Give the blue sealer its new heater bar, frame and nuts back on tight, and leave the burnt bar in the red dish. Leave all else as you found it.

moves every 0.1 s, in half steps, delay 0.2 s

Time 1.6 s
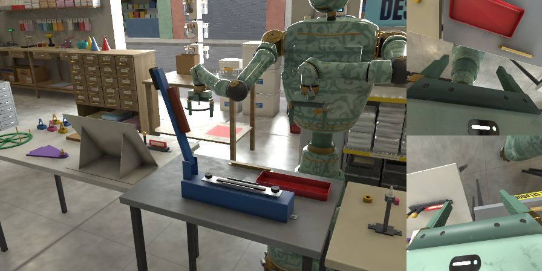C520 R493628674500600499590500456110e535583616 L597610570500600500410500544110e662553537

hold
R499496504
R497480516506504501500
R496454536514510500500e486494510
R495422556522516502500e477492517 L502498502
R500390575530524503500e468488525
R508360586538532506500e460482532
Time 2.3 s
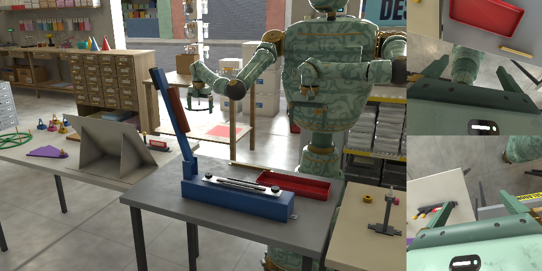C520 R492622679500600506588503452110e533582617 L597610570500600500410500544110e662553537

R524336591543542509500e455476537
R545318586547552512500e453472543
R567308572546560516500e452470549
R591308551545568521500e453468553
R607322529544572527500e457468554
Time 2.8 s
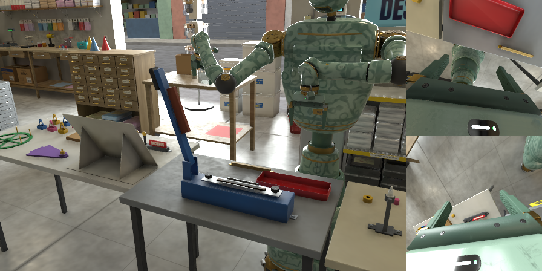C520 R498581700502591541565530430110e523577625 L597610570500600500410500544110e662553537

R616342507541574533500e461468554
R618370485537572536500e465468555
R612402472530566537500e471472552
R599428463526560537500e476474549
R583450461523552534500e481480542
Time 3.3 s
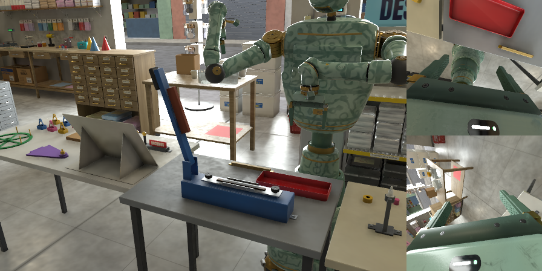C520 R526541703513574566501566425110e512567639 L597610570500600500410500544110e662553537

R566468466518542529500e486482534
R549482472513532522500e492484527
R531492483508522515500e495492517
R515496492e496496510
R505498497502504502500
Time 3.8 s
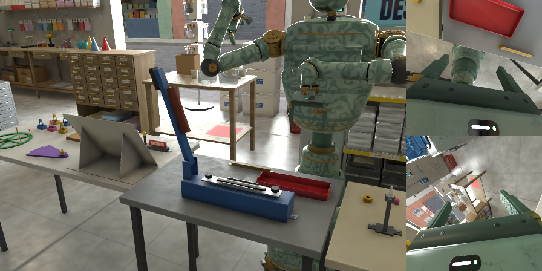C520 R544531695520567571457572445110e507561648 L597610570500600500410500544110e662552537

hold
hold
R502500502
R502498500
R503494496
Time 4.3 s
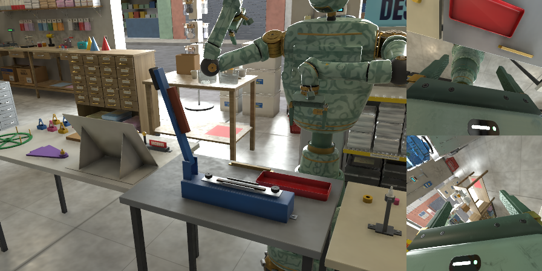C520 R545531694521567571454571447110e507561649 L597610570500600500410500544110e662553537

R506488489504504499500
R511482482509508497500
R517474472512512498500
R521468461516516499500
R527466448518520499500
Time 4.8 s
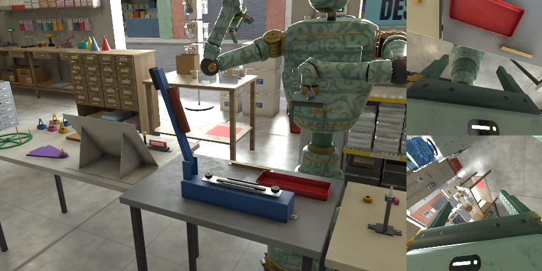C520 R546528691525563573453574452110e507560649 L597610570500600500410500544110e662553537

R531464436523524498500
R537466423526528500500
R541470411530532503500e497492504
R548484394529538507500e497488504
R565518373525548510500e497498508
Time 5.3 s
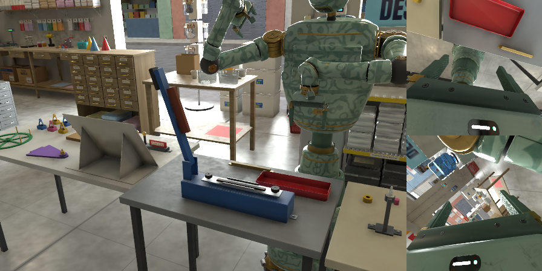C520 R554519674540548578446581478110e506558648 L597610570500600500410500544110e662553537

R582568357512556514500e500508510
R581610353496558522500e500514514
R565640359487556530500e502514514
R546662366482550536500e501516516
R523674380479542539500e501514518
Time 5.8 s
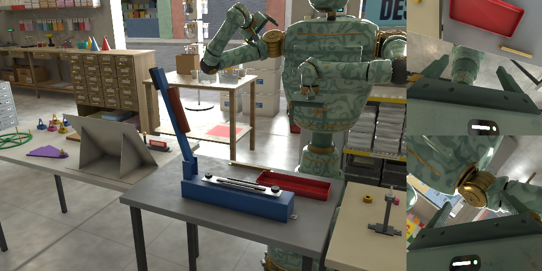C520 R572533640566546560435574515110e506559649 L597610570500600500410500544110e662552537

R502682397477534545500e501514520
R485684415474526548500e501514520
R470678434474516550500
R459668451474508548500
R453652466472502548500
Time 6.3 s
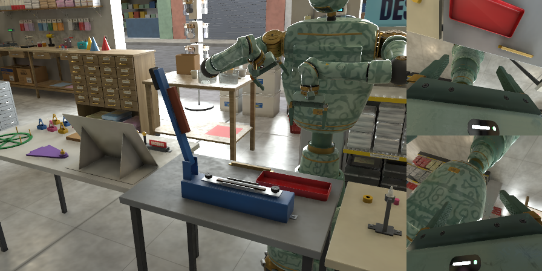C520 R574579612557577529418551526110e507563653 L597610570500600500410500544110e662553537

R451634478473494544500
R451616488475490541500
R454598495480486537500
R462582500480484533500
R467564501483484528500
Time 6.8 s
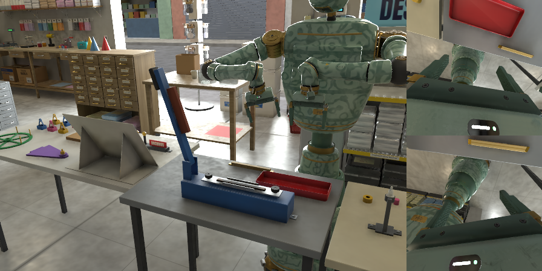C520 R562615605523597511404521516110e508567658 L597610570500600500410500544110e662553537

R475550502486486522500
R481536503489488516500
R487524504494492511500
R493514503497496508500
hold
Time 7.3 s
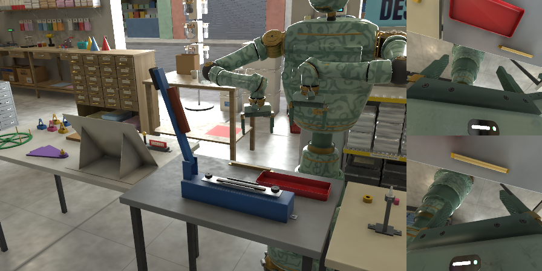C520 R555629605502600501400502502110e508569661 L597610570500600500410500544110e662553537

R500500500
hold
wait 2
B502498498
B506496495
B511492491
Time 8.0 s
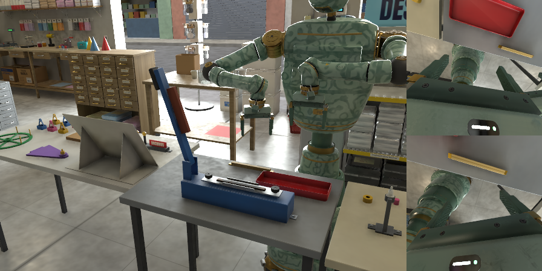C520 R554630606500600500400500501110e508569661 L597610570500600500410500544110e662553537

B515488486
B519485482
B522483480
L500500500 B525480477
B526478475
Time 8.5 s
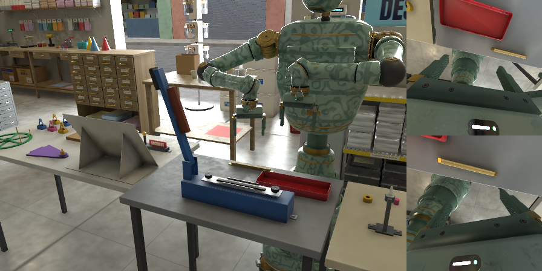C520 R544630606500600500400500506110e502569663 L586610568500600500412499548110e651553533

B528477474
B529477474
B529477473
B528478474
B526479476
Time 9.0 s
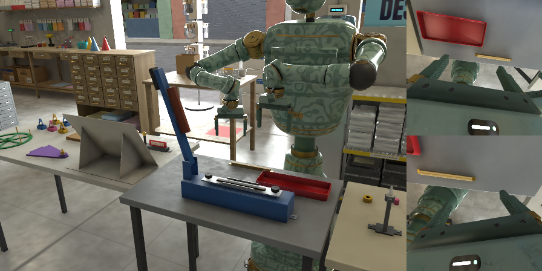C520 R524630607500600500401500515110e488569668 L562610566500600500417500556110e625553525

B524481478
B521484480
B517487484
B513490488
B509493492
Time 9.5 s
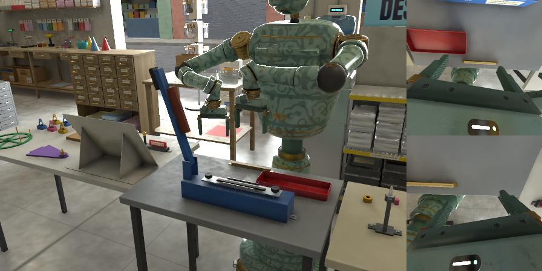C520 R506631610500600500403500523110e475569674 L541610566500600500422500562110e599553520

hold
hold
hold
hold
hold
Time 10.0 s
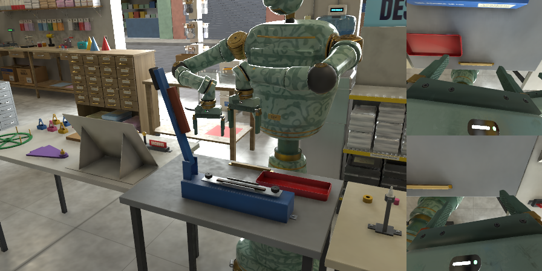C520 R502630611500600500403500525110e471569676 L536610566500600500423500564110e591553519

L506500477500514500500
R503496496 L516500452500532500500
R515484480 L526500427500556500500
R527472460 L528500413500574500460
R538462429 L529504409500582498460e567532476
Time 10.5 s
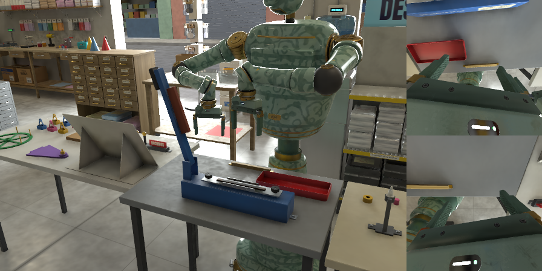C520 R503630610500600500403500525110e471569676 L538610560500600501434499575110e595554517

R544456404e496500376 L528504413498586498460e560534481
R539458387e496478360 L528506415498588500461
R528466377500506500460e508474365 L527508419500590500500
R517476373498526500460e520476378 L525512421500590500500
R507484371498550500460e530482391 L525514423498588500500
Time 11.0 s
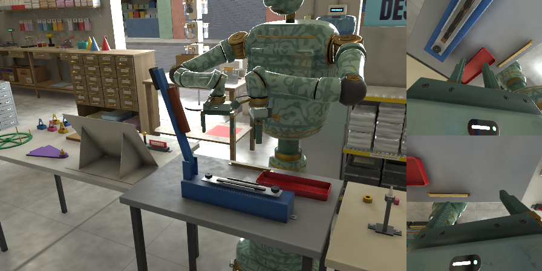C520 R512620588500600500403500525109e470569650 L545611537500600500504500600038e611561511

R493496369498568500468e538486401 L525518423498588500500
R483506370500580500500e545490408 L525524423500590500500
R471522376500582502500e550498417 L525540423500588500500
R462534384498578502500e555504426 L524552427500584500500
R462550411498564502500e549510445 L519562446498572500500
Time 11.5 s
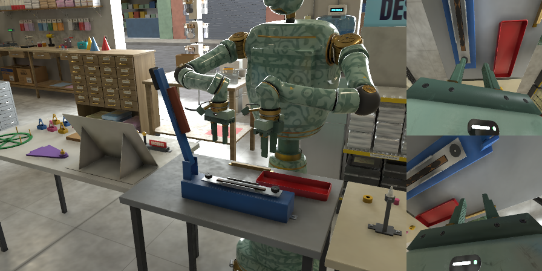C520 R512618554500600501429499571038e479564621 L551616516500600501574500567038e623569511

R469556442496546501500 L511562471498554500500
R482552475496526501500 L504550490498530500500
R493540493 L500534500
R496524501 L500516502
L500506502
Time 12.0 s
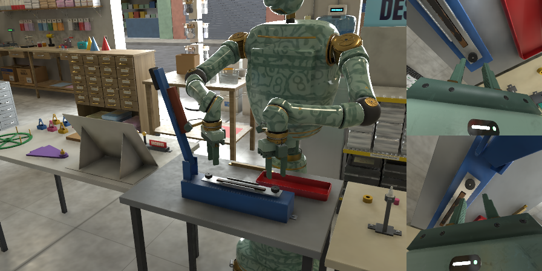C520 R505630537500600500465500594038e490567608 L555631506501600500597499525038e627580515

R500502502500502500500
hold
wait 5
R500498500 L502496500
hold
L500498502
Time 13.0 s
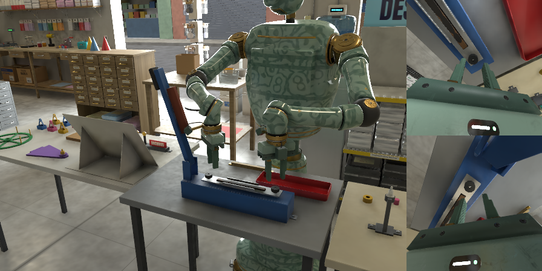C520 R505632537500600500466500594038e491569608 L555632506500600500597500525038e627581516

hold
R498500500 L500502500
R487502492 L501516496
R477508482 L499532494
R479524482 L499540494
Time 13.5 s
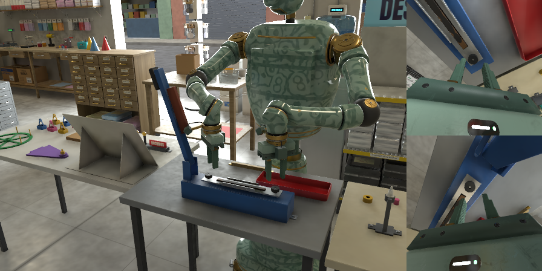C520 R504632537500600500466500594038e491569608 L555632506500600500597500525038e627581516

R485538490 L500540498
R494536497 L500530500
R498526500 L502520502500502500480
R500520500
R500516500 L500502500
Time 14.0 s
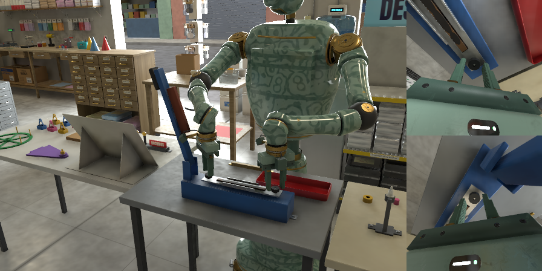C520 R500639534501600500466500594038e496571605 L554641505500600500597500525038e626585519

R502510500
hold
hold
R500498502500500500480
hold
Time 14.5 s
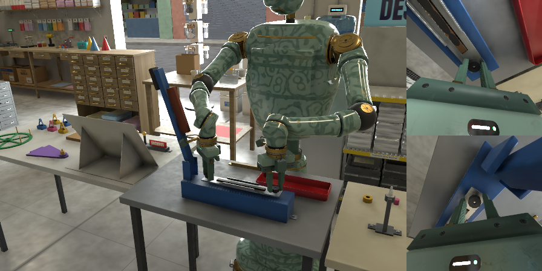C520 R500643533500600500466500594038e497573604 L554642505500600500597500524027e626585519

hold
hold
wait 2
R500500500500458500500 L500500500500458500500
R500498500500416500500 L500500500498416500500
R500498500500398500500 L500500500498398500500
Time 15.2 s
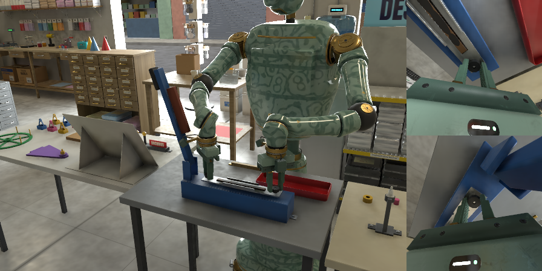C520 R500643534500600500466500594027e497573605 L554642505500600500597500524027e626585519

R500500500498398500500 L502500500498398502500
R500498500498398500500 L502500500498396502500
R500498500500398500500 L502500500498398500500
R498498500500396498500 L502500500498398500500
R498498500500396498500 L502500500498396500500
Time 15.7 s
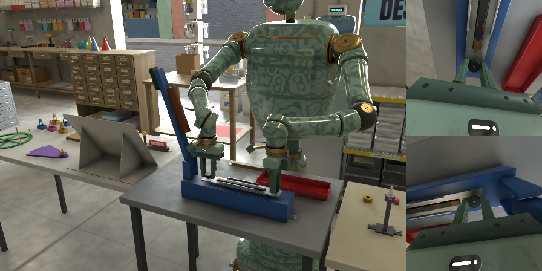C520 R500643534500600500407500537027e496569604 L554642505500600500546500589027e626585519

R498498500498398498500 L502500502498396500500
R498498500498398498500 L502500502498398500500
R498498500498398498500e500496500 L502500502498398500500e501506504
R498498500500398498500 L502500502498398500500
R498498500500398498500 L502500502498398500500
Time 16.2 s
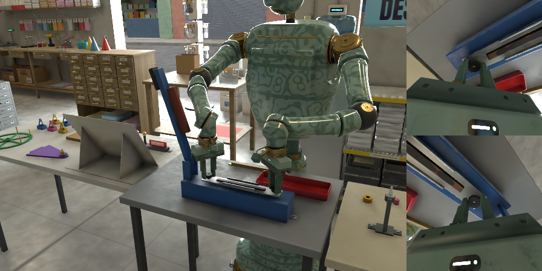C520 R500643534500600500415500447027e495566603 L554642505500600501456500590027e626584519

R498498500500396498500 L502500502498396500500
R498498500500398498500 L501500504498398500500
R498498500500396500500 L501500504498396500500
R498498500500396500500 L501500504500396500500
R498498500500412500510 L501500504500412500510
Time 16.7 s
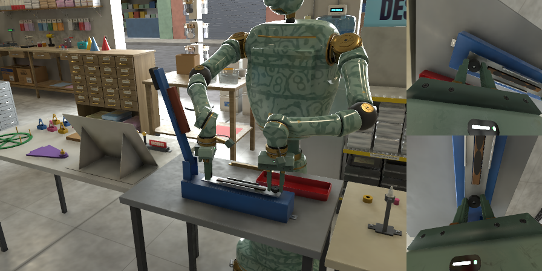C520 R500642534500600500491500400027e495564602 L554642505500600500402500519027e626585519

R498498500500484500508 L499500504500484500508
R498498500500564500500 L500500502502564500500
R502500500500606500500 L500498500502606500500
R502500500500616500500e501516506 L500498500500616500500
R500500500500616502500 L500498502500616500500
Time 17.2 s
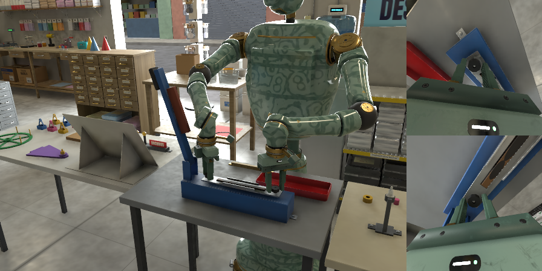C520 R500642534500600500525500403035e495562602 L554643505500600500401500486035e626585519

R500500502500616502500 L500500502500616498500
R500498500500616500500 L500500500500616498500
R502500502500616500500 L502500500502616498500e499506504
R502500500500616502500 L502498500502616500500
R502498500500614502500 L500498502502614500500
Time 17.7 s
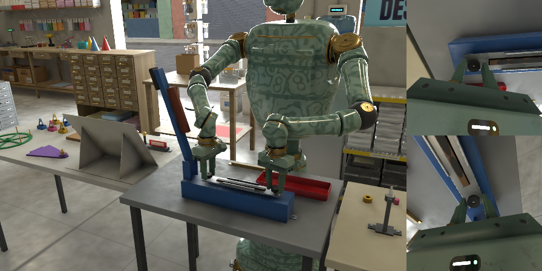C520 R500642533500600500429500430035e495566603 L554642505500600500438500578035e626584519

R500498500500614500500 L500498500500614500500
R500500502500614500500 L500500500500614500500
R500500502500614500500e503520505 L500500500500614500500
R502498500500616502500 L502500502500616500500
R502500500502616502500 L502498502500616500500
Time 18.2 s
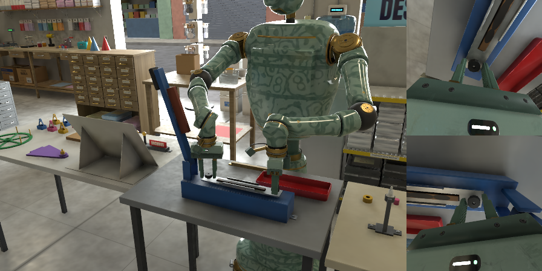C520 R500642534500600500404500526035e496568604 L554642505500600500536500593035e626585519

R502498500502600500484 L500498500500600500484
R502500500500522500500 L500498500500522500500
R500500500498438500500 L500500500500438500500
R500500500498394500500 L500500502500394500500
R500500500498384500500 L500500502500384500500
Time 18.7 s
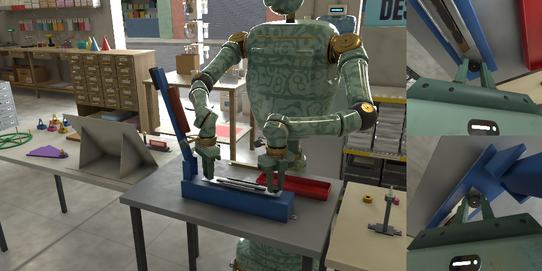C520 R500642534500600500451500587027e497572604 L554642505500600500592500540027e626585519

R500498500500384498500 L500500502500386500500e499504504
R500498500500384498500 L502500502498384500500
R500498500498384498500 L502500502498384500500
R500498500498384500500 L502500502498384500500
R498498500498384498500e496494499 L502500502498384500500
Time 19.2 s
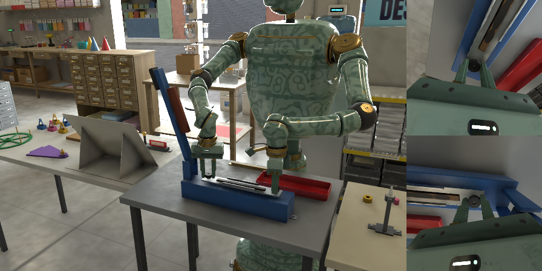C520 R500642534500600501400500505027e496568603 L554642505500600500516500599027e626585519

R498498500500384498500 L502500502498384500500
R498498500498386498500 L502500502498386500500
R498498500498386500500 L502500502498386500500
R498498500500384500500 L502500502498384500500
R498498500500384500500 L502500502498384500500
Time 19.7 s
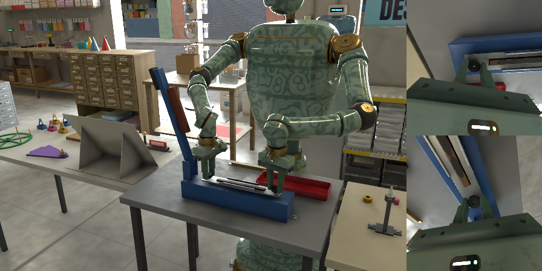C520 R500642534500600500445500417026e495565602 L554642505500600500423500564027e626585519

R498498500500384500500 L502500502498386500500
R498498500500392500500 L500500502500392500500e497504504
R498498500500430500500 L500500502500430500500
hold
R498498500500496500500 L500500502500496500500
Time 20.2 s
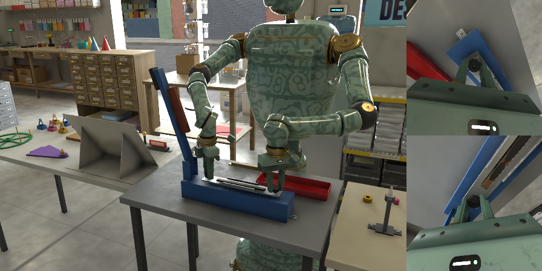C520 R500642534500600500543500410026e495562601 L555642505500600500406500467027e626585519

hold
hold
R498498498500548500510 L500500502500546498510
R498498498500594500509 L500500502500594498508
R500500500500616500500e501516506 L500498500500616500500
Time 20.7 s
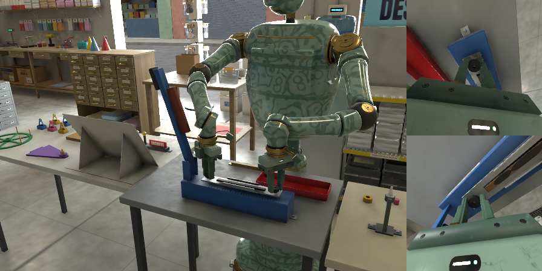C520 R500642534500600500554500416026e495562601 L555642505500600500410500456027e626585519

R500500502500616502500 L502498500502616500500
R500500502500616502500 L502498500502614500500
R500500500500616502500 L500498500500616500500
R500498500500616500500 L500500500500616500500
R502498502500614500500 L500500502500616498500
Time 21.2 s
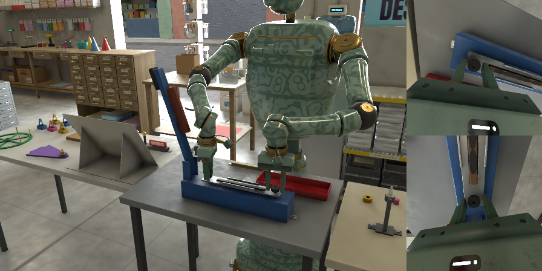C520 R500642534500600500463500407035e495565602 L555642505500600500411500547035e626585519

R502500502500616500500 L502500502502616498500
R502500500500616502500 L500498500502616500500
R500498500502614502500e506516503 L500498500500614500500e501506504
R502498500500614500500 L500498500500614500500
R500500502500616500500 L502500502502616500500
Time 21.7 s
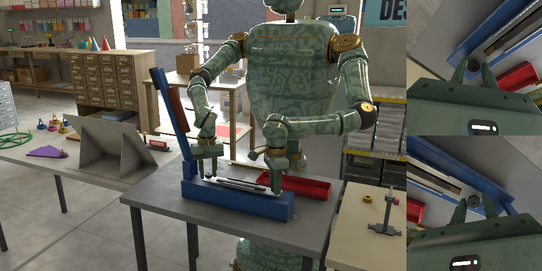C520 R500642534500600500401500486035e495567603 L554642505500600500496500600035e626584519

R500500502500616502500 L502500500500616500500
R502500500502616502500 L500500500500616500500
R502498498500598500484 L500498500500598500484
R500500500500522500500 L500498502500522500500
R500500500500438500500 L500500502500438500500
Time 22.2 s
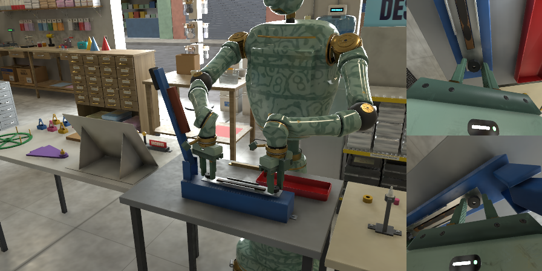C520 R500642534500600500438500579035e496571604 L555642505500600500584500554035e626585519

R500500500500394500500 L500500502500394500500
R500500500498384500493 L500500502500386500500
R500500500498384500500 L500500502498384500500
R500500500500384498500e498492498 L502500502498384500500e500506502
R500500500500384498500 L502500502498384500500
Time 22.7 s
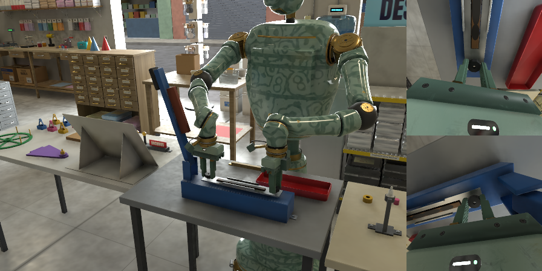C520 R500642534500600500411500545026e496569604 L554642505500600500555500584027e626585519

R500500500498386500500 L502500502498386500500
R498500502498386500500 L502500502498386500500
R498500502500384500504 L502500502498384500500
R498500502500384500500 L502500502498384500500
R498500502500386498500 L502500502498386500500
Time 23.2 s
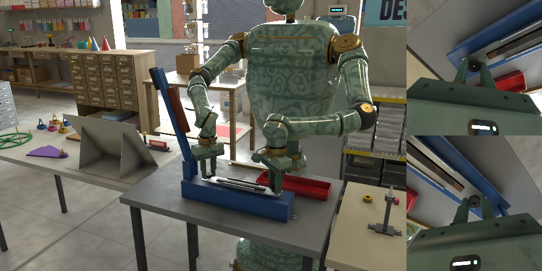C520 R500642533500600500416500446026e495566603 L554642505500600501455500589027e626585519

R498500500500386498500 L502500502498384500500
R496500499500384500500 L502500502498384500500
R496498499498384500500 L502500502498384500500e499504504
R496498499498400500510 L500500502498400500510
R498498500500478500509 L500500502500478498508
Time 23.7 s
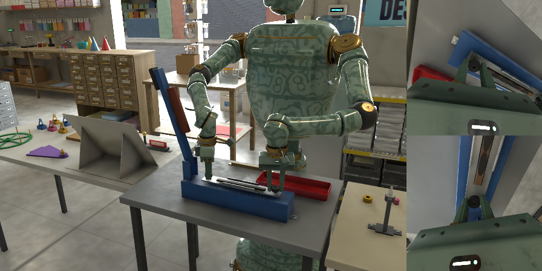C520 R501642534500600500504500400026e495563602 L554642505499600500400499506027e626584518

R498498500500560502500e502512502 L500500502500562498500
R500500500500606502500 L500498500500606500500
R500500502500616500500 L502498502500614500500
R502500502500616500500 L502498500502616500500
R502500500500616502500 L500498500502616500500
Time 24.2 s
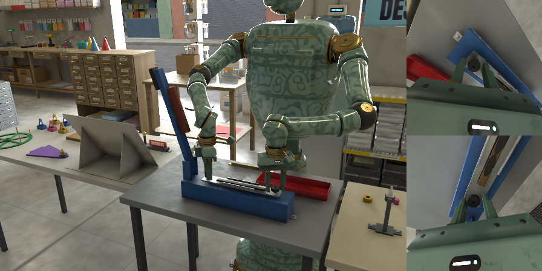C520 R500642533500600500504500400035e495563602 L554642505500600500400500507037e626585519

R500498500500614502500 L500498500500614500500
R500498500500614500500 L502500500500614500500
R500500500500616500500 L502500500500616498500
R502500500500614502500 L500500502500616498500
R502498500500616502500 L500498502502616500500e497506504
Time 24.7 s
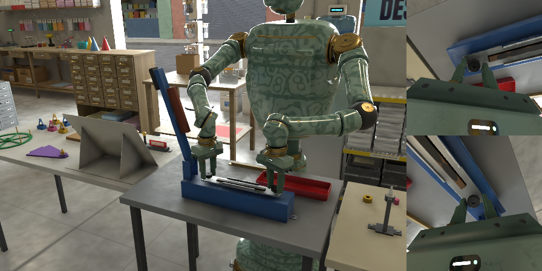C520 R500642533500600500415500447035e495566603 L555642505500600500456500590035e626584519

R500500502500614500500 L500500500502614500500
R500500502500614500500e505520505 L500500500500614500500
R500498500500600500485 L500498500500600500484
R502500500500522500500 L502498502500522500500
R500500500500438500500 L502500500498438500500
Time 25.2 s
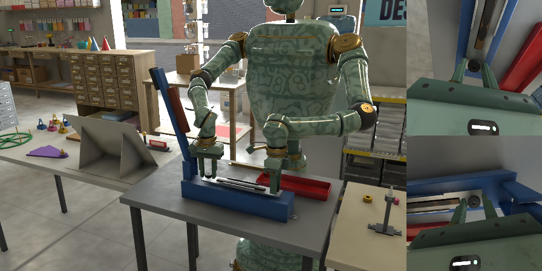C520 R500642533500600500411500546035e496569604 L554642505500600500555500583035e626585519

R500500502500394500500 L500500500498394500500
R500500502500386500492 L500498500500386500500
R500500502500386500500 L500498502500386500500
R500498502500384500500 L500498502500384500500
R498498502500384500500 L500498502500386502500
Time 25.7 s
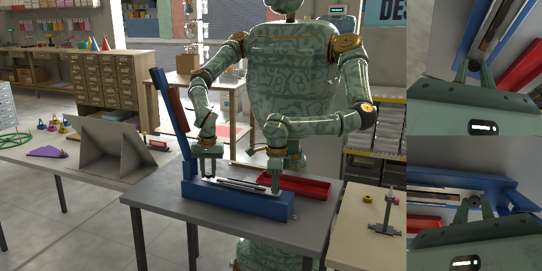C520 R500642533500600500400500506027e496568603 L555642505500600500516500599027e626585519

R498498502500384498500 L500498502498384502500
R498498502500384498500 L500498502498384500500e502506502
R498498502500386498500 L500498502498386500500
R498498502500386498500 L500498502498384500500
R496498499500384498500 L500498502498384500500
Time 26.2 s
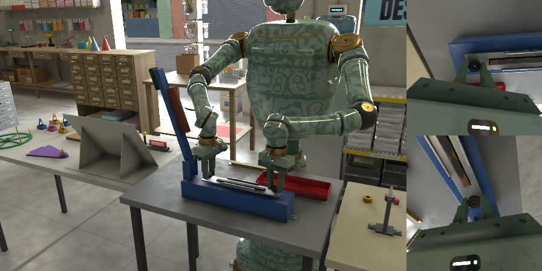C520 R501642534500600500445500416027e495564602 L555642505500600500423500563027e626585519

R496498499500384500500 L500498502498386500500
R496498499500392500500 L500498502498392500500
R496498499500430500500 L500498502500430500500
L500498502500474500500
hold
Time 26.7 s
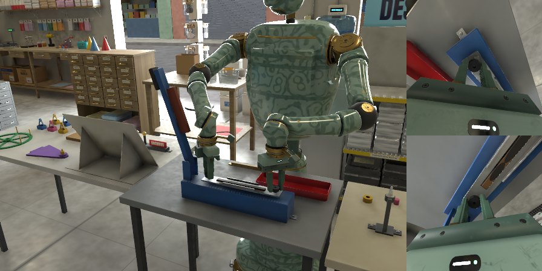C520 R501642534500600500543500410027e495561601 L554642505500600500406500467027e626585519

L500498502500500500500
hold
R496498497500508502510 L500498502500508500510
R496498497500546502508e501510504 L500498502500546500508
R500500500500588500500 L502498500500590500500
R502500502500612500500 L502500500502610500500
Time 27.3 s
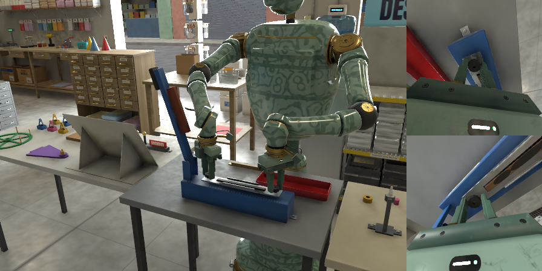C520 R500642534500600500552500415037e495561601 L554642505500600500410500457037e626584519

R500498500500616502500 L500500500502614498500
R500500502500614502500 L500500500500614498500
R500500502500616502500 L500498500500616500500
R502500500500614500500 L502498502502616500500
R502498500500616500500 L502500502502616500500e499506504
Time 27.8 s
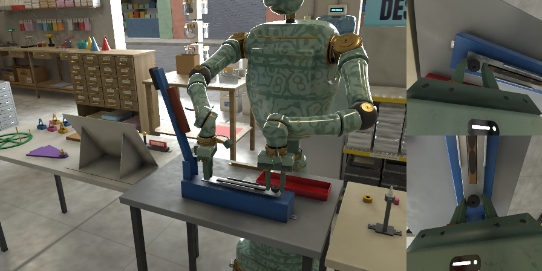C520 R500642533500600500463500407035e495564602 L554642505500600500412500547035e626584518

R502498500500614502500 L500500500500614500500
R500500500500616502500 L500500500500616500500
R502500502500614500500e503518505 L500498500500616500500
R502498500500614500500 L502498500500614500500
R500500502500616502500 L500498500500614500500
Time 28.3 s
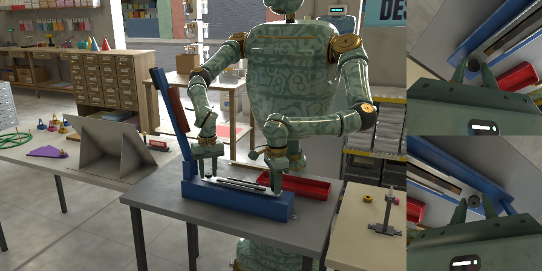C520 R500642533500600500401500486035e495567603 L554642505500600500496500600035e626585519

R500500500500600502484 L500500502500600498484
R500500500500524500500 L500500502500524500500
R500498500500438500500 L500498502500440500500
R500498500500392500500 L500498502500392500500
R500498500500384500500 L500498502500382500500e500504502
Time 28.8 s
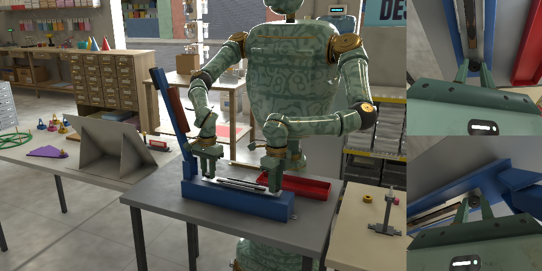C520 R500642534500600500420500560025e496570604 L554642505500600500568500573026e626585519

R500498500500384500500 L500498502498384500504
R500498500500382498500 L500498502498384500500
R498498500500384498500 L500498502498386502500
R498498500500384498500 L500498502498386502500
R498498500500382498500 L500498502500384500500
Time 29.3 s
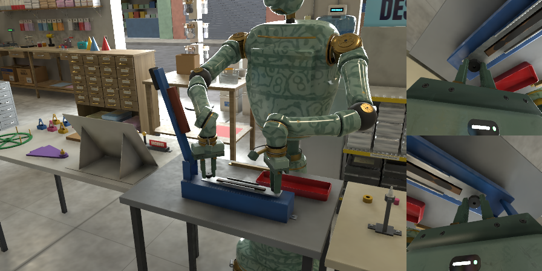C520 R500642534500600500407500464025e495566603 L554642505500600500474500597026e626585519

R498498500500384498500e500494498 L500498502500384500500
R498498500500384498500 L500498502500384500500
R498498500500384498500 L500498502498384500500
R498498500500384500500 L500498502498386500500
R498498500500400500510 L500500502500400500510e499504504
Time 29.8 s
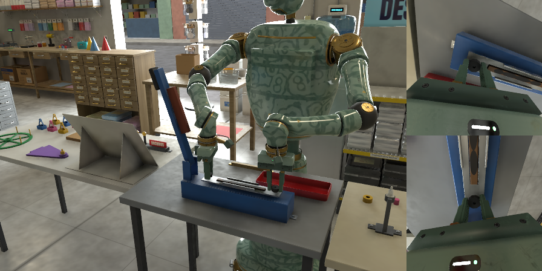C520 R500642534500600500483500401025e495564602 L554642505500600500404500526026e626584518

R498498500500476500500 L500500502500476500509
R498498500500560500500 L500500502500560500500
R500500500500604500500 L502498500500606500500
R500498500500614502500 L502498500502616500500
R500498502500616502500 L502498500502616500500
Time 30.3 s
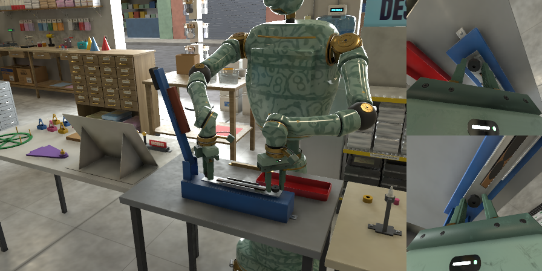C520 R500642534500600500524500403035e495562601 L554642505500600500401500486035e626585519

R500500502500616500500e499516508 L500498500502616500500
R500500502500616500500 L500500500500616500500
R502500500500616502500 L500500500500616500500
R502498500500614502500 L502500500500614500500
R502500500500616500500 L500498500500616498500
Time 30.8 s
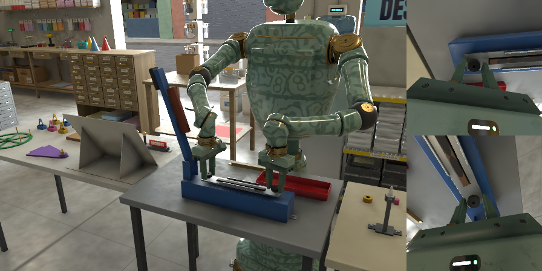C520 R500642534501600500428501430035e495565603 L554642505500600500438500579035e626585519

R500500500500616500500 L500498502500616498500
R500500500500616502500 L500498502502616500500
R502498500502614502500e505518505 L502500500502614500500e501506504
R502498500500600500484 L502500500500600500484
R502500502500522500500 L500500502500524500500
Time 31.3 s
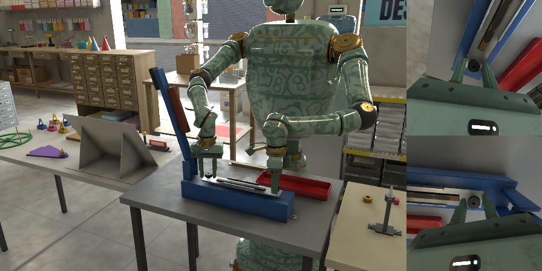C520 R500642533500600500404500527035e495568603 L554642505500600500537500593035e626584518

R498500502500438500500 L500498502500438500500
R500498502500392500500 L500498502498392500500
R500498502500384500500 L500498502498384500500
R500498502500384500500 L502498502498384500504
R500498502500384500500 L502498502500384502500
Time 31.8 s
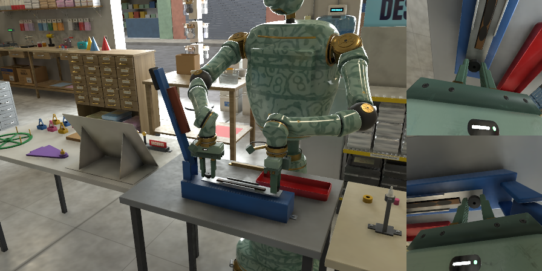C520 R500642533500600500403500526027e496568604 L554642505500600500536500593026e626585519

R500498502500384498500 L500498502500386502500
R498498502500384498500 L500498502500386500500e499504504
R498498502500384498500 L500498502498384500500
R498498502500384498500 L500498502498384500500
R498498502500384498500 L500498502498384500500
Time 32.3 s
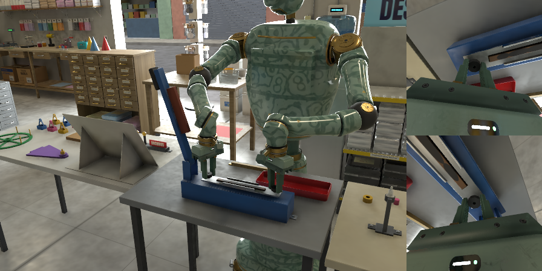C520 R500642533500600500429500430027e495565602 L554642505500600500438500578025e626585519

R496498499500386498500 L500498502498384500500
R496498499500386500500 L500498502498384500500
R496498499500392500500 L500498502498392500500
R496498499500432500500 L500498502498432500500
R496498499500472500500
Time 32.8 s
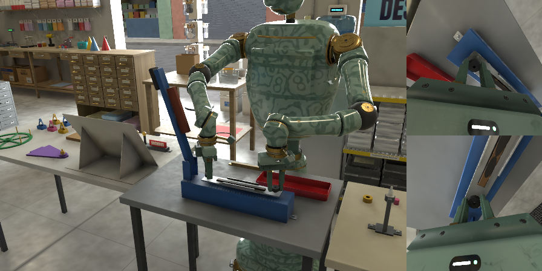C520 R501642534500600500525500403027e495562601 L554642505500600501401500485025e626584519

L500498502500496500500
hold
R496498497498508502510e500508502 L500498502500508500510
R496498497500542502508 L500498502500542500500
R500500500500578500500 L500498502500578500500
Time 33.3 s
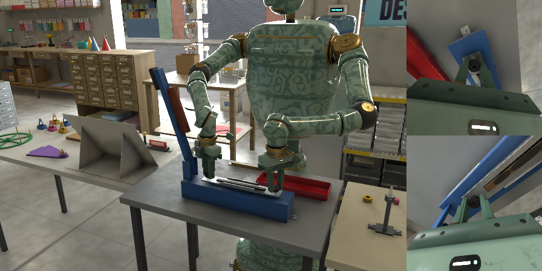C520 R501642534500600501554500416027e495561601 L554642505500600500410500456025e626584518

R502500502500598500500 L502500500500598498500
R500500502500602502500 L502500500500600498500
R500498500500602502500 L500498500502602500500
R500498500500602500500 L500498500502602500500e501506504
R502500502500600500500 L502500500500600500500
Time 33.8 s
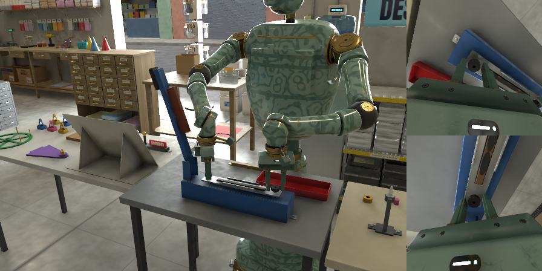C520 R500642533500600500491500400035e495563602 L554642505500600500402500519035e626584518

R500500502500602500500 L502500502500602500500
R500498500500602502500 L500498500500602500500
R500498500500602502500 L500498500500602500500
R502500500500602500500 L500500500500602498500
R502500502500602500500e503518505 L500498500500602498500
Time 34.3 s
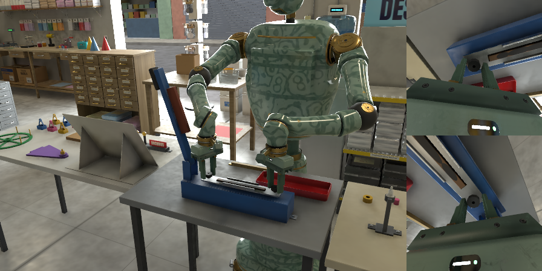C520 R500642534500600500415500447035e495565603 L555642505500600500456500590035e626585519

R502498500500600500500 L500498502502600500500
R500500500500602502500 L502498500502602500500
R500500500502602502500 L502500500500602500500
R502500500500588500484 L500500500500588500484
R500498502500518500500 L500500502500518500500
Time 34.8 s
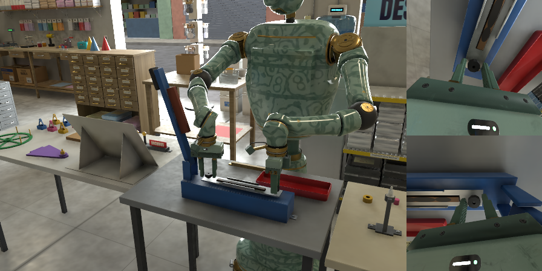C520 R500642534500600500406500535035e496568604 L555642505500600500544500590035e626584519

R500498502500444500500 L500498502500446500500e500506502
R500498500500406500500 L500498502500406500500
R500498500500398500500 L500498502498398500492
R500498502500396500500 L500498502498398500500
R500498502500398500500 L500498502498398500500
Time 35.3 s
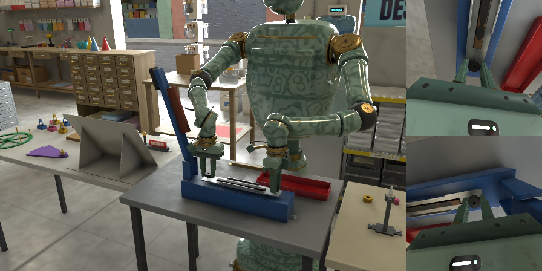C520 R500642533500600500406500535025e495568604 L554642505500600500544500590027e626585519

R500498502500400498500 L500498502498398500500
R498498502500398498500 L500498502498398500500
R498498502500398498500 L500498502498400500500
R498498502500398498500 L500498502498398500500
R498498502500400498500 L500498502498398500500
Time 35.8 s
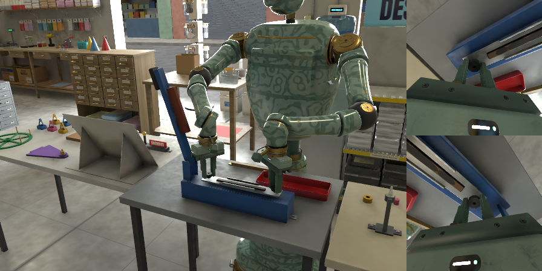C520 R500642533500600500416500446025e495565603 L554642505500600501455500589027e626584519

R498498500500398500500e500496498 L500500502498398500500e501504504
R498498500498398500500 L500500502498398500500
R498498500498398500500 L500498502498398500500
R498500500500398500500 L500498502498398500500
R498498500500406500500 L500498502500406500500
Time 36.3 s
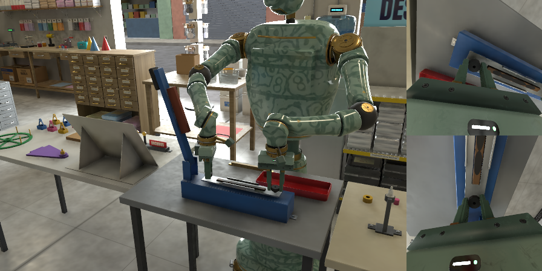C520 R500642534500600500492500400025e495563602 L554642505500600500402500518027e626585519

R496494499500440500500 L500496502500440500500
R496492499 L500492502500476500500
R498492500
hold
hold
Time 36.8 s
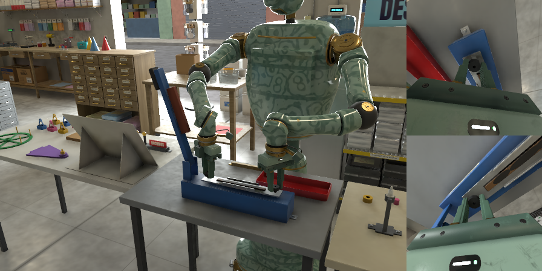C520 R500641534501600501554500416025e495561601 L554641505500600500410500456027e626584518

R498498500
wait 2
R500480502 L502478500
R504464511 L507460497
R522468538 L524462488
R542492568 L548482477
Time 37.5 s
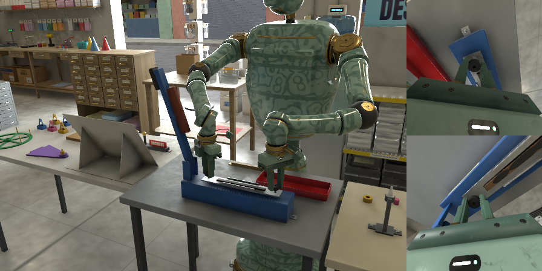C520 R500640534500600501553500415025e494560601 L555639505500600500410500456027e626583518

R553528586500500500500 L571512465
R555560588e470538550 L582540457
R542590568 L582564457
R524602540 L573576463
R511590518 L555586472
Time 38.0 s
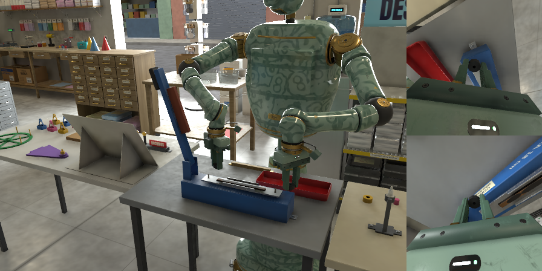C520 R510642550499600500553500415025e484560612 L568638498500600500410500456027e638581516

R505564507 L533582481
R502540502 L515564494
R500524502 L504542501
R500512500 L500526502
L500520502
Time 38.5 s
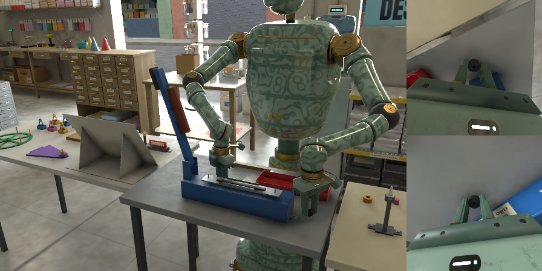C520 R513662555500600500553500415025e488572613 L580659492500600500410501456027e644587520

L500512500
hold
hold
R500504500500500500515 L500502500500500500513
hold
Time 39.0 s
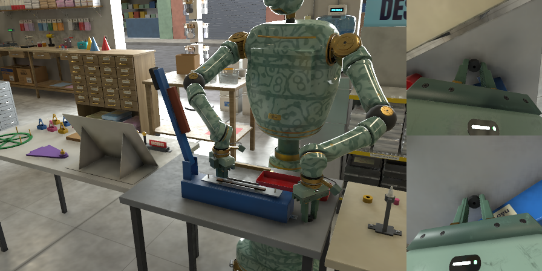C520 R513663555500600500553500415025e488573613 L580663492500600500410500456027e643589521

hold
hold
R502488502 L500486502
R500470500 L498466500
R500452500500508500500 L498444500500512500500
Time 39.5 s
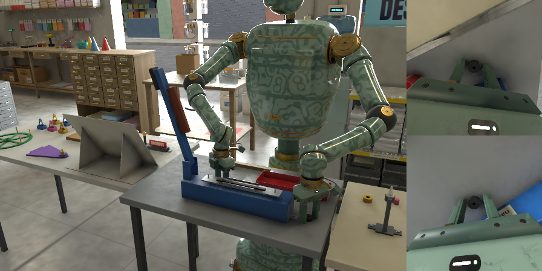C520 R513664555500600500553500415040e488573613 L580663492500600500410500456040e643589521

R500442500500522500500 L495428503500534500500
R502432502500542500500 L484416510502558500500
R501420504500564500500 L469406515502576500500
R505412509500576500496 L454408523502588500517e472478483
R506412513502582500500 L445422530500594498500
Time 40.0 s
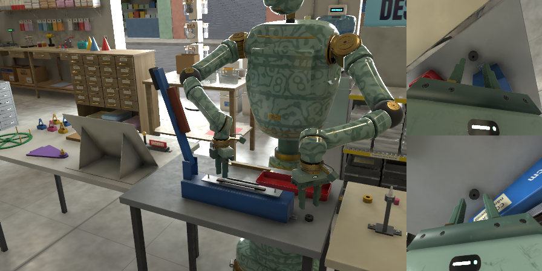C520 R513651555500600500539500408040e484566615 L578648493500600500403500477040e646583518

R512422524502578500500e478480523 L435440536500594498500
R519434533500570500500 L429454537500594500500
R520458540500556500500 L425466538502594500500
R520486540502540500500 L422476542502594500500
R515504531502524498500 L420484544500594500500
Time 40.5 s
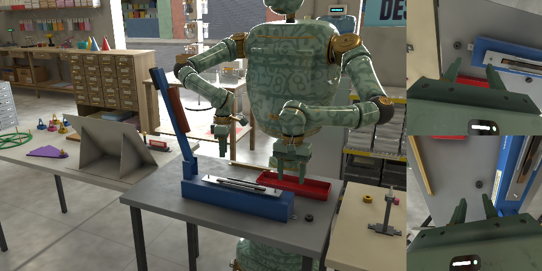C520 R516630560500600500472499404036e478559620 L564630500500600500418500557057e635579515

L418492543500592500500e417512523
R503502505500502500500 L416502545500592500500
L411516548500594500500
L416534545500590500500
L429556539500580500500
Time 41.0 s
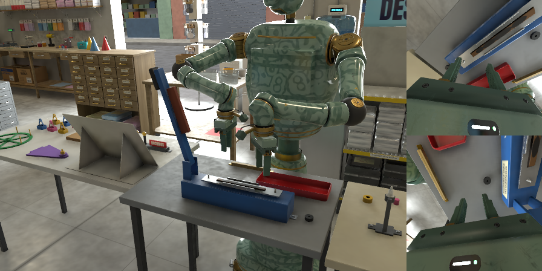C520 R519629566500600500453500412036e476560623 L542627511500600500488500599057e614581519

R500500500 L451566528500558500500
L477560515500530502500
L495544503
L504532499
L504520499500500502477
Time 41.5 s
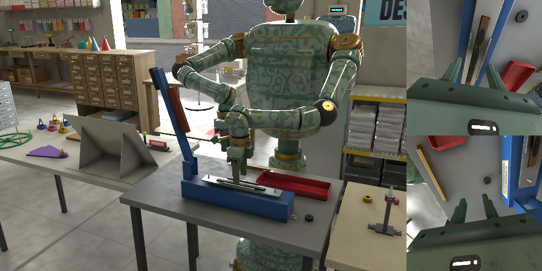C520 R519629566500600500453500412036e476560623 L527639520501600500547499588057e598585530

hold
L500500500
L500500500
hold
hold
L500482500
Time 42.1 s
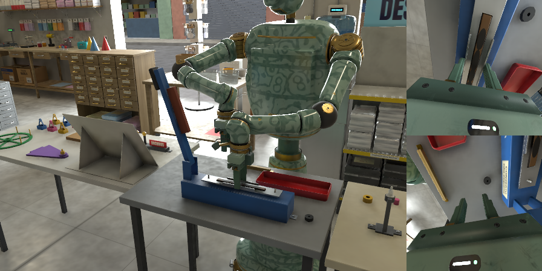C520 R519629566500600500453500412036e476560623 L527644520500600500547500588043e599586531

L500462498
L506444487
L515438472
L530442442
R501498496 L540450417
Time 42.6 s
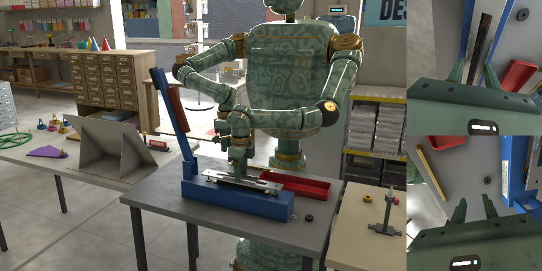C520 R519629566500600500453500412036e476561623 L528636518499600500547500588043e600584528

R504496476 L548460402500498498500
R508494453 L551464397
R512492423 L553470397
R518492402 L553474395
R522494388 L551480399
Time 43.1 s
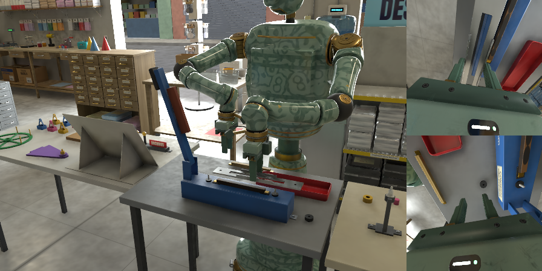C520 R520629559500600500453500412036e478560619 L539625495500600500547500588043e606577520

R525496384498500500494 L548488406
R525504383 L538494427
R524512388 L526500450
R521524410498500502500 L512500474
R512534439
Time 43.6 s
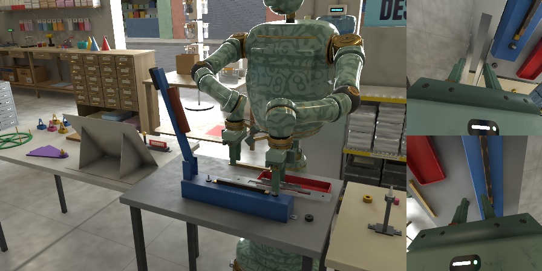C520 R525629530501600501453501412030e498559598 L550621472500600500547500588043e609570515

R505536468
R500528490
R498516500
hold
hold
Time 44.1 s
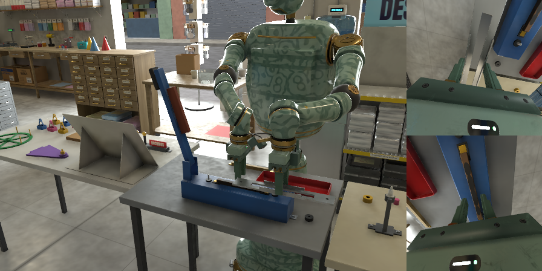C520 R528636519500600501453501412030e520563588 L551622470500600500547500588043e609569515

R502500500
hold
hold
R500514502
R499530504
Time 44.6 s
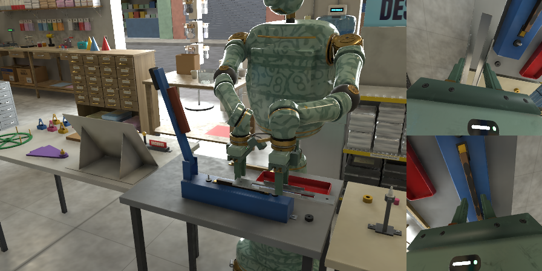C520 R528637519500600500453500412030e520563588 L551622470500600500547500588043e609569515

R501534504
R500528502
R500522502
R500516502
R502510500
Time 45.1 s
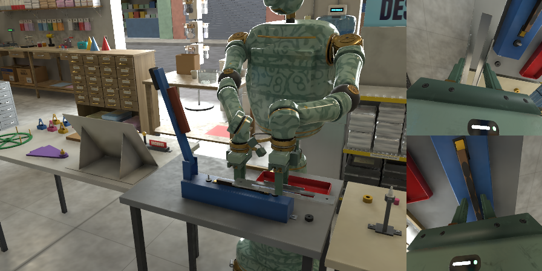C520 R528644519500600500453500412030e524566588 L551622470500600500547500588043e609569515

R502504500
hold
R500498502500500500477
hold
hold
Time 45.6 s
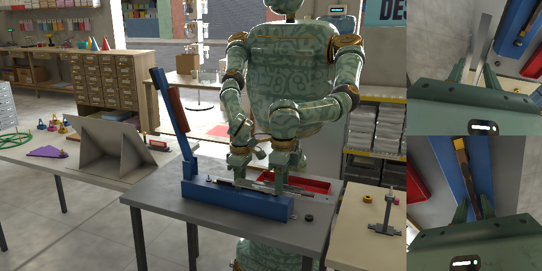C520 R528645519500600500453500412025e528567588 L551622470500600500547500588043e609569515

hold
R500496502
R500490500
R500482500
R500470500
R500462502
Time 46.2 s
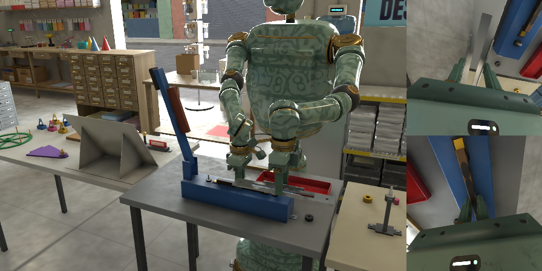C520 R528645519500600500453500412013e527567588 L551622470500600500547500588043e609569515

R500476502
R502492502
hold
hold
hold
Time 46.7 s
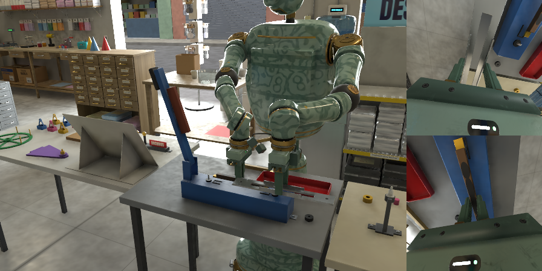C520 R528640519500600500453500412013e521565589 L551622470500600500547500588043e609569515

hold
R508482503
R522466512
R552468531e451494514
R579482549e461504518
R598496558e478512513
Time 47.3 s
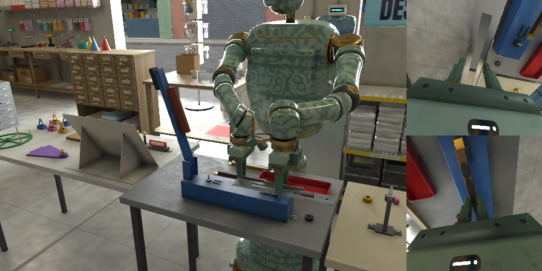C520 R530637520500600500453500412013e517563589 L551622470500600500547500588043e609569515

R607506562e497516508
R607518564
R607522562
R604532561
R598538556
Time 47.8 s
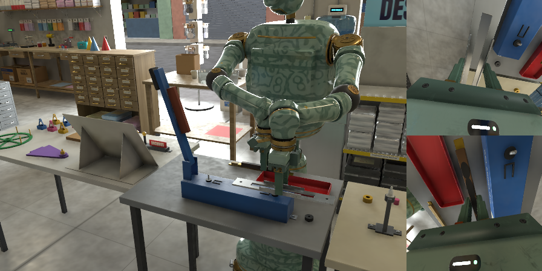C520 R554636534500600500453500412013e513566592 L551622470500600500547500588043e609569515

R578548545
R554550531
R528544517
R509530508
R502516502
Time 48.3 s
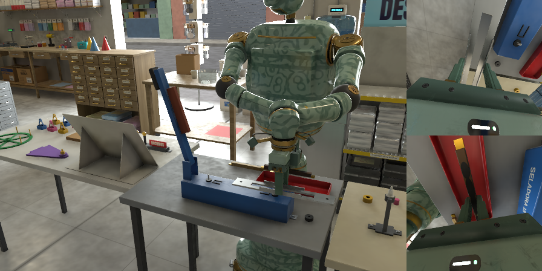C520 R576647547500600500453500412013e522575592 L551622470500600500547500588043e609569515

R500504500
hold
hold
R500514500
R500532498
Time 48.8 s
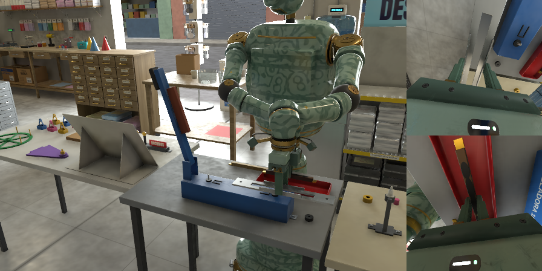C520 R577652547500600500453500412013e524577593 L551622470500600500547500588043e609569515

R500540500
R500538500e518526513
R500530500e515522510
R502520502
R500510502
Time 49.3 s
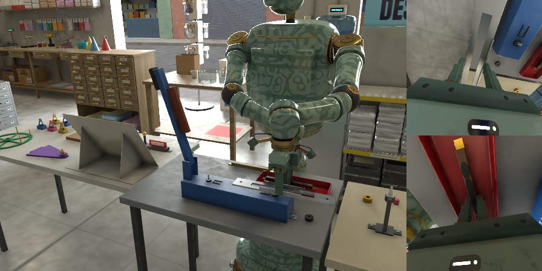C520 R577660547500600501453501412013e528581595 L551622470500600500547500588043e609569515

hold
R500500500500502500500
hold
hold
R500500500500500500515
hold
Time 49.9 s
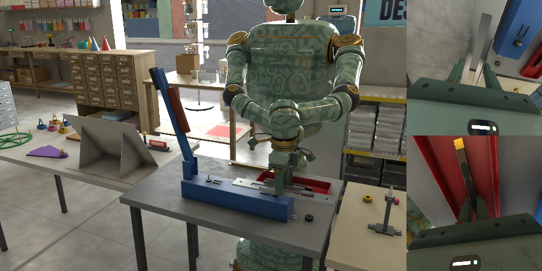C520 R577662547500600500452500412013e529583596 L551622470500600500547500588043e609569515

hold
hold
R500496502
R500478502
R500456502
R499440506
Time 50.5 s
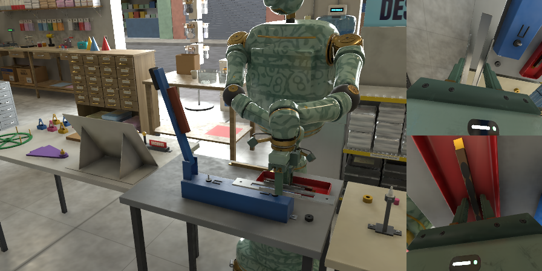C520 R577662547500600500452500412028e529583596 L551622470500600500547500588043e609569515

R494436513500500500505
R479444543
R464456575
R451474600e411496538 L500498502
R448488609e412494544
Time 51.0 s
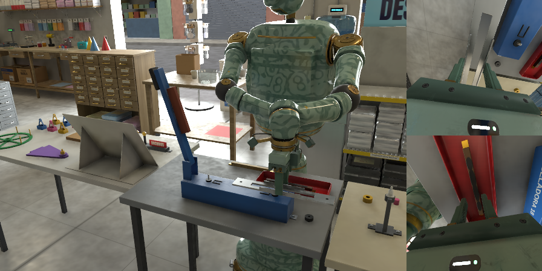C520 R575648551500600500452500412033e519576594 L551622470500600500547500588043e609569515

R447504613502502500500e420490546
R448514609
R457526588
R472536562
R486538534
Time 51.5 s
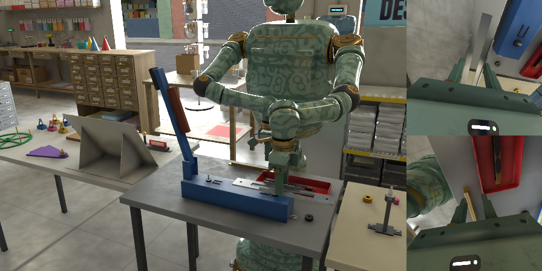C520 R562646577500600499452499412033e497574605 L551622470500600500547500588043e609569515

R496530513
R499518504
hold
hold
R502500500
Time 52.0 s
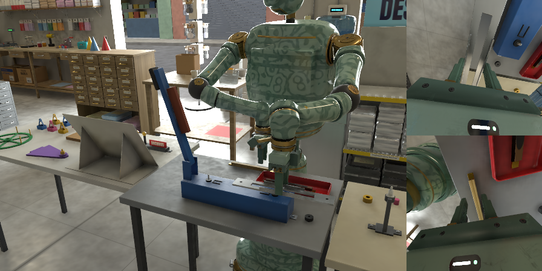C520 R558654586500600500452500412033e493578611 L551622470500600500547500588043e609569515

R502502500
R503514496
R503528494
R503532496
R502530500
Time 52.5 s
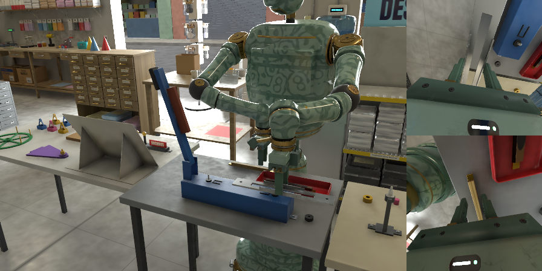C520 R558656585500600500452500412033e494578611 L551622470500600500547500588043e609569515

R502524502
R502518502500500500474
R500508500
hold
hold
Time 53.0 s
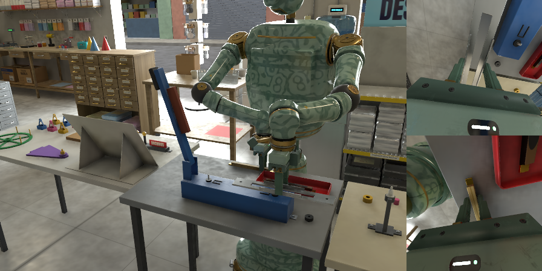C520 R559662585500600500452500412013e496582612 L551622470500600500547500588043e609569515

R500498500
R500480500500506500500
R499458496500516500500
R488434486500540502500e482460487
R478418472500564502500e478456488
R469420456502582502500
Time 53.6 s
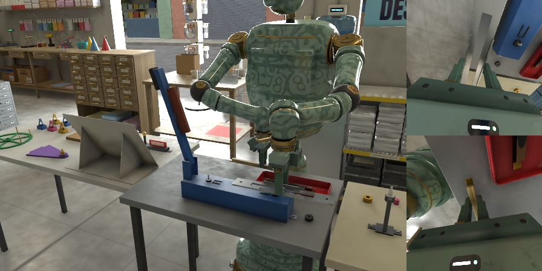C520 R558657584500600500444500417013e495581612 L551622470500600500547500588043e609569515

R462432445502592500500
R457446440502594500500
R455456440502594502500e490482498
R457462440502594502500e495482493
R457466438502594502500
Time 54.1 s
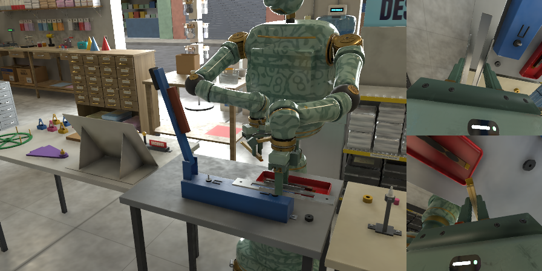C520 R549639571501600501402501480013e490574612 L551622470500600500547500588043e609569515

R457470440502594502500
R457472440500594502500e504490490
R457476440500594500500e504488488
R455478438500596500500e508492487
R454482436500594500500e513488482
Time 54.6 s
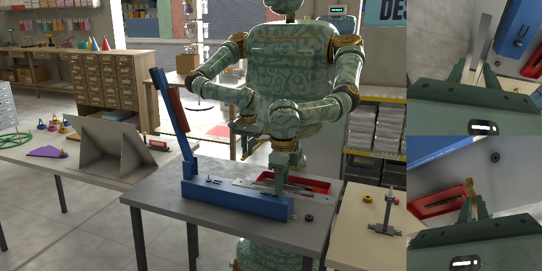C520 R537631555502600502421500561013e490571610 L551622470500600500547500588043e609569515

R452486431500594500500e518490479
R449492429500594500500e525492474
R447502427500594500500e531492469
R447518425498588502500e542500464
R452538431498580502500e553506462
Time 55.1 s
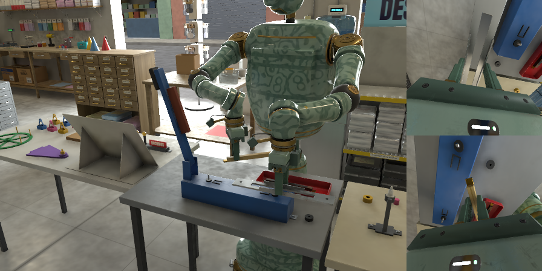C520 R524628537504600501496499600013e494568605 L551622470500600500547500588043e609569515

R469554456498558502500e547512471
R487556482498530502500
R496546497498512502500
R500532500
R502516500
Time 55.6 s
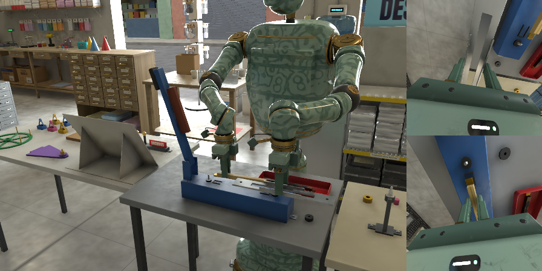C520 R516639525504600498547500588013e505570597 L551622470500600500547500588043e609569515

hold
hold
hold
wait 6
R500502502498500498500
R500506502499500496500
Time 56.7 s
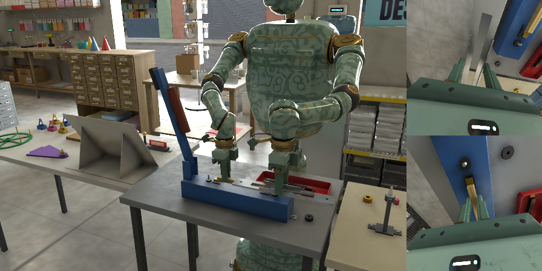C520 R516642525503600498547500588013e507572597 L551622470500600500547500588043e609569515

R500508502
R500508502
R500508502
R500510502
R495510503
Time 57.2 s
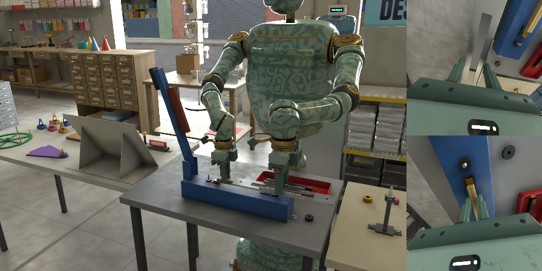C520 R516643525505600498547500588013e508572597 L551622470500600500547500588043e609569515

R495508505
R495506505500496502500
R495506505501496504500
R495506503501502504500
R494506501502508502500
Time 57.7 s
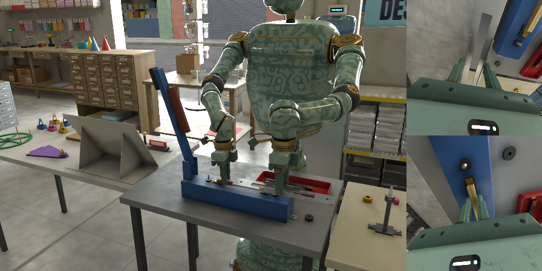C520 R516644526504600497546500589013e508573598 L552622470500600500547500588043e609569515

R495506503502502502500
R497506506502496502500
R495506503502498502500
R496506501502504502500
R495508503
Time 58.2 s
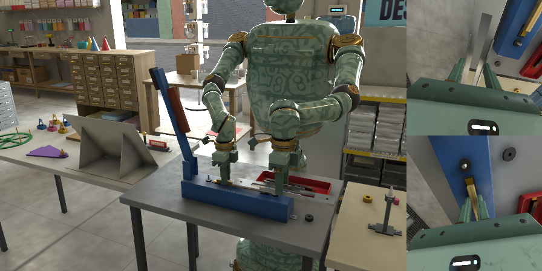C520 R515644526502600499547500588013e509572597 L551622470500600500547500588043e609569515

R495510503500500500500
R495512503
hold
hold
hold
R498506502
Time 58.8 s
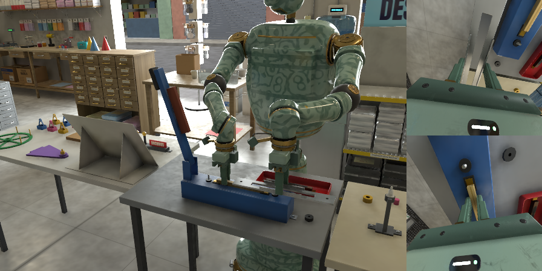C520 R515645526501600499547500588013e510572596 L552622470500600500547500588043e609569515

R500502502500500500515
hold
hold
R502498500
R502494500
R500478500
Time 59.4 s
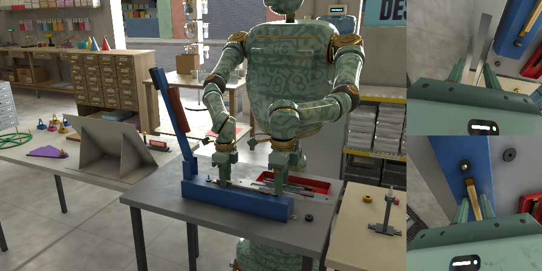C520 R515645526501600499547500588028e510573597 L551622470500600500547500588043e608569515

R500462502500494500500
R499458506500472500500
R498466512500448500500
R495476521500426500500
R492480527500412500508
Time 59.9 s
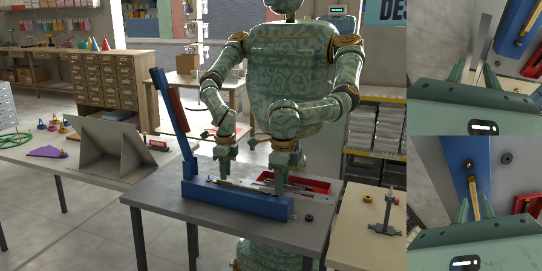C520 R515638526501600499535500594028e506570597 L551622470500600500547500588043e609569515

R491484531502406498500
R491488529502404498500
R491492529500404498500
R491494529500404500500
R491496529500404500500
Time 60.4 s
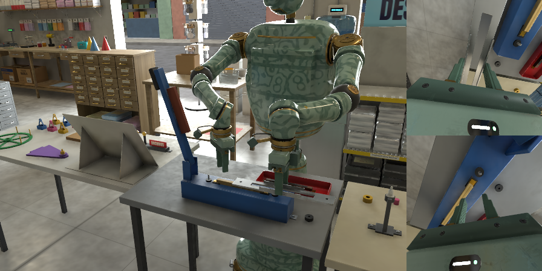C520 R513634533501600501457500590036e496565601 L551622470500600500547500588043e609569515

R492498527500404500500
R494498527500404498500
R494498525500404498500
R494500525500406498500e481490515
R492500525500404500500
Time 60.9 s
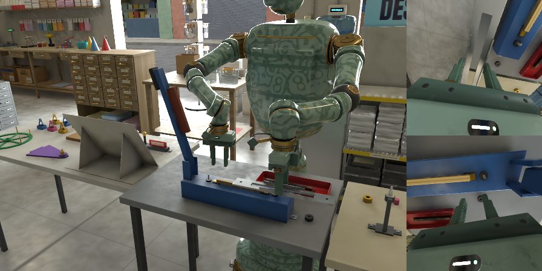C520 R511633540500600501403500525036e489560606 L551622470500600500547500588043e609569515

R492502527500404500500
R492502527500404498500 L499498506
R492502527500404498500 L492498527
R492504527500404498500 L481498554
R492504527498404498500 L468502584
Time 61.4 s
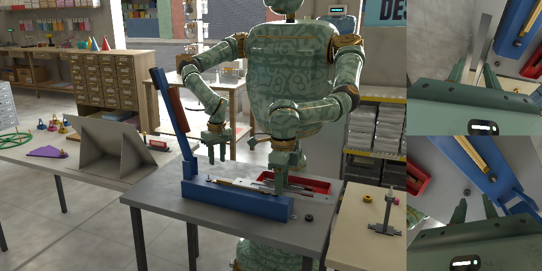C520 R509634546500600501418500442036e484556610 L551622471500600500547500589043e609569515

R494506527498406498500 L456506606
R491508529500404500500 L448512619
R491510529500404500500 L446518623
R491512531500408498500 L442526618
R491512529500414498500 L441534614
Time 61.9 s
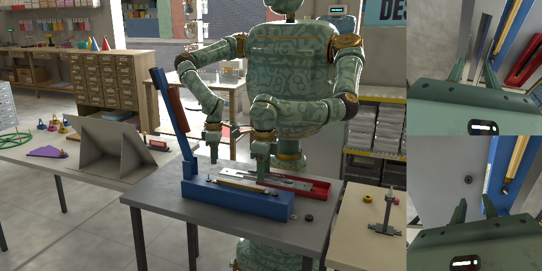C520 R506636553499600500492500400036e480552614 L541624495500600499547500588043e610576518

R492512525500430500500 L444540594
R495512519500450500500 L454544570
R498506512500474500500 L473540540
L490530515
L500516502
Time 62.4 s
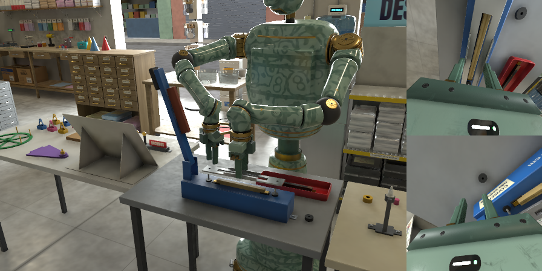C520 R504639560500600500552500415036e477550617 L527634519501600500547499588043e600582527

R502500500502500500500 L502504500
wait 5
R502498500
hold
hold
hold
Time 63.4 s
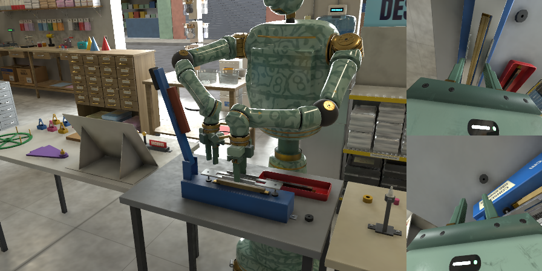C520 R504639560500600500553500415036e477550617 L527637520500600500547500588043e599584529

L500502502
L501506504
L501512504
L502516502
L500518500
L500520502
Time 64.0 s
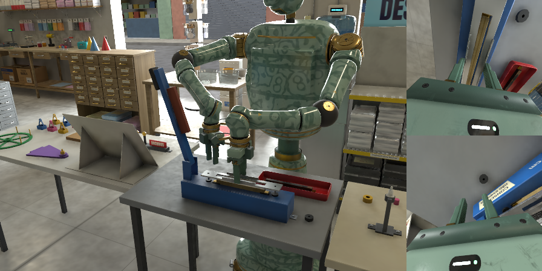C520 R504639560500600500553500415036e477550617 L527639520500600500547500588043e599584529

L502518502
L502516500
L500510500500500502500
hold
hold
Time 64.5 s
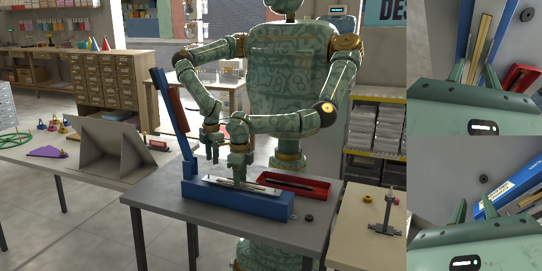C520 R504639560500600500553500415036e477550617 L527644520500600500547500588043e599586531

L502502500500500498511
hold
hold
hold
R502496500500500500506 L500494500
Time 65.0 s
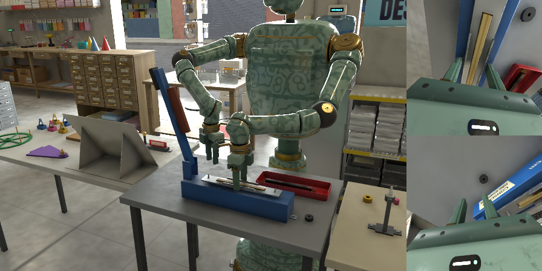C520 R504639560500600500553500415036e477550617 L527645520500600500547500588054e599586531

R513488494 L500478500
R526486488 L502458498500496502500
R538512480 L518442491500474502500
R542546478 L535440483500450500487
R531566485 L557452471500428498500
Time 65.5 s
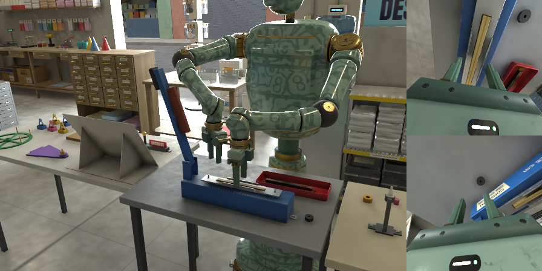C520 R508638558500600500553500415042e478549616 L527639520500600500544500590054e599585529

R515566494 L575468460500414498500e569496465
R504552499 L582484457500406500500
R502534500 L579496460500404500500
R500516502 L577506462500404500500
L575510463500404500500
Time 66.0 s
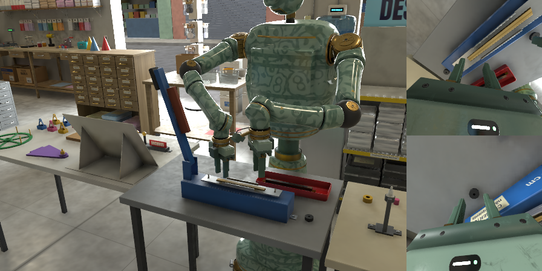C520 R513653555500600501553501415042e485559610 L544629511500600500475500597041e614583521

L571514463500406498500
L571520463500406498500e561502496
L571526465500406500500
L571532465500406500500
L571542463498406500500
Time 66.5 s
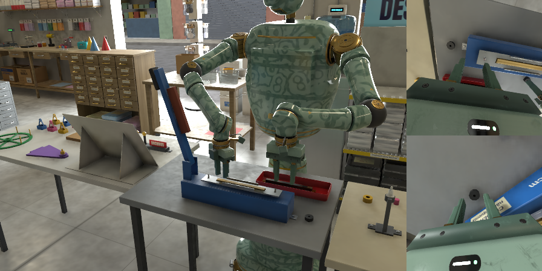C520 R513654555500600500553500415042e486561610 L563633501500600500410500544041e632582516

R502500500 L568554466498408500500
L553566474500420500500
L533568483500436500500
L515556492498462500500
L506538499
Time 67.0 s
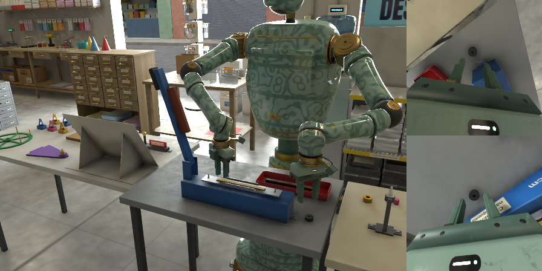C520 R513654555500600500553500415042e486561610 L579647492500600501406500467041e646584518

L502518502
L500506502500500500500
hold
L500498500
R500502500 L500502500
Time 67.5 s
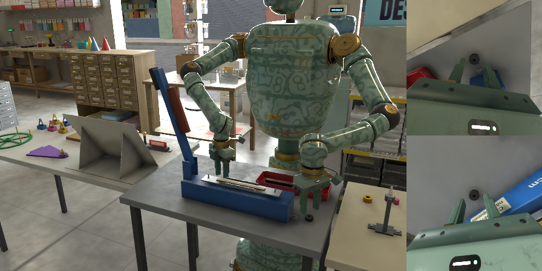C520 R513654555500600500553500415042e486561610 L580655492500600500410500456041e645587521

R500514500 L500522502
R498528502 L499540504
R498532502 L499542504
R500530500 L500530502500500500476
R502524500 L500516500
R500516502498500500476
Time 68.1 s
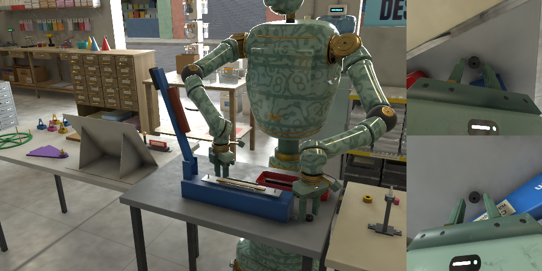C520 R513659555500600501553500415042e487564610 L580661492500600500410501456041e644589522

R500510500
hold
hold
R500498498 L502500500
R500478498 L502482500
R501450496500500502504 L498456502
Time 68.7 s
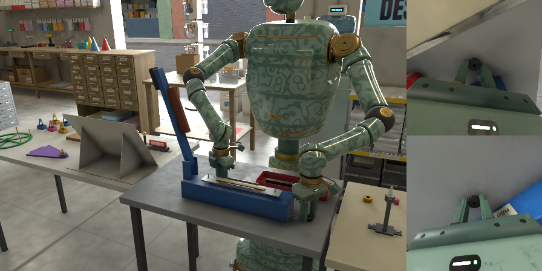C520 R513663555500600500553500415025e488567610 L580662492500600500410500456027e643590523

R507418485 L482424509
R513398470 L467406519
R515398446 L447402526
R506410428 L434410534
R478434422 L422426542500502500500
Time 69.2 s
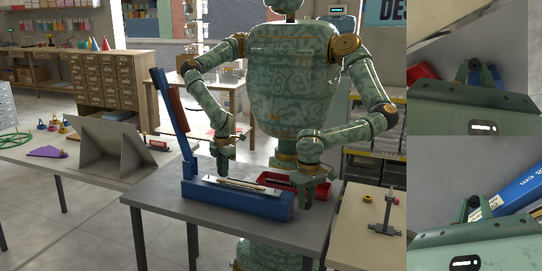C520 R514648552500600499553500415025e486557608 L576649494500600500410500456027e644586519

R449460429 L420444544
R431488452 L431476535
R429506476 L451504525
R451518492 L475522514
R480522499 L493524507
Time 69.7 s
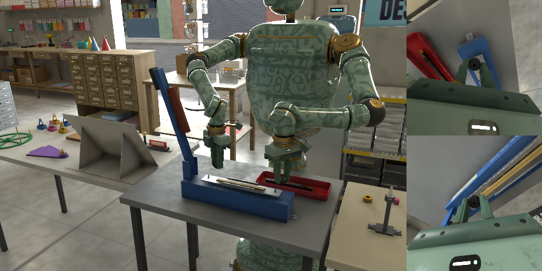C520 R507633535500600500553500415025e493550600 L558632504501600500410500457027e629581516

R498514502 L502516502
R502506502500500500500 L500504500
Le499506504
hold
hold
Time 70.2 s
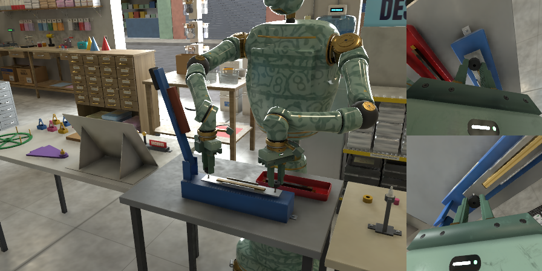C520 R500637534500600500553500415025e494553600 L555637505500600500410500457027e626583518

R500498500
hold
hold
R502504502 L500502502
R502510502 L497506504
R500514502 L497512504
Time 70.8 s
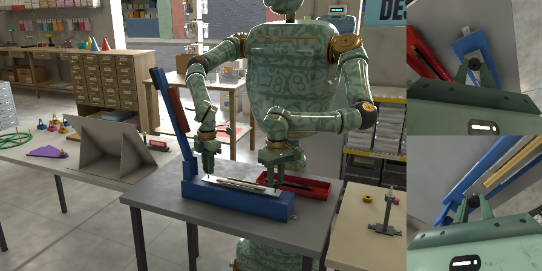C520 R500637534500600500553500415025e494554600 L554637505500600500410500457027e626584518

R500514500 L500516502
R500516500 L502518500
R500524500 L502524500
R500516498 L500516500
hold
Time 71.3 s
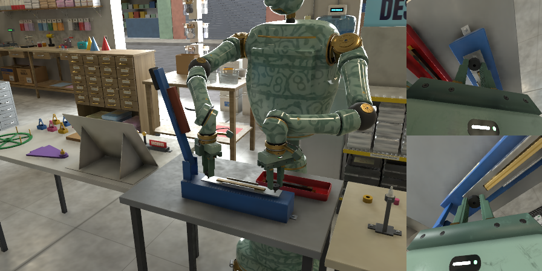C520 R500641534500600500553500415025e495556600 L554640506500600500410500457027e625585519

hold
L500504502500500500510
L500504502500500500509
hold
hold
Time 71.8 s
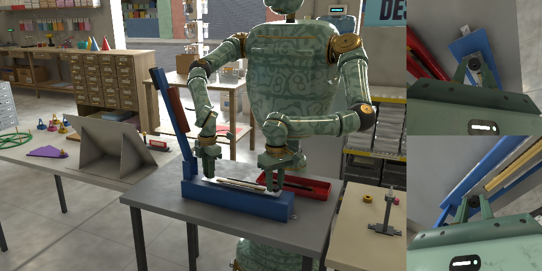C520 R501642534500600500553500415025e495557600 L554642506500600500410500457037e625586520

L500498498
L501498496
L501498496500500500482
hold
hold
hold
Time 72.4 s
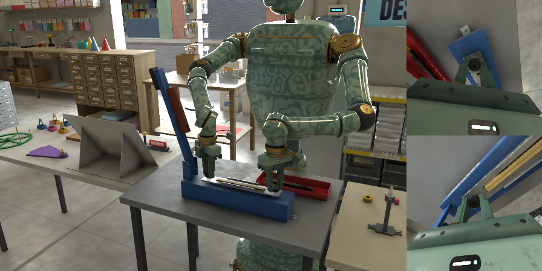C520 R501642534500600500553500415025e495557600 L554642505500600500410500457027e625586520

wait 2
R498502500500542500500 L500500498500540500500
R498502500500582502500 L500500498500582500500
R498502500500602502500 L500500498502602500500
R498502500500604502500 L500500498502604500500
R498502500500606502500e499514506 L500500498500604500500
R500502500502604502500 L498500498500604500500
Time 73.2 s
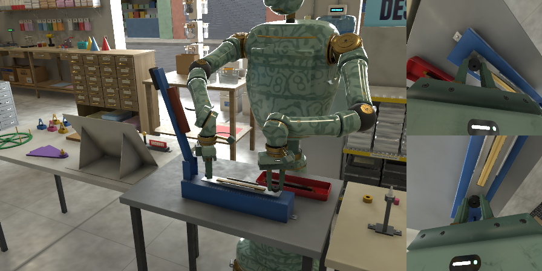C520 R501642534500600500501500400025e495558600 L555642505500600500401500511027e626586520

R500502502502604500500 L498500498500604500500
R500502502500604500500 L498500500500604500500
R500502502502604500500 L496500499500604500500e497506504
R500502502502604500500 L496500499500604498500
R500502502500604500500 L496500499502606500500
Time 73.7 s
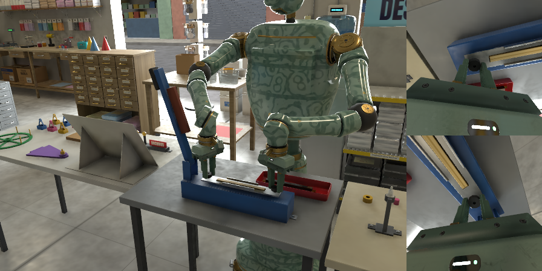C520 R500642533500600500420500440025e495560601 L555642505500600500449500586027e626586520

R502502502502602500500 L496500501502604500500
R502502502502602500500 L496500501502604500500
R502502502502604500500 L496500501502604500500
R502502502502604500500 L495500503502604500500
R502502502500604500500 L495500503502604500500
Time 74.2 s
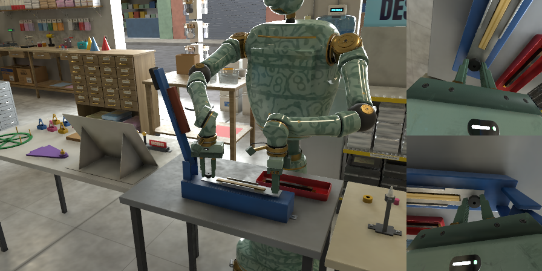C520 R500642533500600500404500528025e495562601 L555642505500600500539500592027e626586520

R504502503502604500500 L495500503502604500500
R504502503502590500510 L497500506502590500510
R504502503500516500500 L497500506502516500508
R504502503500436500500 L499500504502438500500e495506503
R500498500500392500500 L500498500500394500500
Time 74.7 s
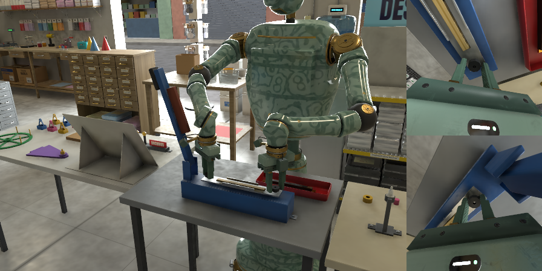C520 R500642534500600500457500590035e495564602 L554642505499600499594501534036e626586520

R500498500500384500500 L500500500500386500500
R500498500500384500500 L500498500498384500500
R500498502500384500500 L502498502500384500500
R500498502500384498500 L502498502500384500500
R500498500500386498500 L500500500500386500500
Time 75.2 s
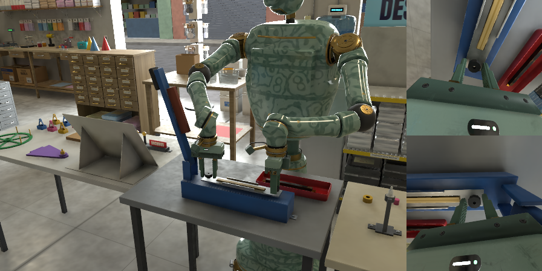C520 R500642534500600500401500517035e495562602 L554642505500600500528500596035e626586520

R500500500500386500500 L500500500498384500500
R500500500500384500500 L500500502498384500500e499504504
R502500502500384498500 L500498502500384500500
R502498500500386498500 L502498502500386502500
R502498500500386498500 L502498500498386502500
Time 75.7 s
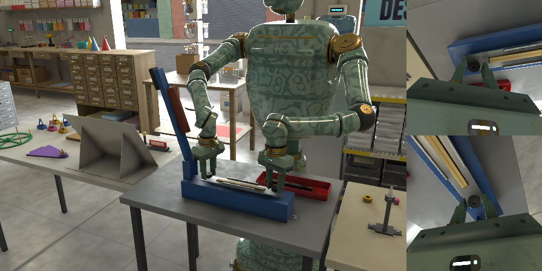C520 R500642534500600500436500423035e495559600 L554642505500600500431500572035e625586520

R500498500498384500500 L502500500498386500500
R500498502498384500500 L500500500500384500500
R500500502500400500484 L500500502500398500484
R500500500500476500500 L500500500500476500500
R500500500500562500500 L500498500500562500500
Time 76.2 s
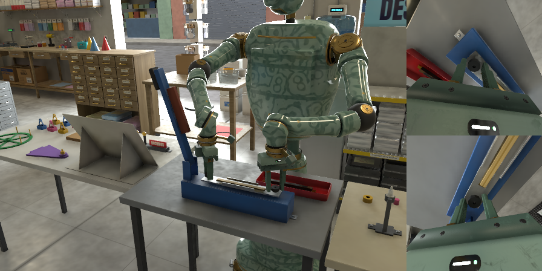C520 R500642534500600500532500405035e495558600 L554642505500600500402500478035e626586520

R500500500500606500500 L500498500500606500500e499506504
R500500500500614500500 L500498500502614500500
R500500500500616500500 L498498500502616500500
R500498500500616500500e499512506 L498498500502616500500
R502498500500616500500 L498498500500616500500
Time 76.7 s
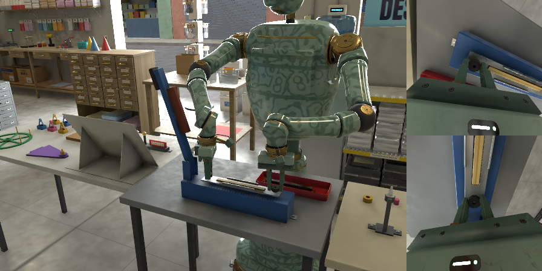C520 R500642534500600500472500404025e495558600 L555642505500600500408500539026e626587520

R502498500502616500500 L498498500500616500500
R502498500502616500500 L498498502500616500500
R502498500500614502500 L498498502502616500500
R502498502500614502500 L498498502502616500500
R502498502500616502500 L498498502502616500500
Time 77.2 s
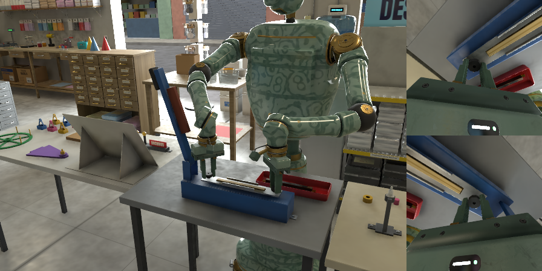C520 R500642534500600500403500477025e495561601 L555642505500600500487500599026e626586520

R502498500502616500500 L498498502502616500500
R502498500502614500500 L498498502502614500500e497506504
R502498500502614502500 L497498504502614500500
R502498502502608502500 L497498504502608500500
R502498500502570500500 L497498504502570500500
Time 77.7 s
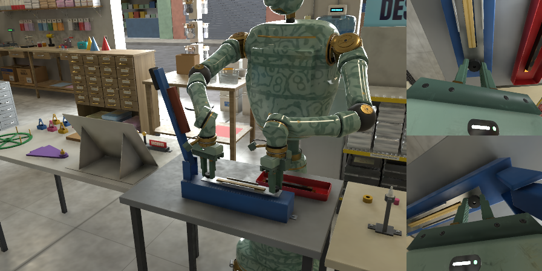C520 R500642534500600500431501572025e495563602 L555642505500600499579500561026e626586520

hold
R502498500500504500500
hold
hold
R502498500500452500510 L499498504502454500510
R502498500500406500500 L499498504500408500509
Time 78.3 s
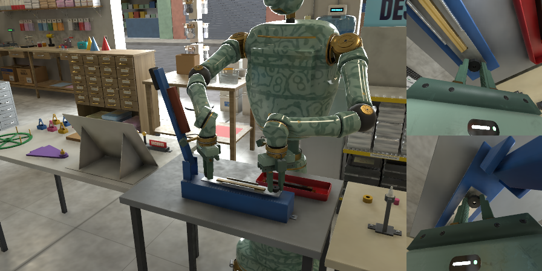C520 R500642534500600500466500594025e495564603 L555642505500600499597500524026e626586520

R500498502500384500500 L500498502500384500500
R500500502500384500500 L500500502500384500500
R500500500500384500500 L500500500500384500500
R500498500500386498500 L500500500500384500500
R500498502500386498500 L502498502500384500500e499504504
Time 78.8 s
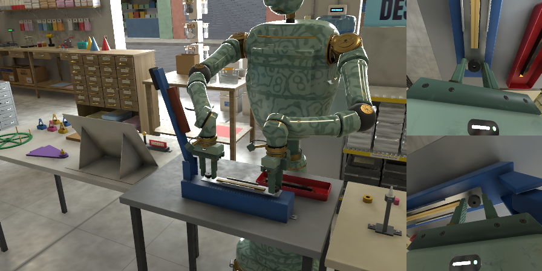C520 R500642534500600500411500546035e495562602 L554642505500600500556500583035e626586520

R500498502500384500500 L502498502498384500500
R502500502498384500500 L500500502498386500500
R502500500498386498500 L500500500498386500500
R500500500500386498500 L500498500500384502500
R500498500500386500500 L500498500500386502500
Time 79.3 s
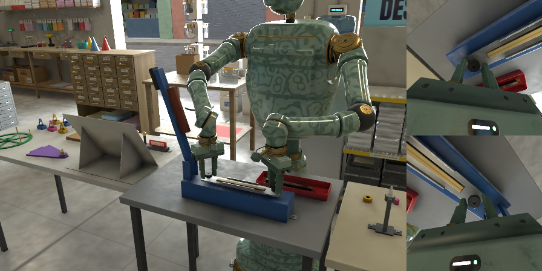C520 R500642534500600500415500447035e495560601 L554642505500600500457500590035e625586520

R500498500500384500500 L502500500500386500500
R500498500500384500500 L502500502498384500500
R500498502500384500500 L500498502498384500500
R502498502500400498484 L500498502500400500484
R500500502500478500500 L500498500500478500500
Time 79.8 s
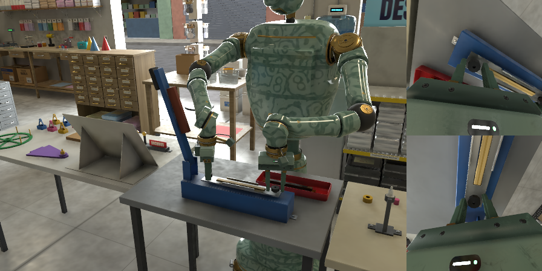C520 R500642534500600500503500400035e495558600 L554642505500600500400500508035e625586520

R500500500500562500500 L500500500500562500500e501506504
R500500500500606500500 L500500500500606500500
R500500500500614500500e497514506 L500500500502616500493
R500500500500616500500 L500500500502616500500
R500500500500616500500 L498500500502616500504
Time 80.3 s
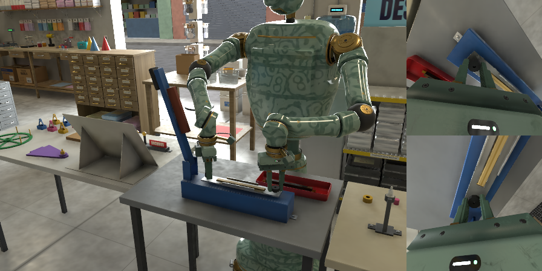C520 R500642534500600500502500400025e495558600 L555642505500600500400500509026e625586520

R500500500500616500500 L498500502500616500500
R502500500502616500500 L498500502500614500500
R502500502502616500500 L498500502502616500500
R502500502502614502500 L498500502502614500500
R502500502502616502500 L500500502500616500500
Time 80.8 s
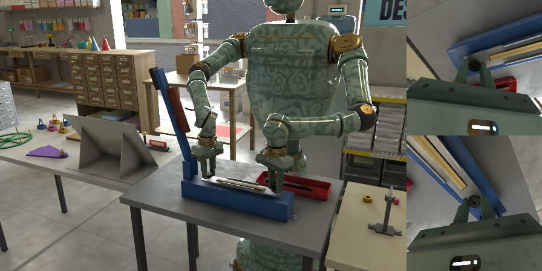C520 R500642534500600500414500448025e495560601 L555642505500600500458500591026e626586520

R502500502500616502500 L500500502500616500500
R502500502500614502500 L500500502500614500500e497506504
R502500502502616500500 L500500502500616500500
R502500500502616500500 L500500502502616500504
R502500500502600500510 L500500502502600500510
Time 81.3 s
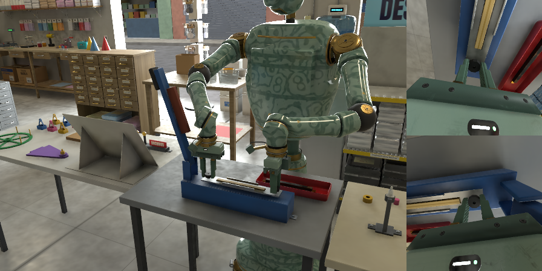C520 R500642534500600499412500547025e494562602 L554642505500600500556500583025e626586520

R502500500502522500500 L500500502500522500500
R502500502502438500500 L500500502500440500500
R500498502500394500500 L500498500500394500500
R500498502500386500500 L500498500500384500500
R500498500500384500500 L500498500500384500500
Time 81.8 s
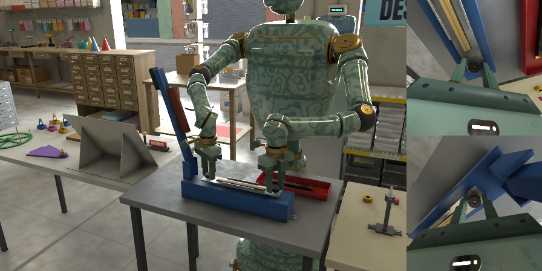C520 R500642534500600500438500578035e495563602 L554642505500600500585501553035e626586520

R500498500500384498500 L502500500500386500500e499504504
R500498500500386498500 L502500500500386500500
R500498500498384498500 L502500502498384500500
R502500502498384498500 L500498500498384500500
R500500502500386500500 L500498500498384500500
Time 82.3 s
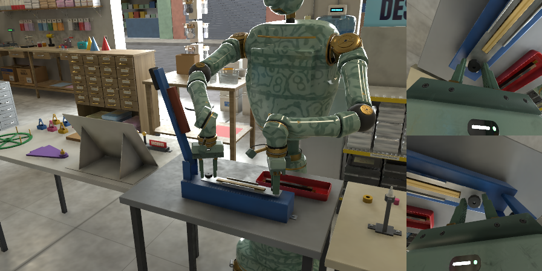C520 R500642534500600500401500486035e495561601 L554642505500600500497500600035e626587520

R500500500500386500500 L500498500500386500500
R502498500500386500500 L500498502500386502500
R500498500500386500500 L502500502498386502500
R500498500500384498500 L502500502498386500500
R500498502500384498500 L500500500500384500500e499506504
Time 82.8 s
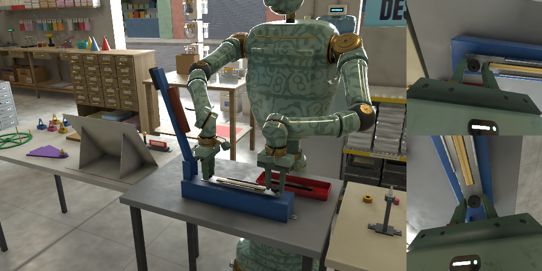C520 R500642534500600500462500407035e495559600 L554642505500600500412500548035e625586520

R502498502500400498484 L500498500500400502484
R500500502500478500500 L500500502500476500500
R500500500500562500500 L500498502500562500500
R500500500500606500500 L500498502500606500500
R500500500500614502500 L500498502502616500500
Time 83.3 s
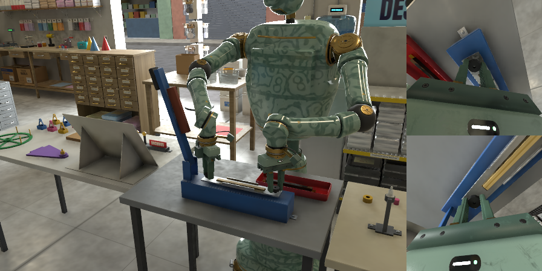C520 R500642534500600500538500408026e495557600 L554642505500600500404500471025e626587520

R500500500500616502500 L500498502502618500500
R500500500500616500500e499514506 L500498502502618498500
R500500500500616500504 L500498502502616498500
R500500500500616500500 L498498502502614500500
R502500502500614502500 L498498502502614500500
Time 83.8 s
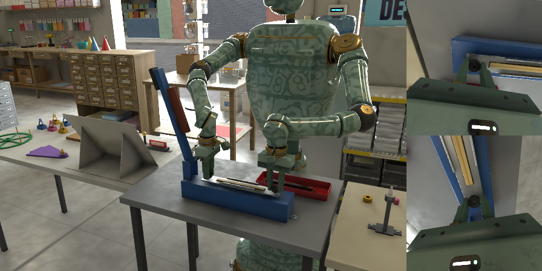C520 R500642534500600500443500418026e495559600 L555642505500600500425500566025e626586520

R502500502500616502500 L498498502502616500500
R502500502502616500500 L498498502502616500500
R502500500502614500500 L498498502502616500500e497504504
R502500500500614500500 L500498502502614498500
R502500500500614502500 L498498502502614498500
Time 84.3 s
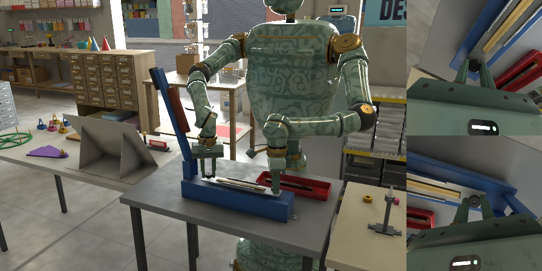C520 R500642534500600500400500508026e495561601 L555642505500600499519501598025e626586520

R502498502500616500500 L498498502502616498500
R502498502500608500500 L498498502502608498500
R502498500500570500500 L500498502502570498500
L500498502500528500500
R502498500500504500500
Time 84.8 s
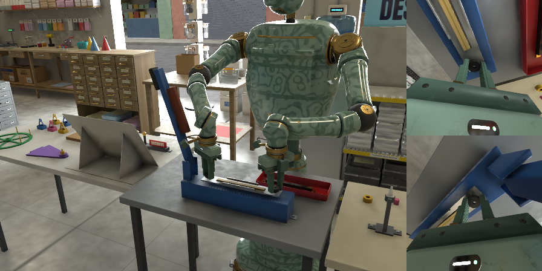C520 R500642534500600500455500589026e495563602 L554642505500600500593500536025e626586520

hold
R502498500500492500510 L498498502500492500510
R502498500500454500509 L498498502500452500500
R502498500500412500500 L502498500500410500500
R500500502500390500500 L502500500500390500500
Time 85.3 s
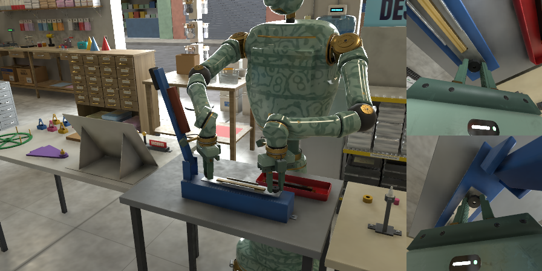C520 R500642534500600500464500593028e495564602 L554642505500600500597500525035e626586520

R500500502500384498500 L502500500500386500500e497506504
R500498502500384498500 L500498502498384500500
R500498500500384500500 L500498502498384500500
R500500500498384500500 L500498500498384500500
R500500500500384500500 L502500500500384500500
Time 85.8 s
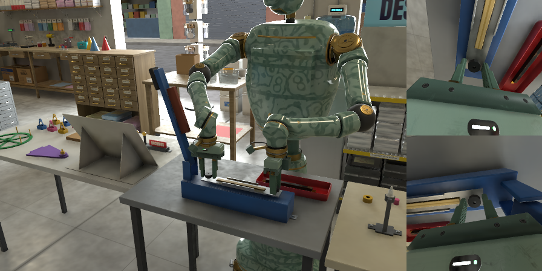C520 R500642534500600500404500528035e495561601 L554642505500600500538500593035e626587520

R500498502500386498500 L500500502500386500500
R500498500500386498500 L500498500500384500500
R500498500500386498500 L500498502498386502500
R502498500500386500500 L502498502498386502500
R502498502498384500500 L502500502500384500500
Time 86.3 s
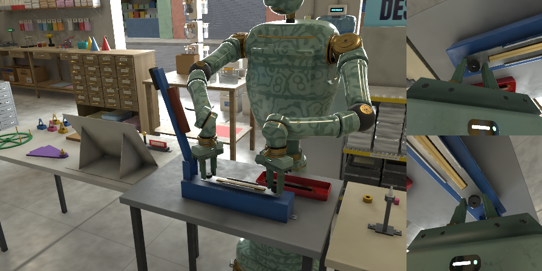C520 R500642534500600500428500431035e495559600 L554642505500600500439500579035e625586520

R500500502498384500500 L502500500500384500500e497504504
R498500502500384498500 L500500500498384500500
R500498500500400498484 L500500502498400500484
R502498500500476500500 L500498500500476500500
R502500500500562500500 L500498500502562502500
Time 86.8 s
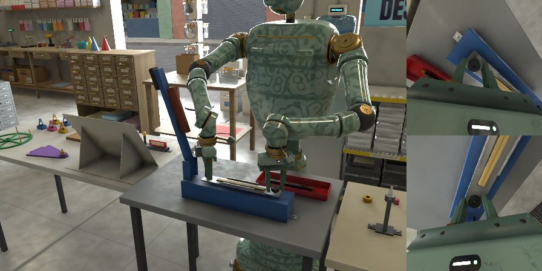C520 R500642534500600500523500403035e495557600 L554642505500600500401500487035e625587520

R500500500502608500500 L500498500502608500500
R500500500502616502500e499512506 L500498500500616500500
R500500502500614502500 L498498500500616500500
R500500502498616502500 L498498500502616500500
R500500502500616500500 L498498500502616500500
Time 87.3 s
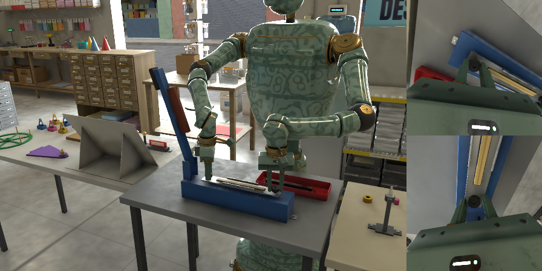C520 R501642534500600501481501402026e496559600 L555642505500600500404500529025e626586520

R500500502500616500500 L498498500502614500500
R500500502500614500504 L498498500502614500500
R502500502500616500500 L498498502502616500500
R502500502502614500500 L498498502502616500500
R502500502502614500500 L498498502502614500500e497504506
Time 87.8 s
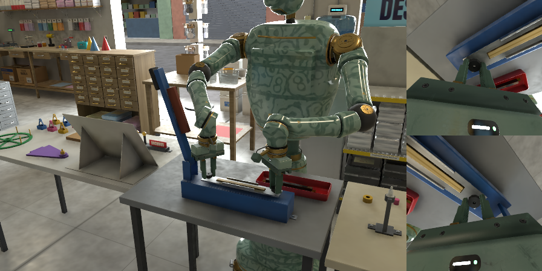C520 R500642534500600500406500467026e495561601 L555643505500600500477500597025e626586520

R502500502500616500500 L498498502502616500500
R502500502500616500500 L497498504502616500500
R502500502502616500500 L497498504502616498500
R502500502502600500510 L497498504502600498510
R502500500500524500500 L497498504502524500500
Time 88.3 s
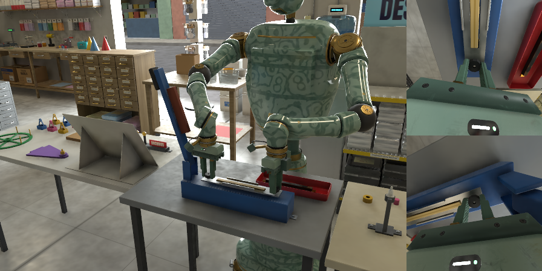C520 R500642534500600500424501565025e495563602 L555643505500600499573501569025e626587520

R500500500500440500500 L500498502500438500500
R500498500500394500500 L502500500500394500500
R502498500500384500500 L502500500500384500500
R500498502500384500500 L502500500500384500500
R500498502500384500500 L500498500500384500500e498504502
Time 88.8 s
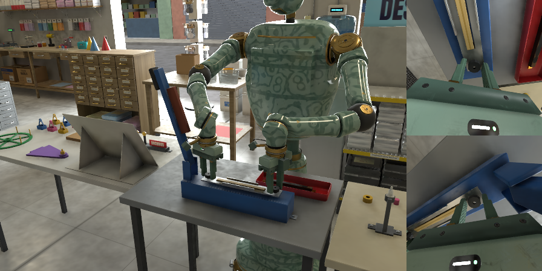C520 R500642534500600500424500565035e495563602 L554642505500600500572500569035e626586520

R500498502500384500500 L500498500500384500500
R500498500500384498500 L500500502498384500500
R500498500500384498500 L500498502498384500500
R502500500500386498500 L502498502500386500500
R502500500498386500500 L502498500500386502500
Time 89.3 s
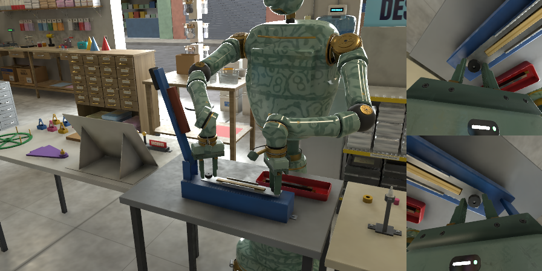C520 R500642534500600500406500466035e495560601 L554642505500600500476500597035e625586520

R500498500498384500500 L502500500498384502500
R500498502500384498500 L500500502498384500500
R500498502500386498500 L500500502500386500500e497504504
R500500500500386500500 L500498500500386500500
R500500500500400500480 L502500500500400500480
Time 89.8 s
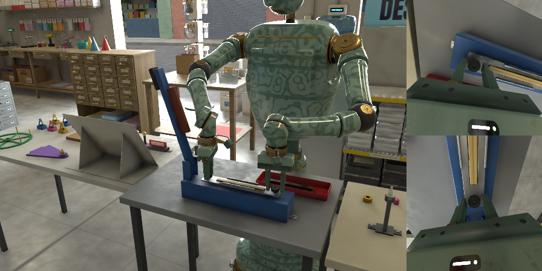C520 R500642534500600500482500402035e495558600 L554642505500600500404500528035e626586520

R502500500500476500500 L500498500500476500500
R502498500500562500500 L500500502500562500500
R502498500500606500500 L500500502500608500500
R502498500500614500500 L500500502502616500500
R502498500500616500500 L500500502502618500500
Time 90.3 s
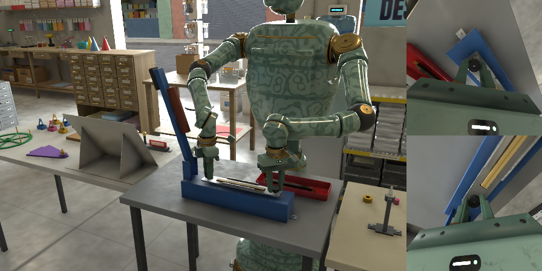C520 R500642534500600500522500403026e495558600 L554642505500600500401500488026e625586520

R502498500500616500500e497512506 L500500502502616500500
R502498500500616502500 L500500502502614500500
R502498500500616502500 L500500502502616500500
R502498500500614500500 L500500502502616500500e497506504
R502498500500616500500 L500500502502616500500
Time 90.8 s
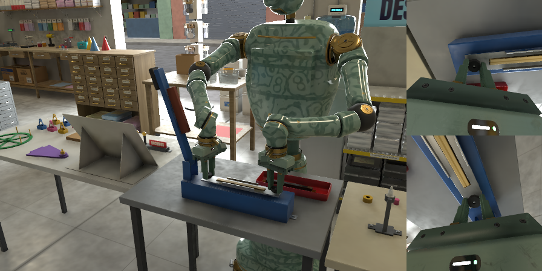C520 R500642534500600500427500432026e495560601 L555642505500600500440500580026e626586520

R502498500500614500500 L500500502502614500500
R502498500500614500500 L500500502502614498500
R502498500502614500500 L500500502502614498500
R502498500502616502500 L500500502502616498500
R502498500502616502500 L500500502502616500500
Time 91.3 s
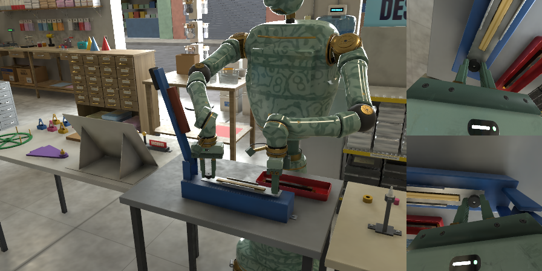C520 R500642534500600500404500528026e495562602 L554642505500600499538501592026e626586520

R502498500500608500500 L500500502502608500500
R502498500500570500500 L500500502502570498500
hold
hold
L500500502500500500500
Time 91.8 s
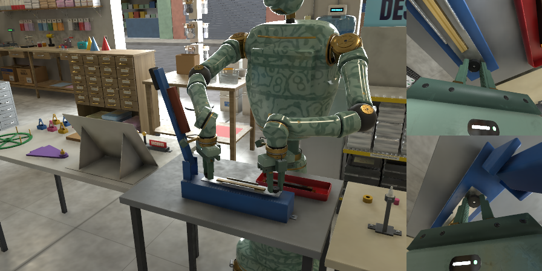C520 R500642534500600500464500593025e495564602 L554642505500600500597500526026e626586520

hold
hold
R502498500500454500510 L500500502500454500510
R502498500498410500500 L500500502500410500509e497504506
R500498502498390500500 L500498500498390500500
R498498502500390500500 L500498500498388500500
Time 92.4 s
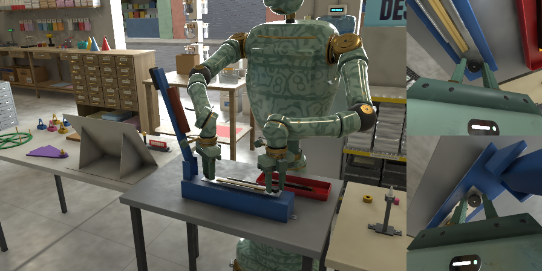C520 R501642534500600500447500585035e495563602 L554643505500600500590500543036e626586520

R498500502500390500500 L500498500498388500500
R500500500500390498500 L500500500500390500500
R500500500500390498500 L500500502500390500500
R500498500500388500500 L500498502498388500500
R500498500498388500500 L502498500498390500500
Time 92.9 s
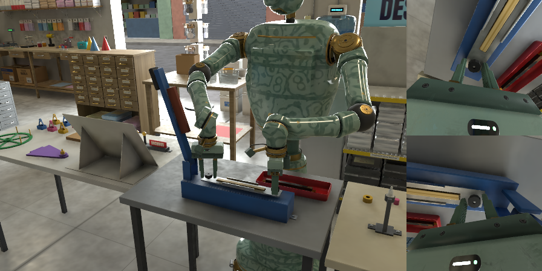C520 R500642534500600500400500502035e495561601 L554643505500600500512500599035e625586520

R502498500500390498500 L502498500500390502500
R502498502500390498500 L500500500500390502500
R502498500500390500500 L500500502498390500500e499506504
R500500502500390500500 L500500502498388500500
R500500500500402500480 L500498502500402500480
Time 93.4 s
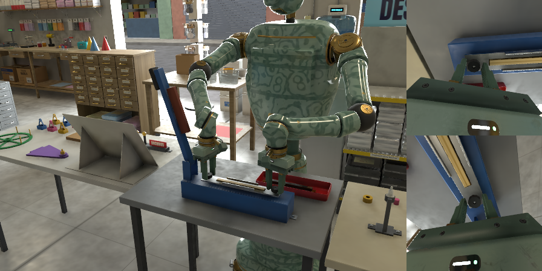C520 R500642534500600500445500416035e495559600 L554643505500600500423500564035e626586520

R500498500500474500500 L502498500500476500500
R500498500500552500500 L500498500500554500500
R500498500500596500500 L500498502502594500500
R500498500500604500500 L498498502502604500500
R502498500500604500500e497512506 L498498502502604500500
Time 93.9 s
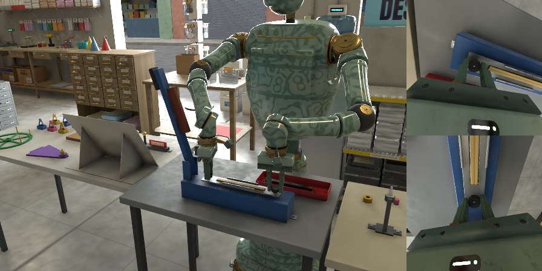C520 R500642534500600500465500406027e495558600 L555643505501600500411501545026e625586520

R502498500500604500500 L498498500500604500500
R502498500500606500500 L498498502500606500500
R500500502500604500500 L498498502500606500500
R499500504500604500500 L500498502502608500500
R501500504502598500500 L500498502502602500500
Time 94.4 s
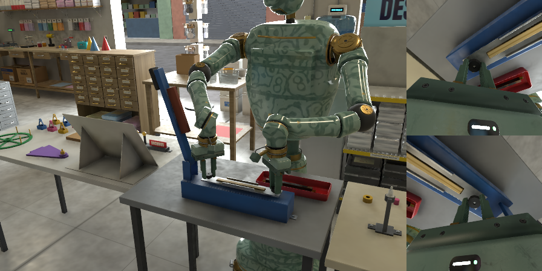C520 R500642533500600500404500472025e495561601 L555643505500600500481500598025e626586520

R501500504502566500500 L500498502500568500500
L502498502500530500500
R502500502500510500500
hold
hold
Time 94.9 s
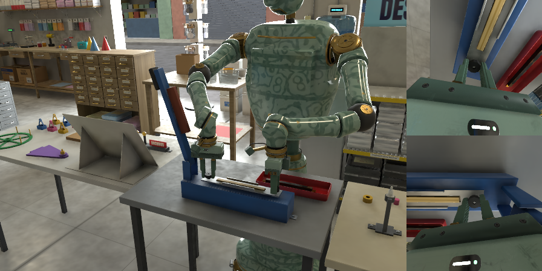C520 R500642533500600500403500525025e495562601 L554643505500600500537500593027e625586520

R502500502500540500500 L502498500500536500500
R502500502502574500500 L502498500500572500500e499506504
R502500502502590500500 L500498500500588500500
R502500502500592500500 L500500502500588500500
R502500500500590500500 L500500500500588500500
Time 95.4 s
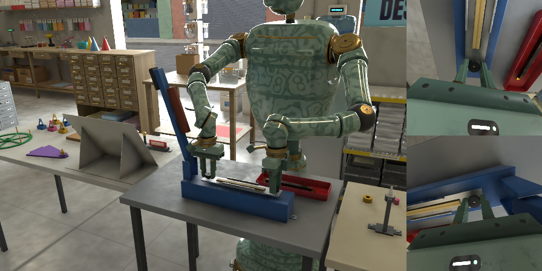C520 R500642534500600500416500555027e495562601 L554643505500600500565500576026e626586520

R500500500500584500500 L500500500500586500500
R500498500500556500500 L500498500500556500500
hold
hold
hold
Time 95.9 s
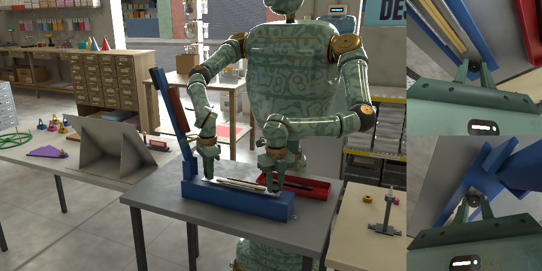C520 R500642534500600500464500593025e495564602 L554643505500600500597500525027e626587520

R502500500500504500510
hold
hold
hold
R500498502500476500500
R500498502500434500500
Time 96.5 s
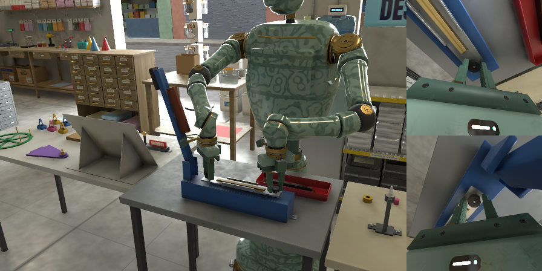C520 R501642534500600500466500594035e495564602 L554643505500600500597500524026e626587520

R498498500500402500500
R500500500500390500500
R500498500500388500500
R500498500500390498500
R500500500498390498500
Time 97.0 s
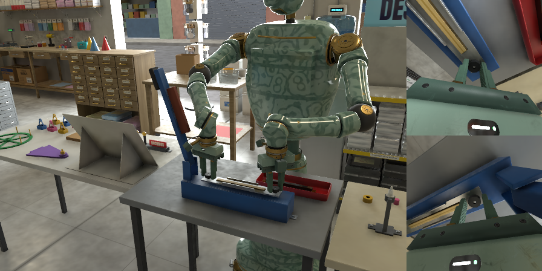C520 R500642534500600500418500558035e495562601 L554643505500600500597500524026e626587520

R500500500498390500500
R500498502500388500500
R500498500500390500500
R500500500500390498500 L500498500500500500500
R500500502500390498500
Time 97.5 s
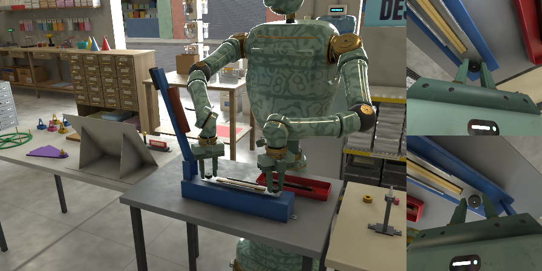C520 R500642534500600500408500462035e495560601 L554643505500600500597500524026e626587520

R500498502500388500500
R500498500500390500500
R500500500500390498500
R500500500500390498500
R500498502500436500480
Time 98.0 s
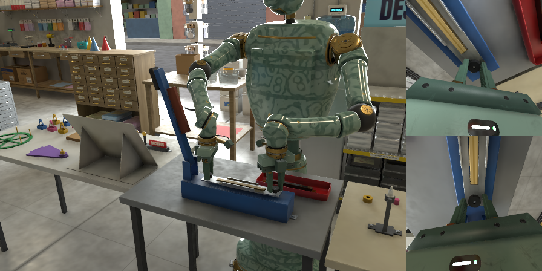C520 R500642534499600500482500402035e495558600 L554643505500600500597500524026e626587520

R502498502500518500500
R500498500500580500500
R500500500500604500500
R500500500500608500500
R502500500500608502500
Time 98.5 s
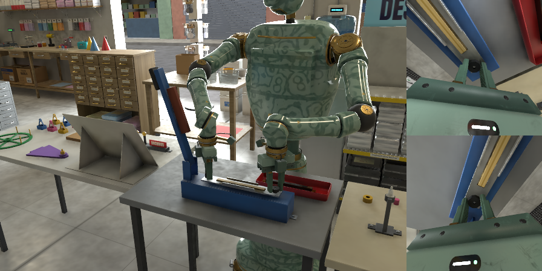C520 R500642534500600500505500400028e495558600 L554643505500600500597500524026e626587520

R500500500500606502500e499512506
R500500502500606500500
R500500502500608500500
R502500502502606500500
R502500500502606500500
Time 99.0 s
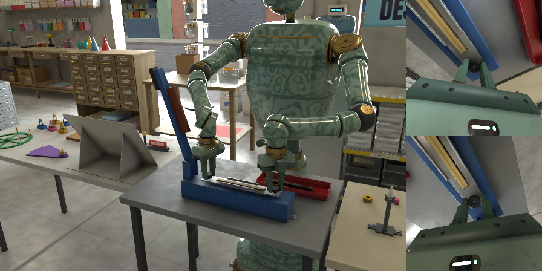C520 R500642534500600500422500438028e495560601 L554643505500600500597500524026e626586520

R502498500500608500500
R502498502500586502500
R502498502500544500500
hold
hold
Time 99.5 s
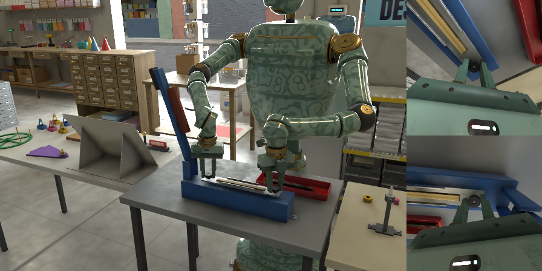C520 R500642534500600500402500522027e495561601 L554643505500600500597500523026e626586520

R500500500500536500500
R500500500500570500500
R502500500500586500500
R502500502500590500500
R502500500500592500500
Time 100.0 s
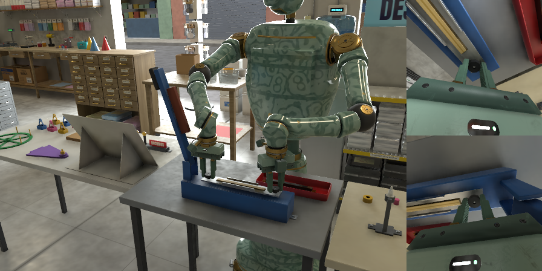C520 R500642534500600500412500548026e495562601 L554643505500600500597500523026e626586520

R500500500500584500500
R500500500500554500500
hold
R502500500500506500500
hold
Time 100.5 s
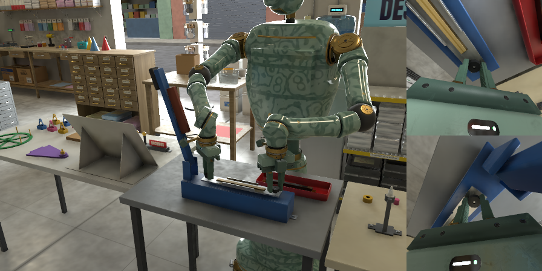C520 R500642534500600500463500593025e495564602 L554643505500600500597500523026e626586520

hold
R500500500500502500515 L500500500500500500514
hold
hold
hold
R502494502 L500494502
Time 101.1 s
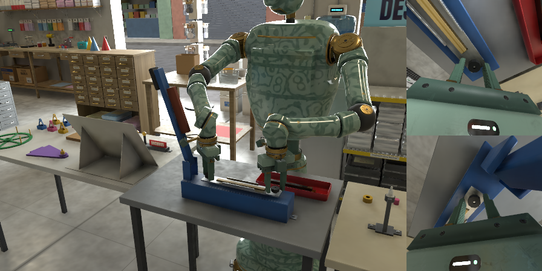C520 R500643534500600500465500594040e495564602 L554643505500600500597500523040e626586520

R502470500 L500476502
R506444501 L503456505
R530426503 L517440519
R556422515 L532434538
R567434551 L549438561
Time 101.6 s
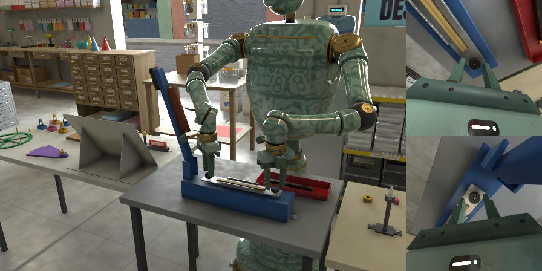C520 R501637534500600499466501594040e493560603 L554638505500600500597500523040e626585519

R558452590 L561444577
R527472618e433488574 L565456584
R500484624 L564470581
R484496601 L552486565
R481500568 L537498547e526502504
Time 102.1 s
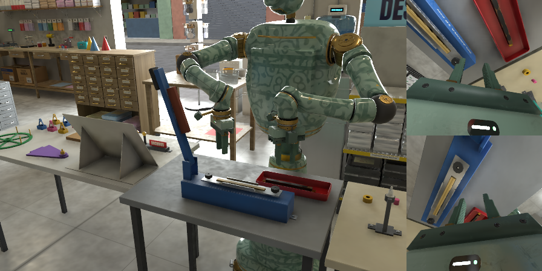C520 R513622550499600499465501594040e481551613 L567623521499600499597501523040e639577514

R486502534 L520502524
hold
R499500504
hold
L500500502
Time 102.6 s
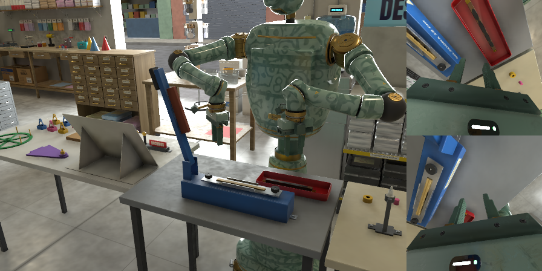C520 R510622565500600499466501594040e473551626 L575622531500600500597500523040e645577514

hold
hold
hold
hold
hold
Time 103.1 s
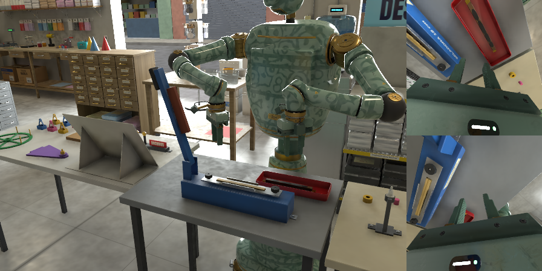C520 R510622565500600500466500594040e473551626 L575622531500600500597500523040e645577514

hold
hold
hold
hold
hold
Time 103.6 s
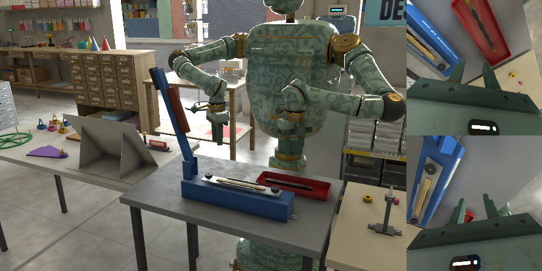C520 R510622565500600500466500594040e473551626 L575622531500600500597500523040e645577514

done
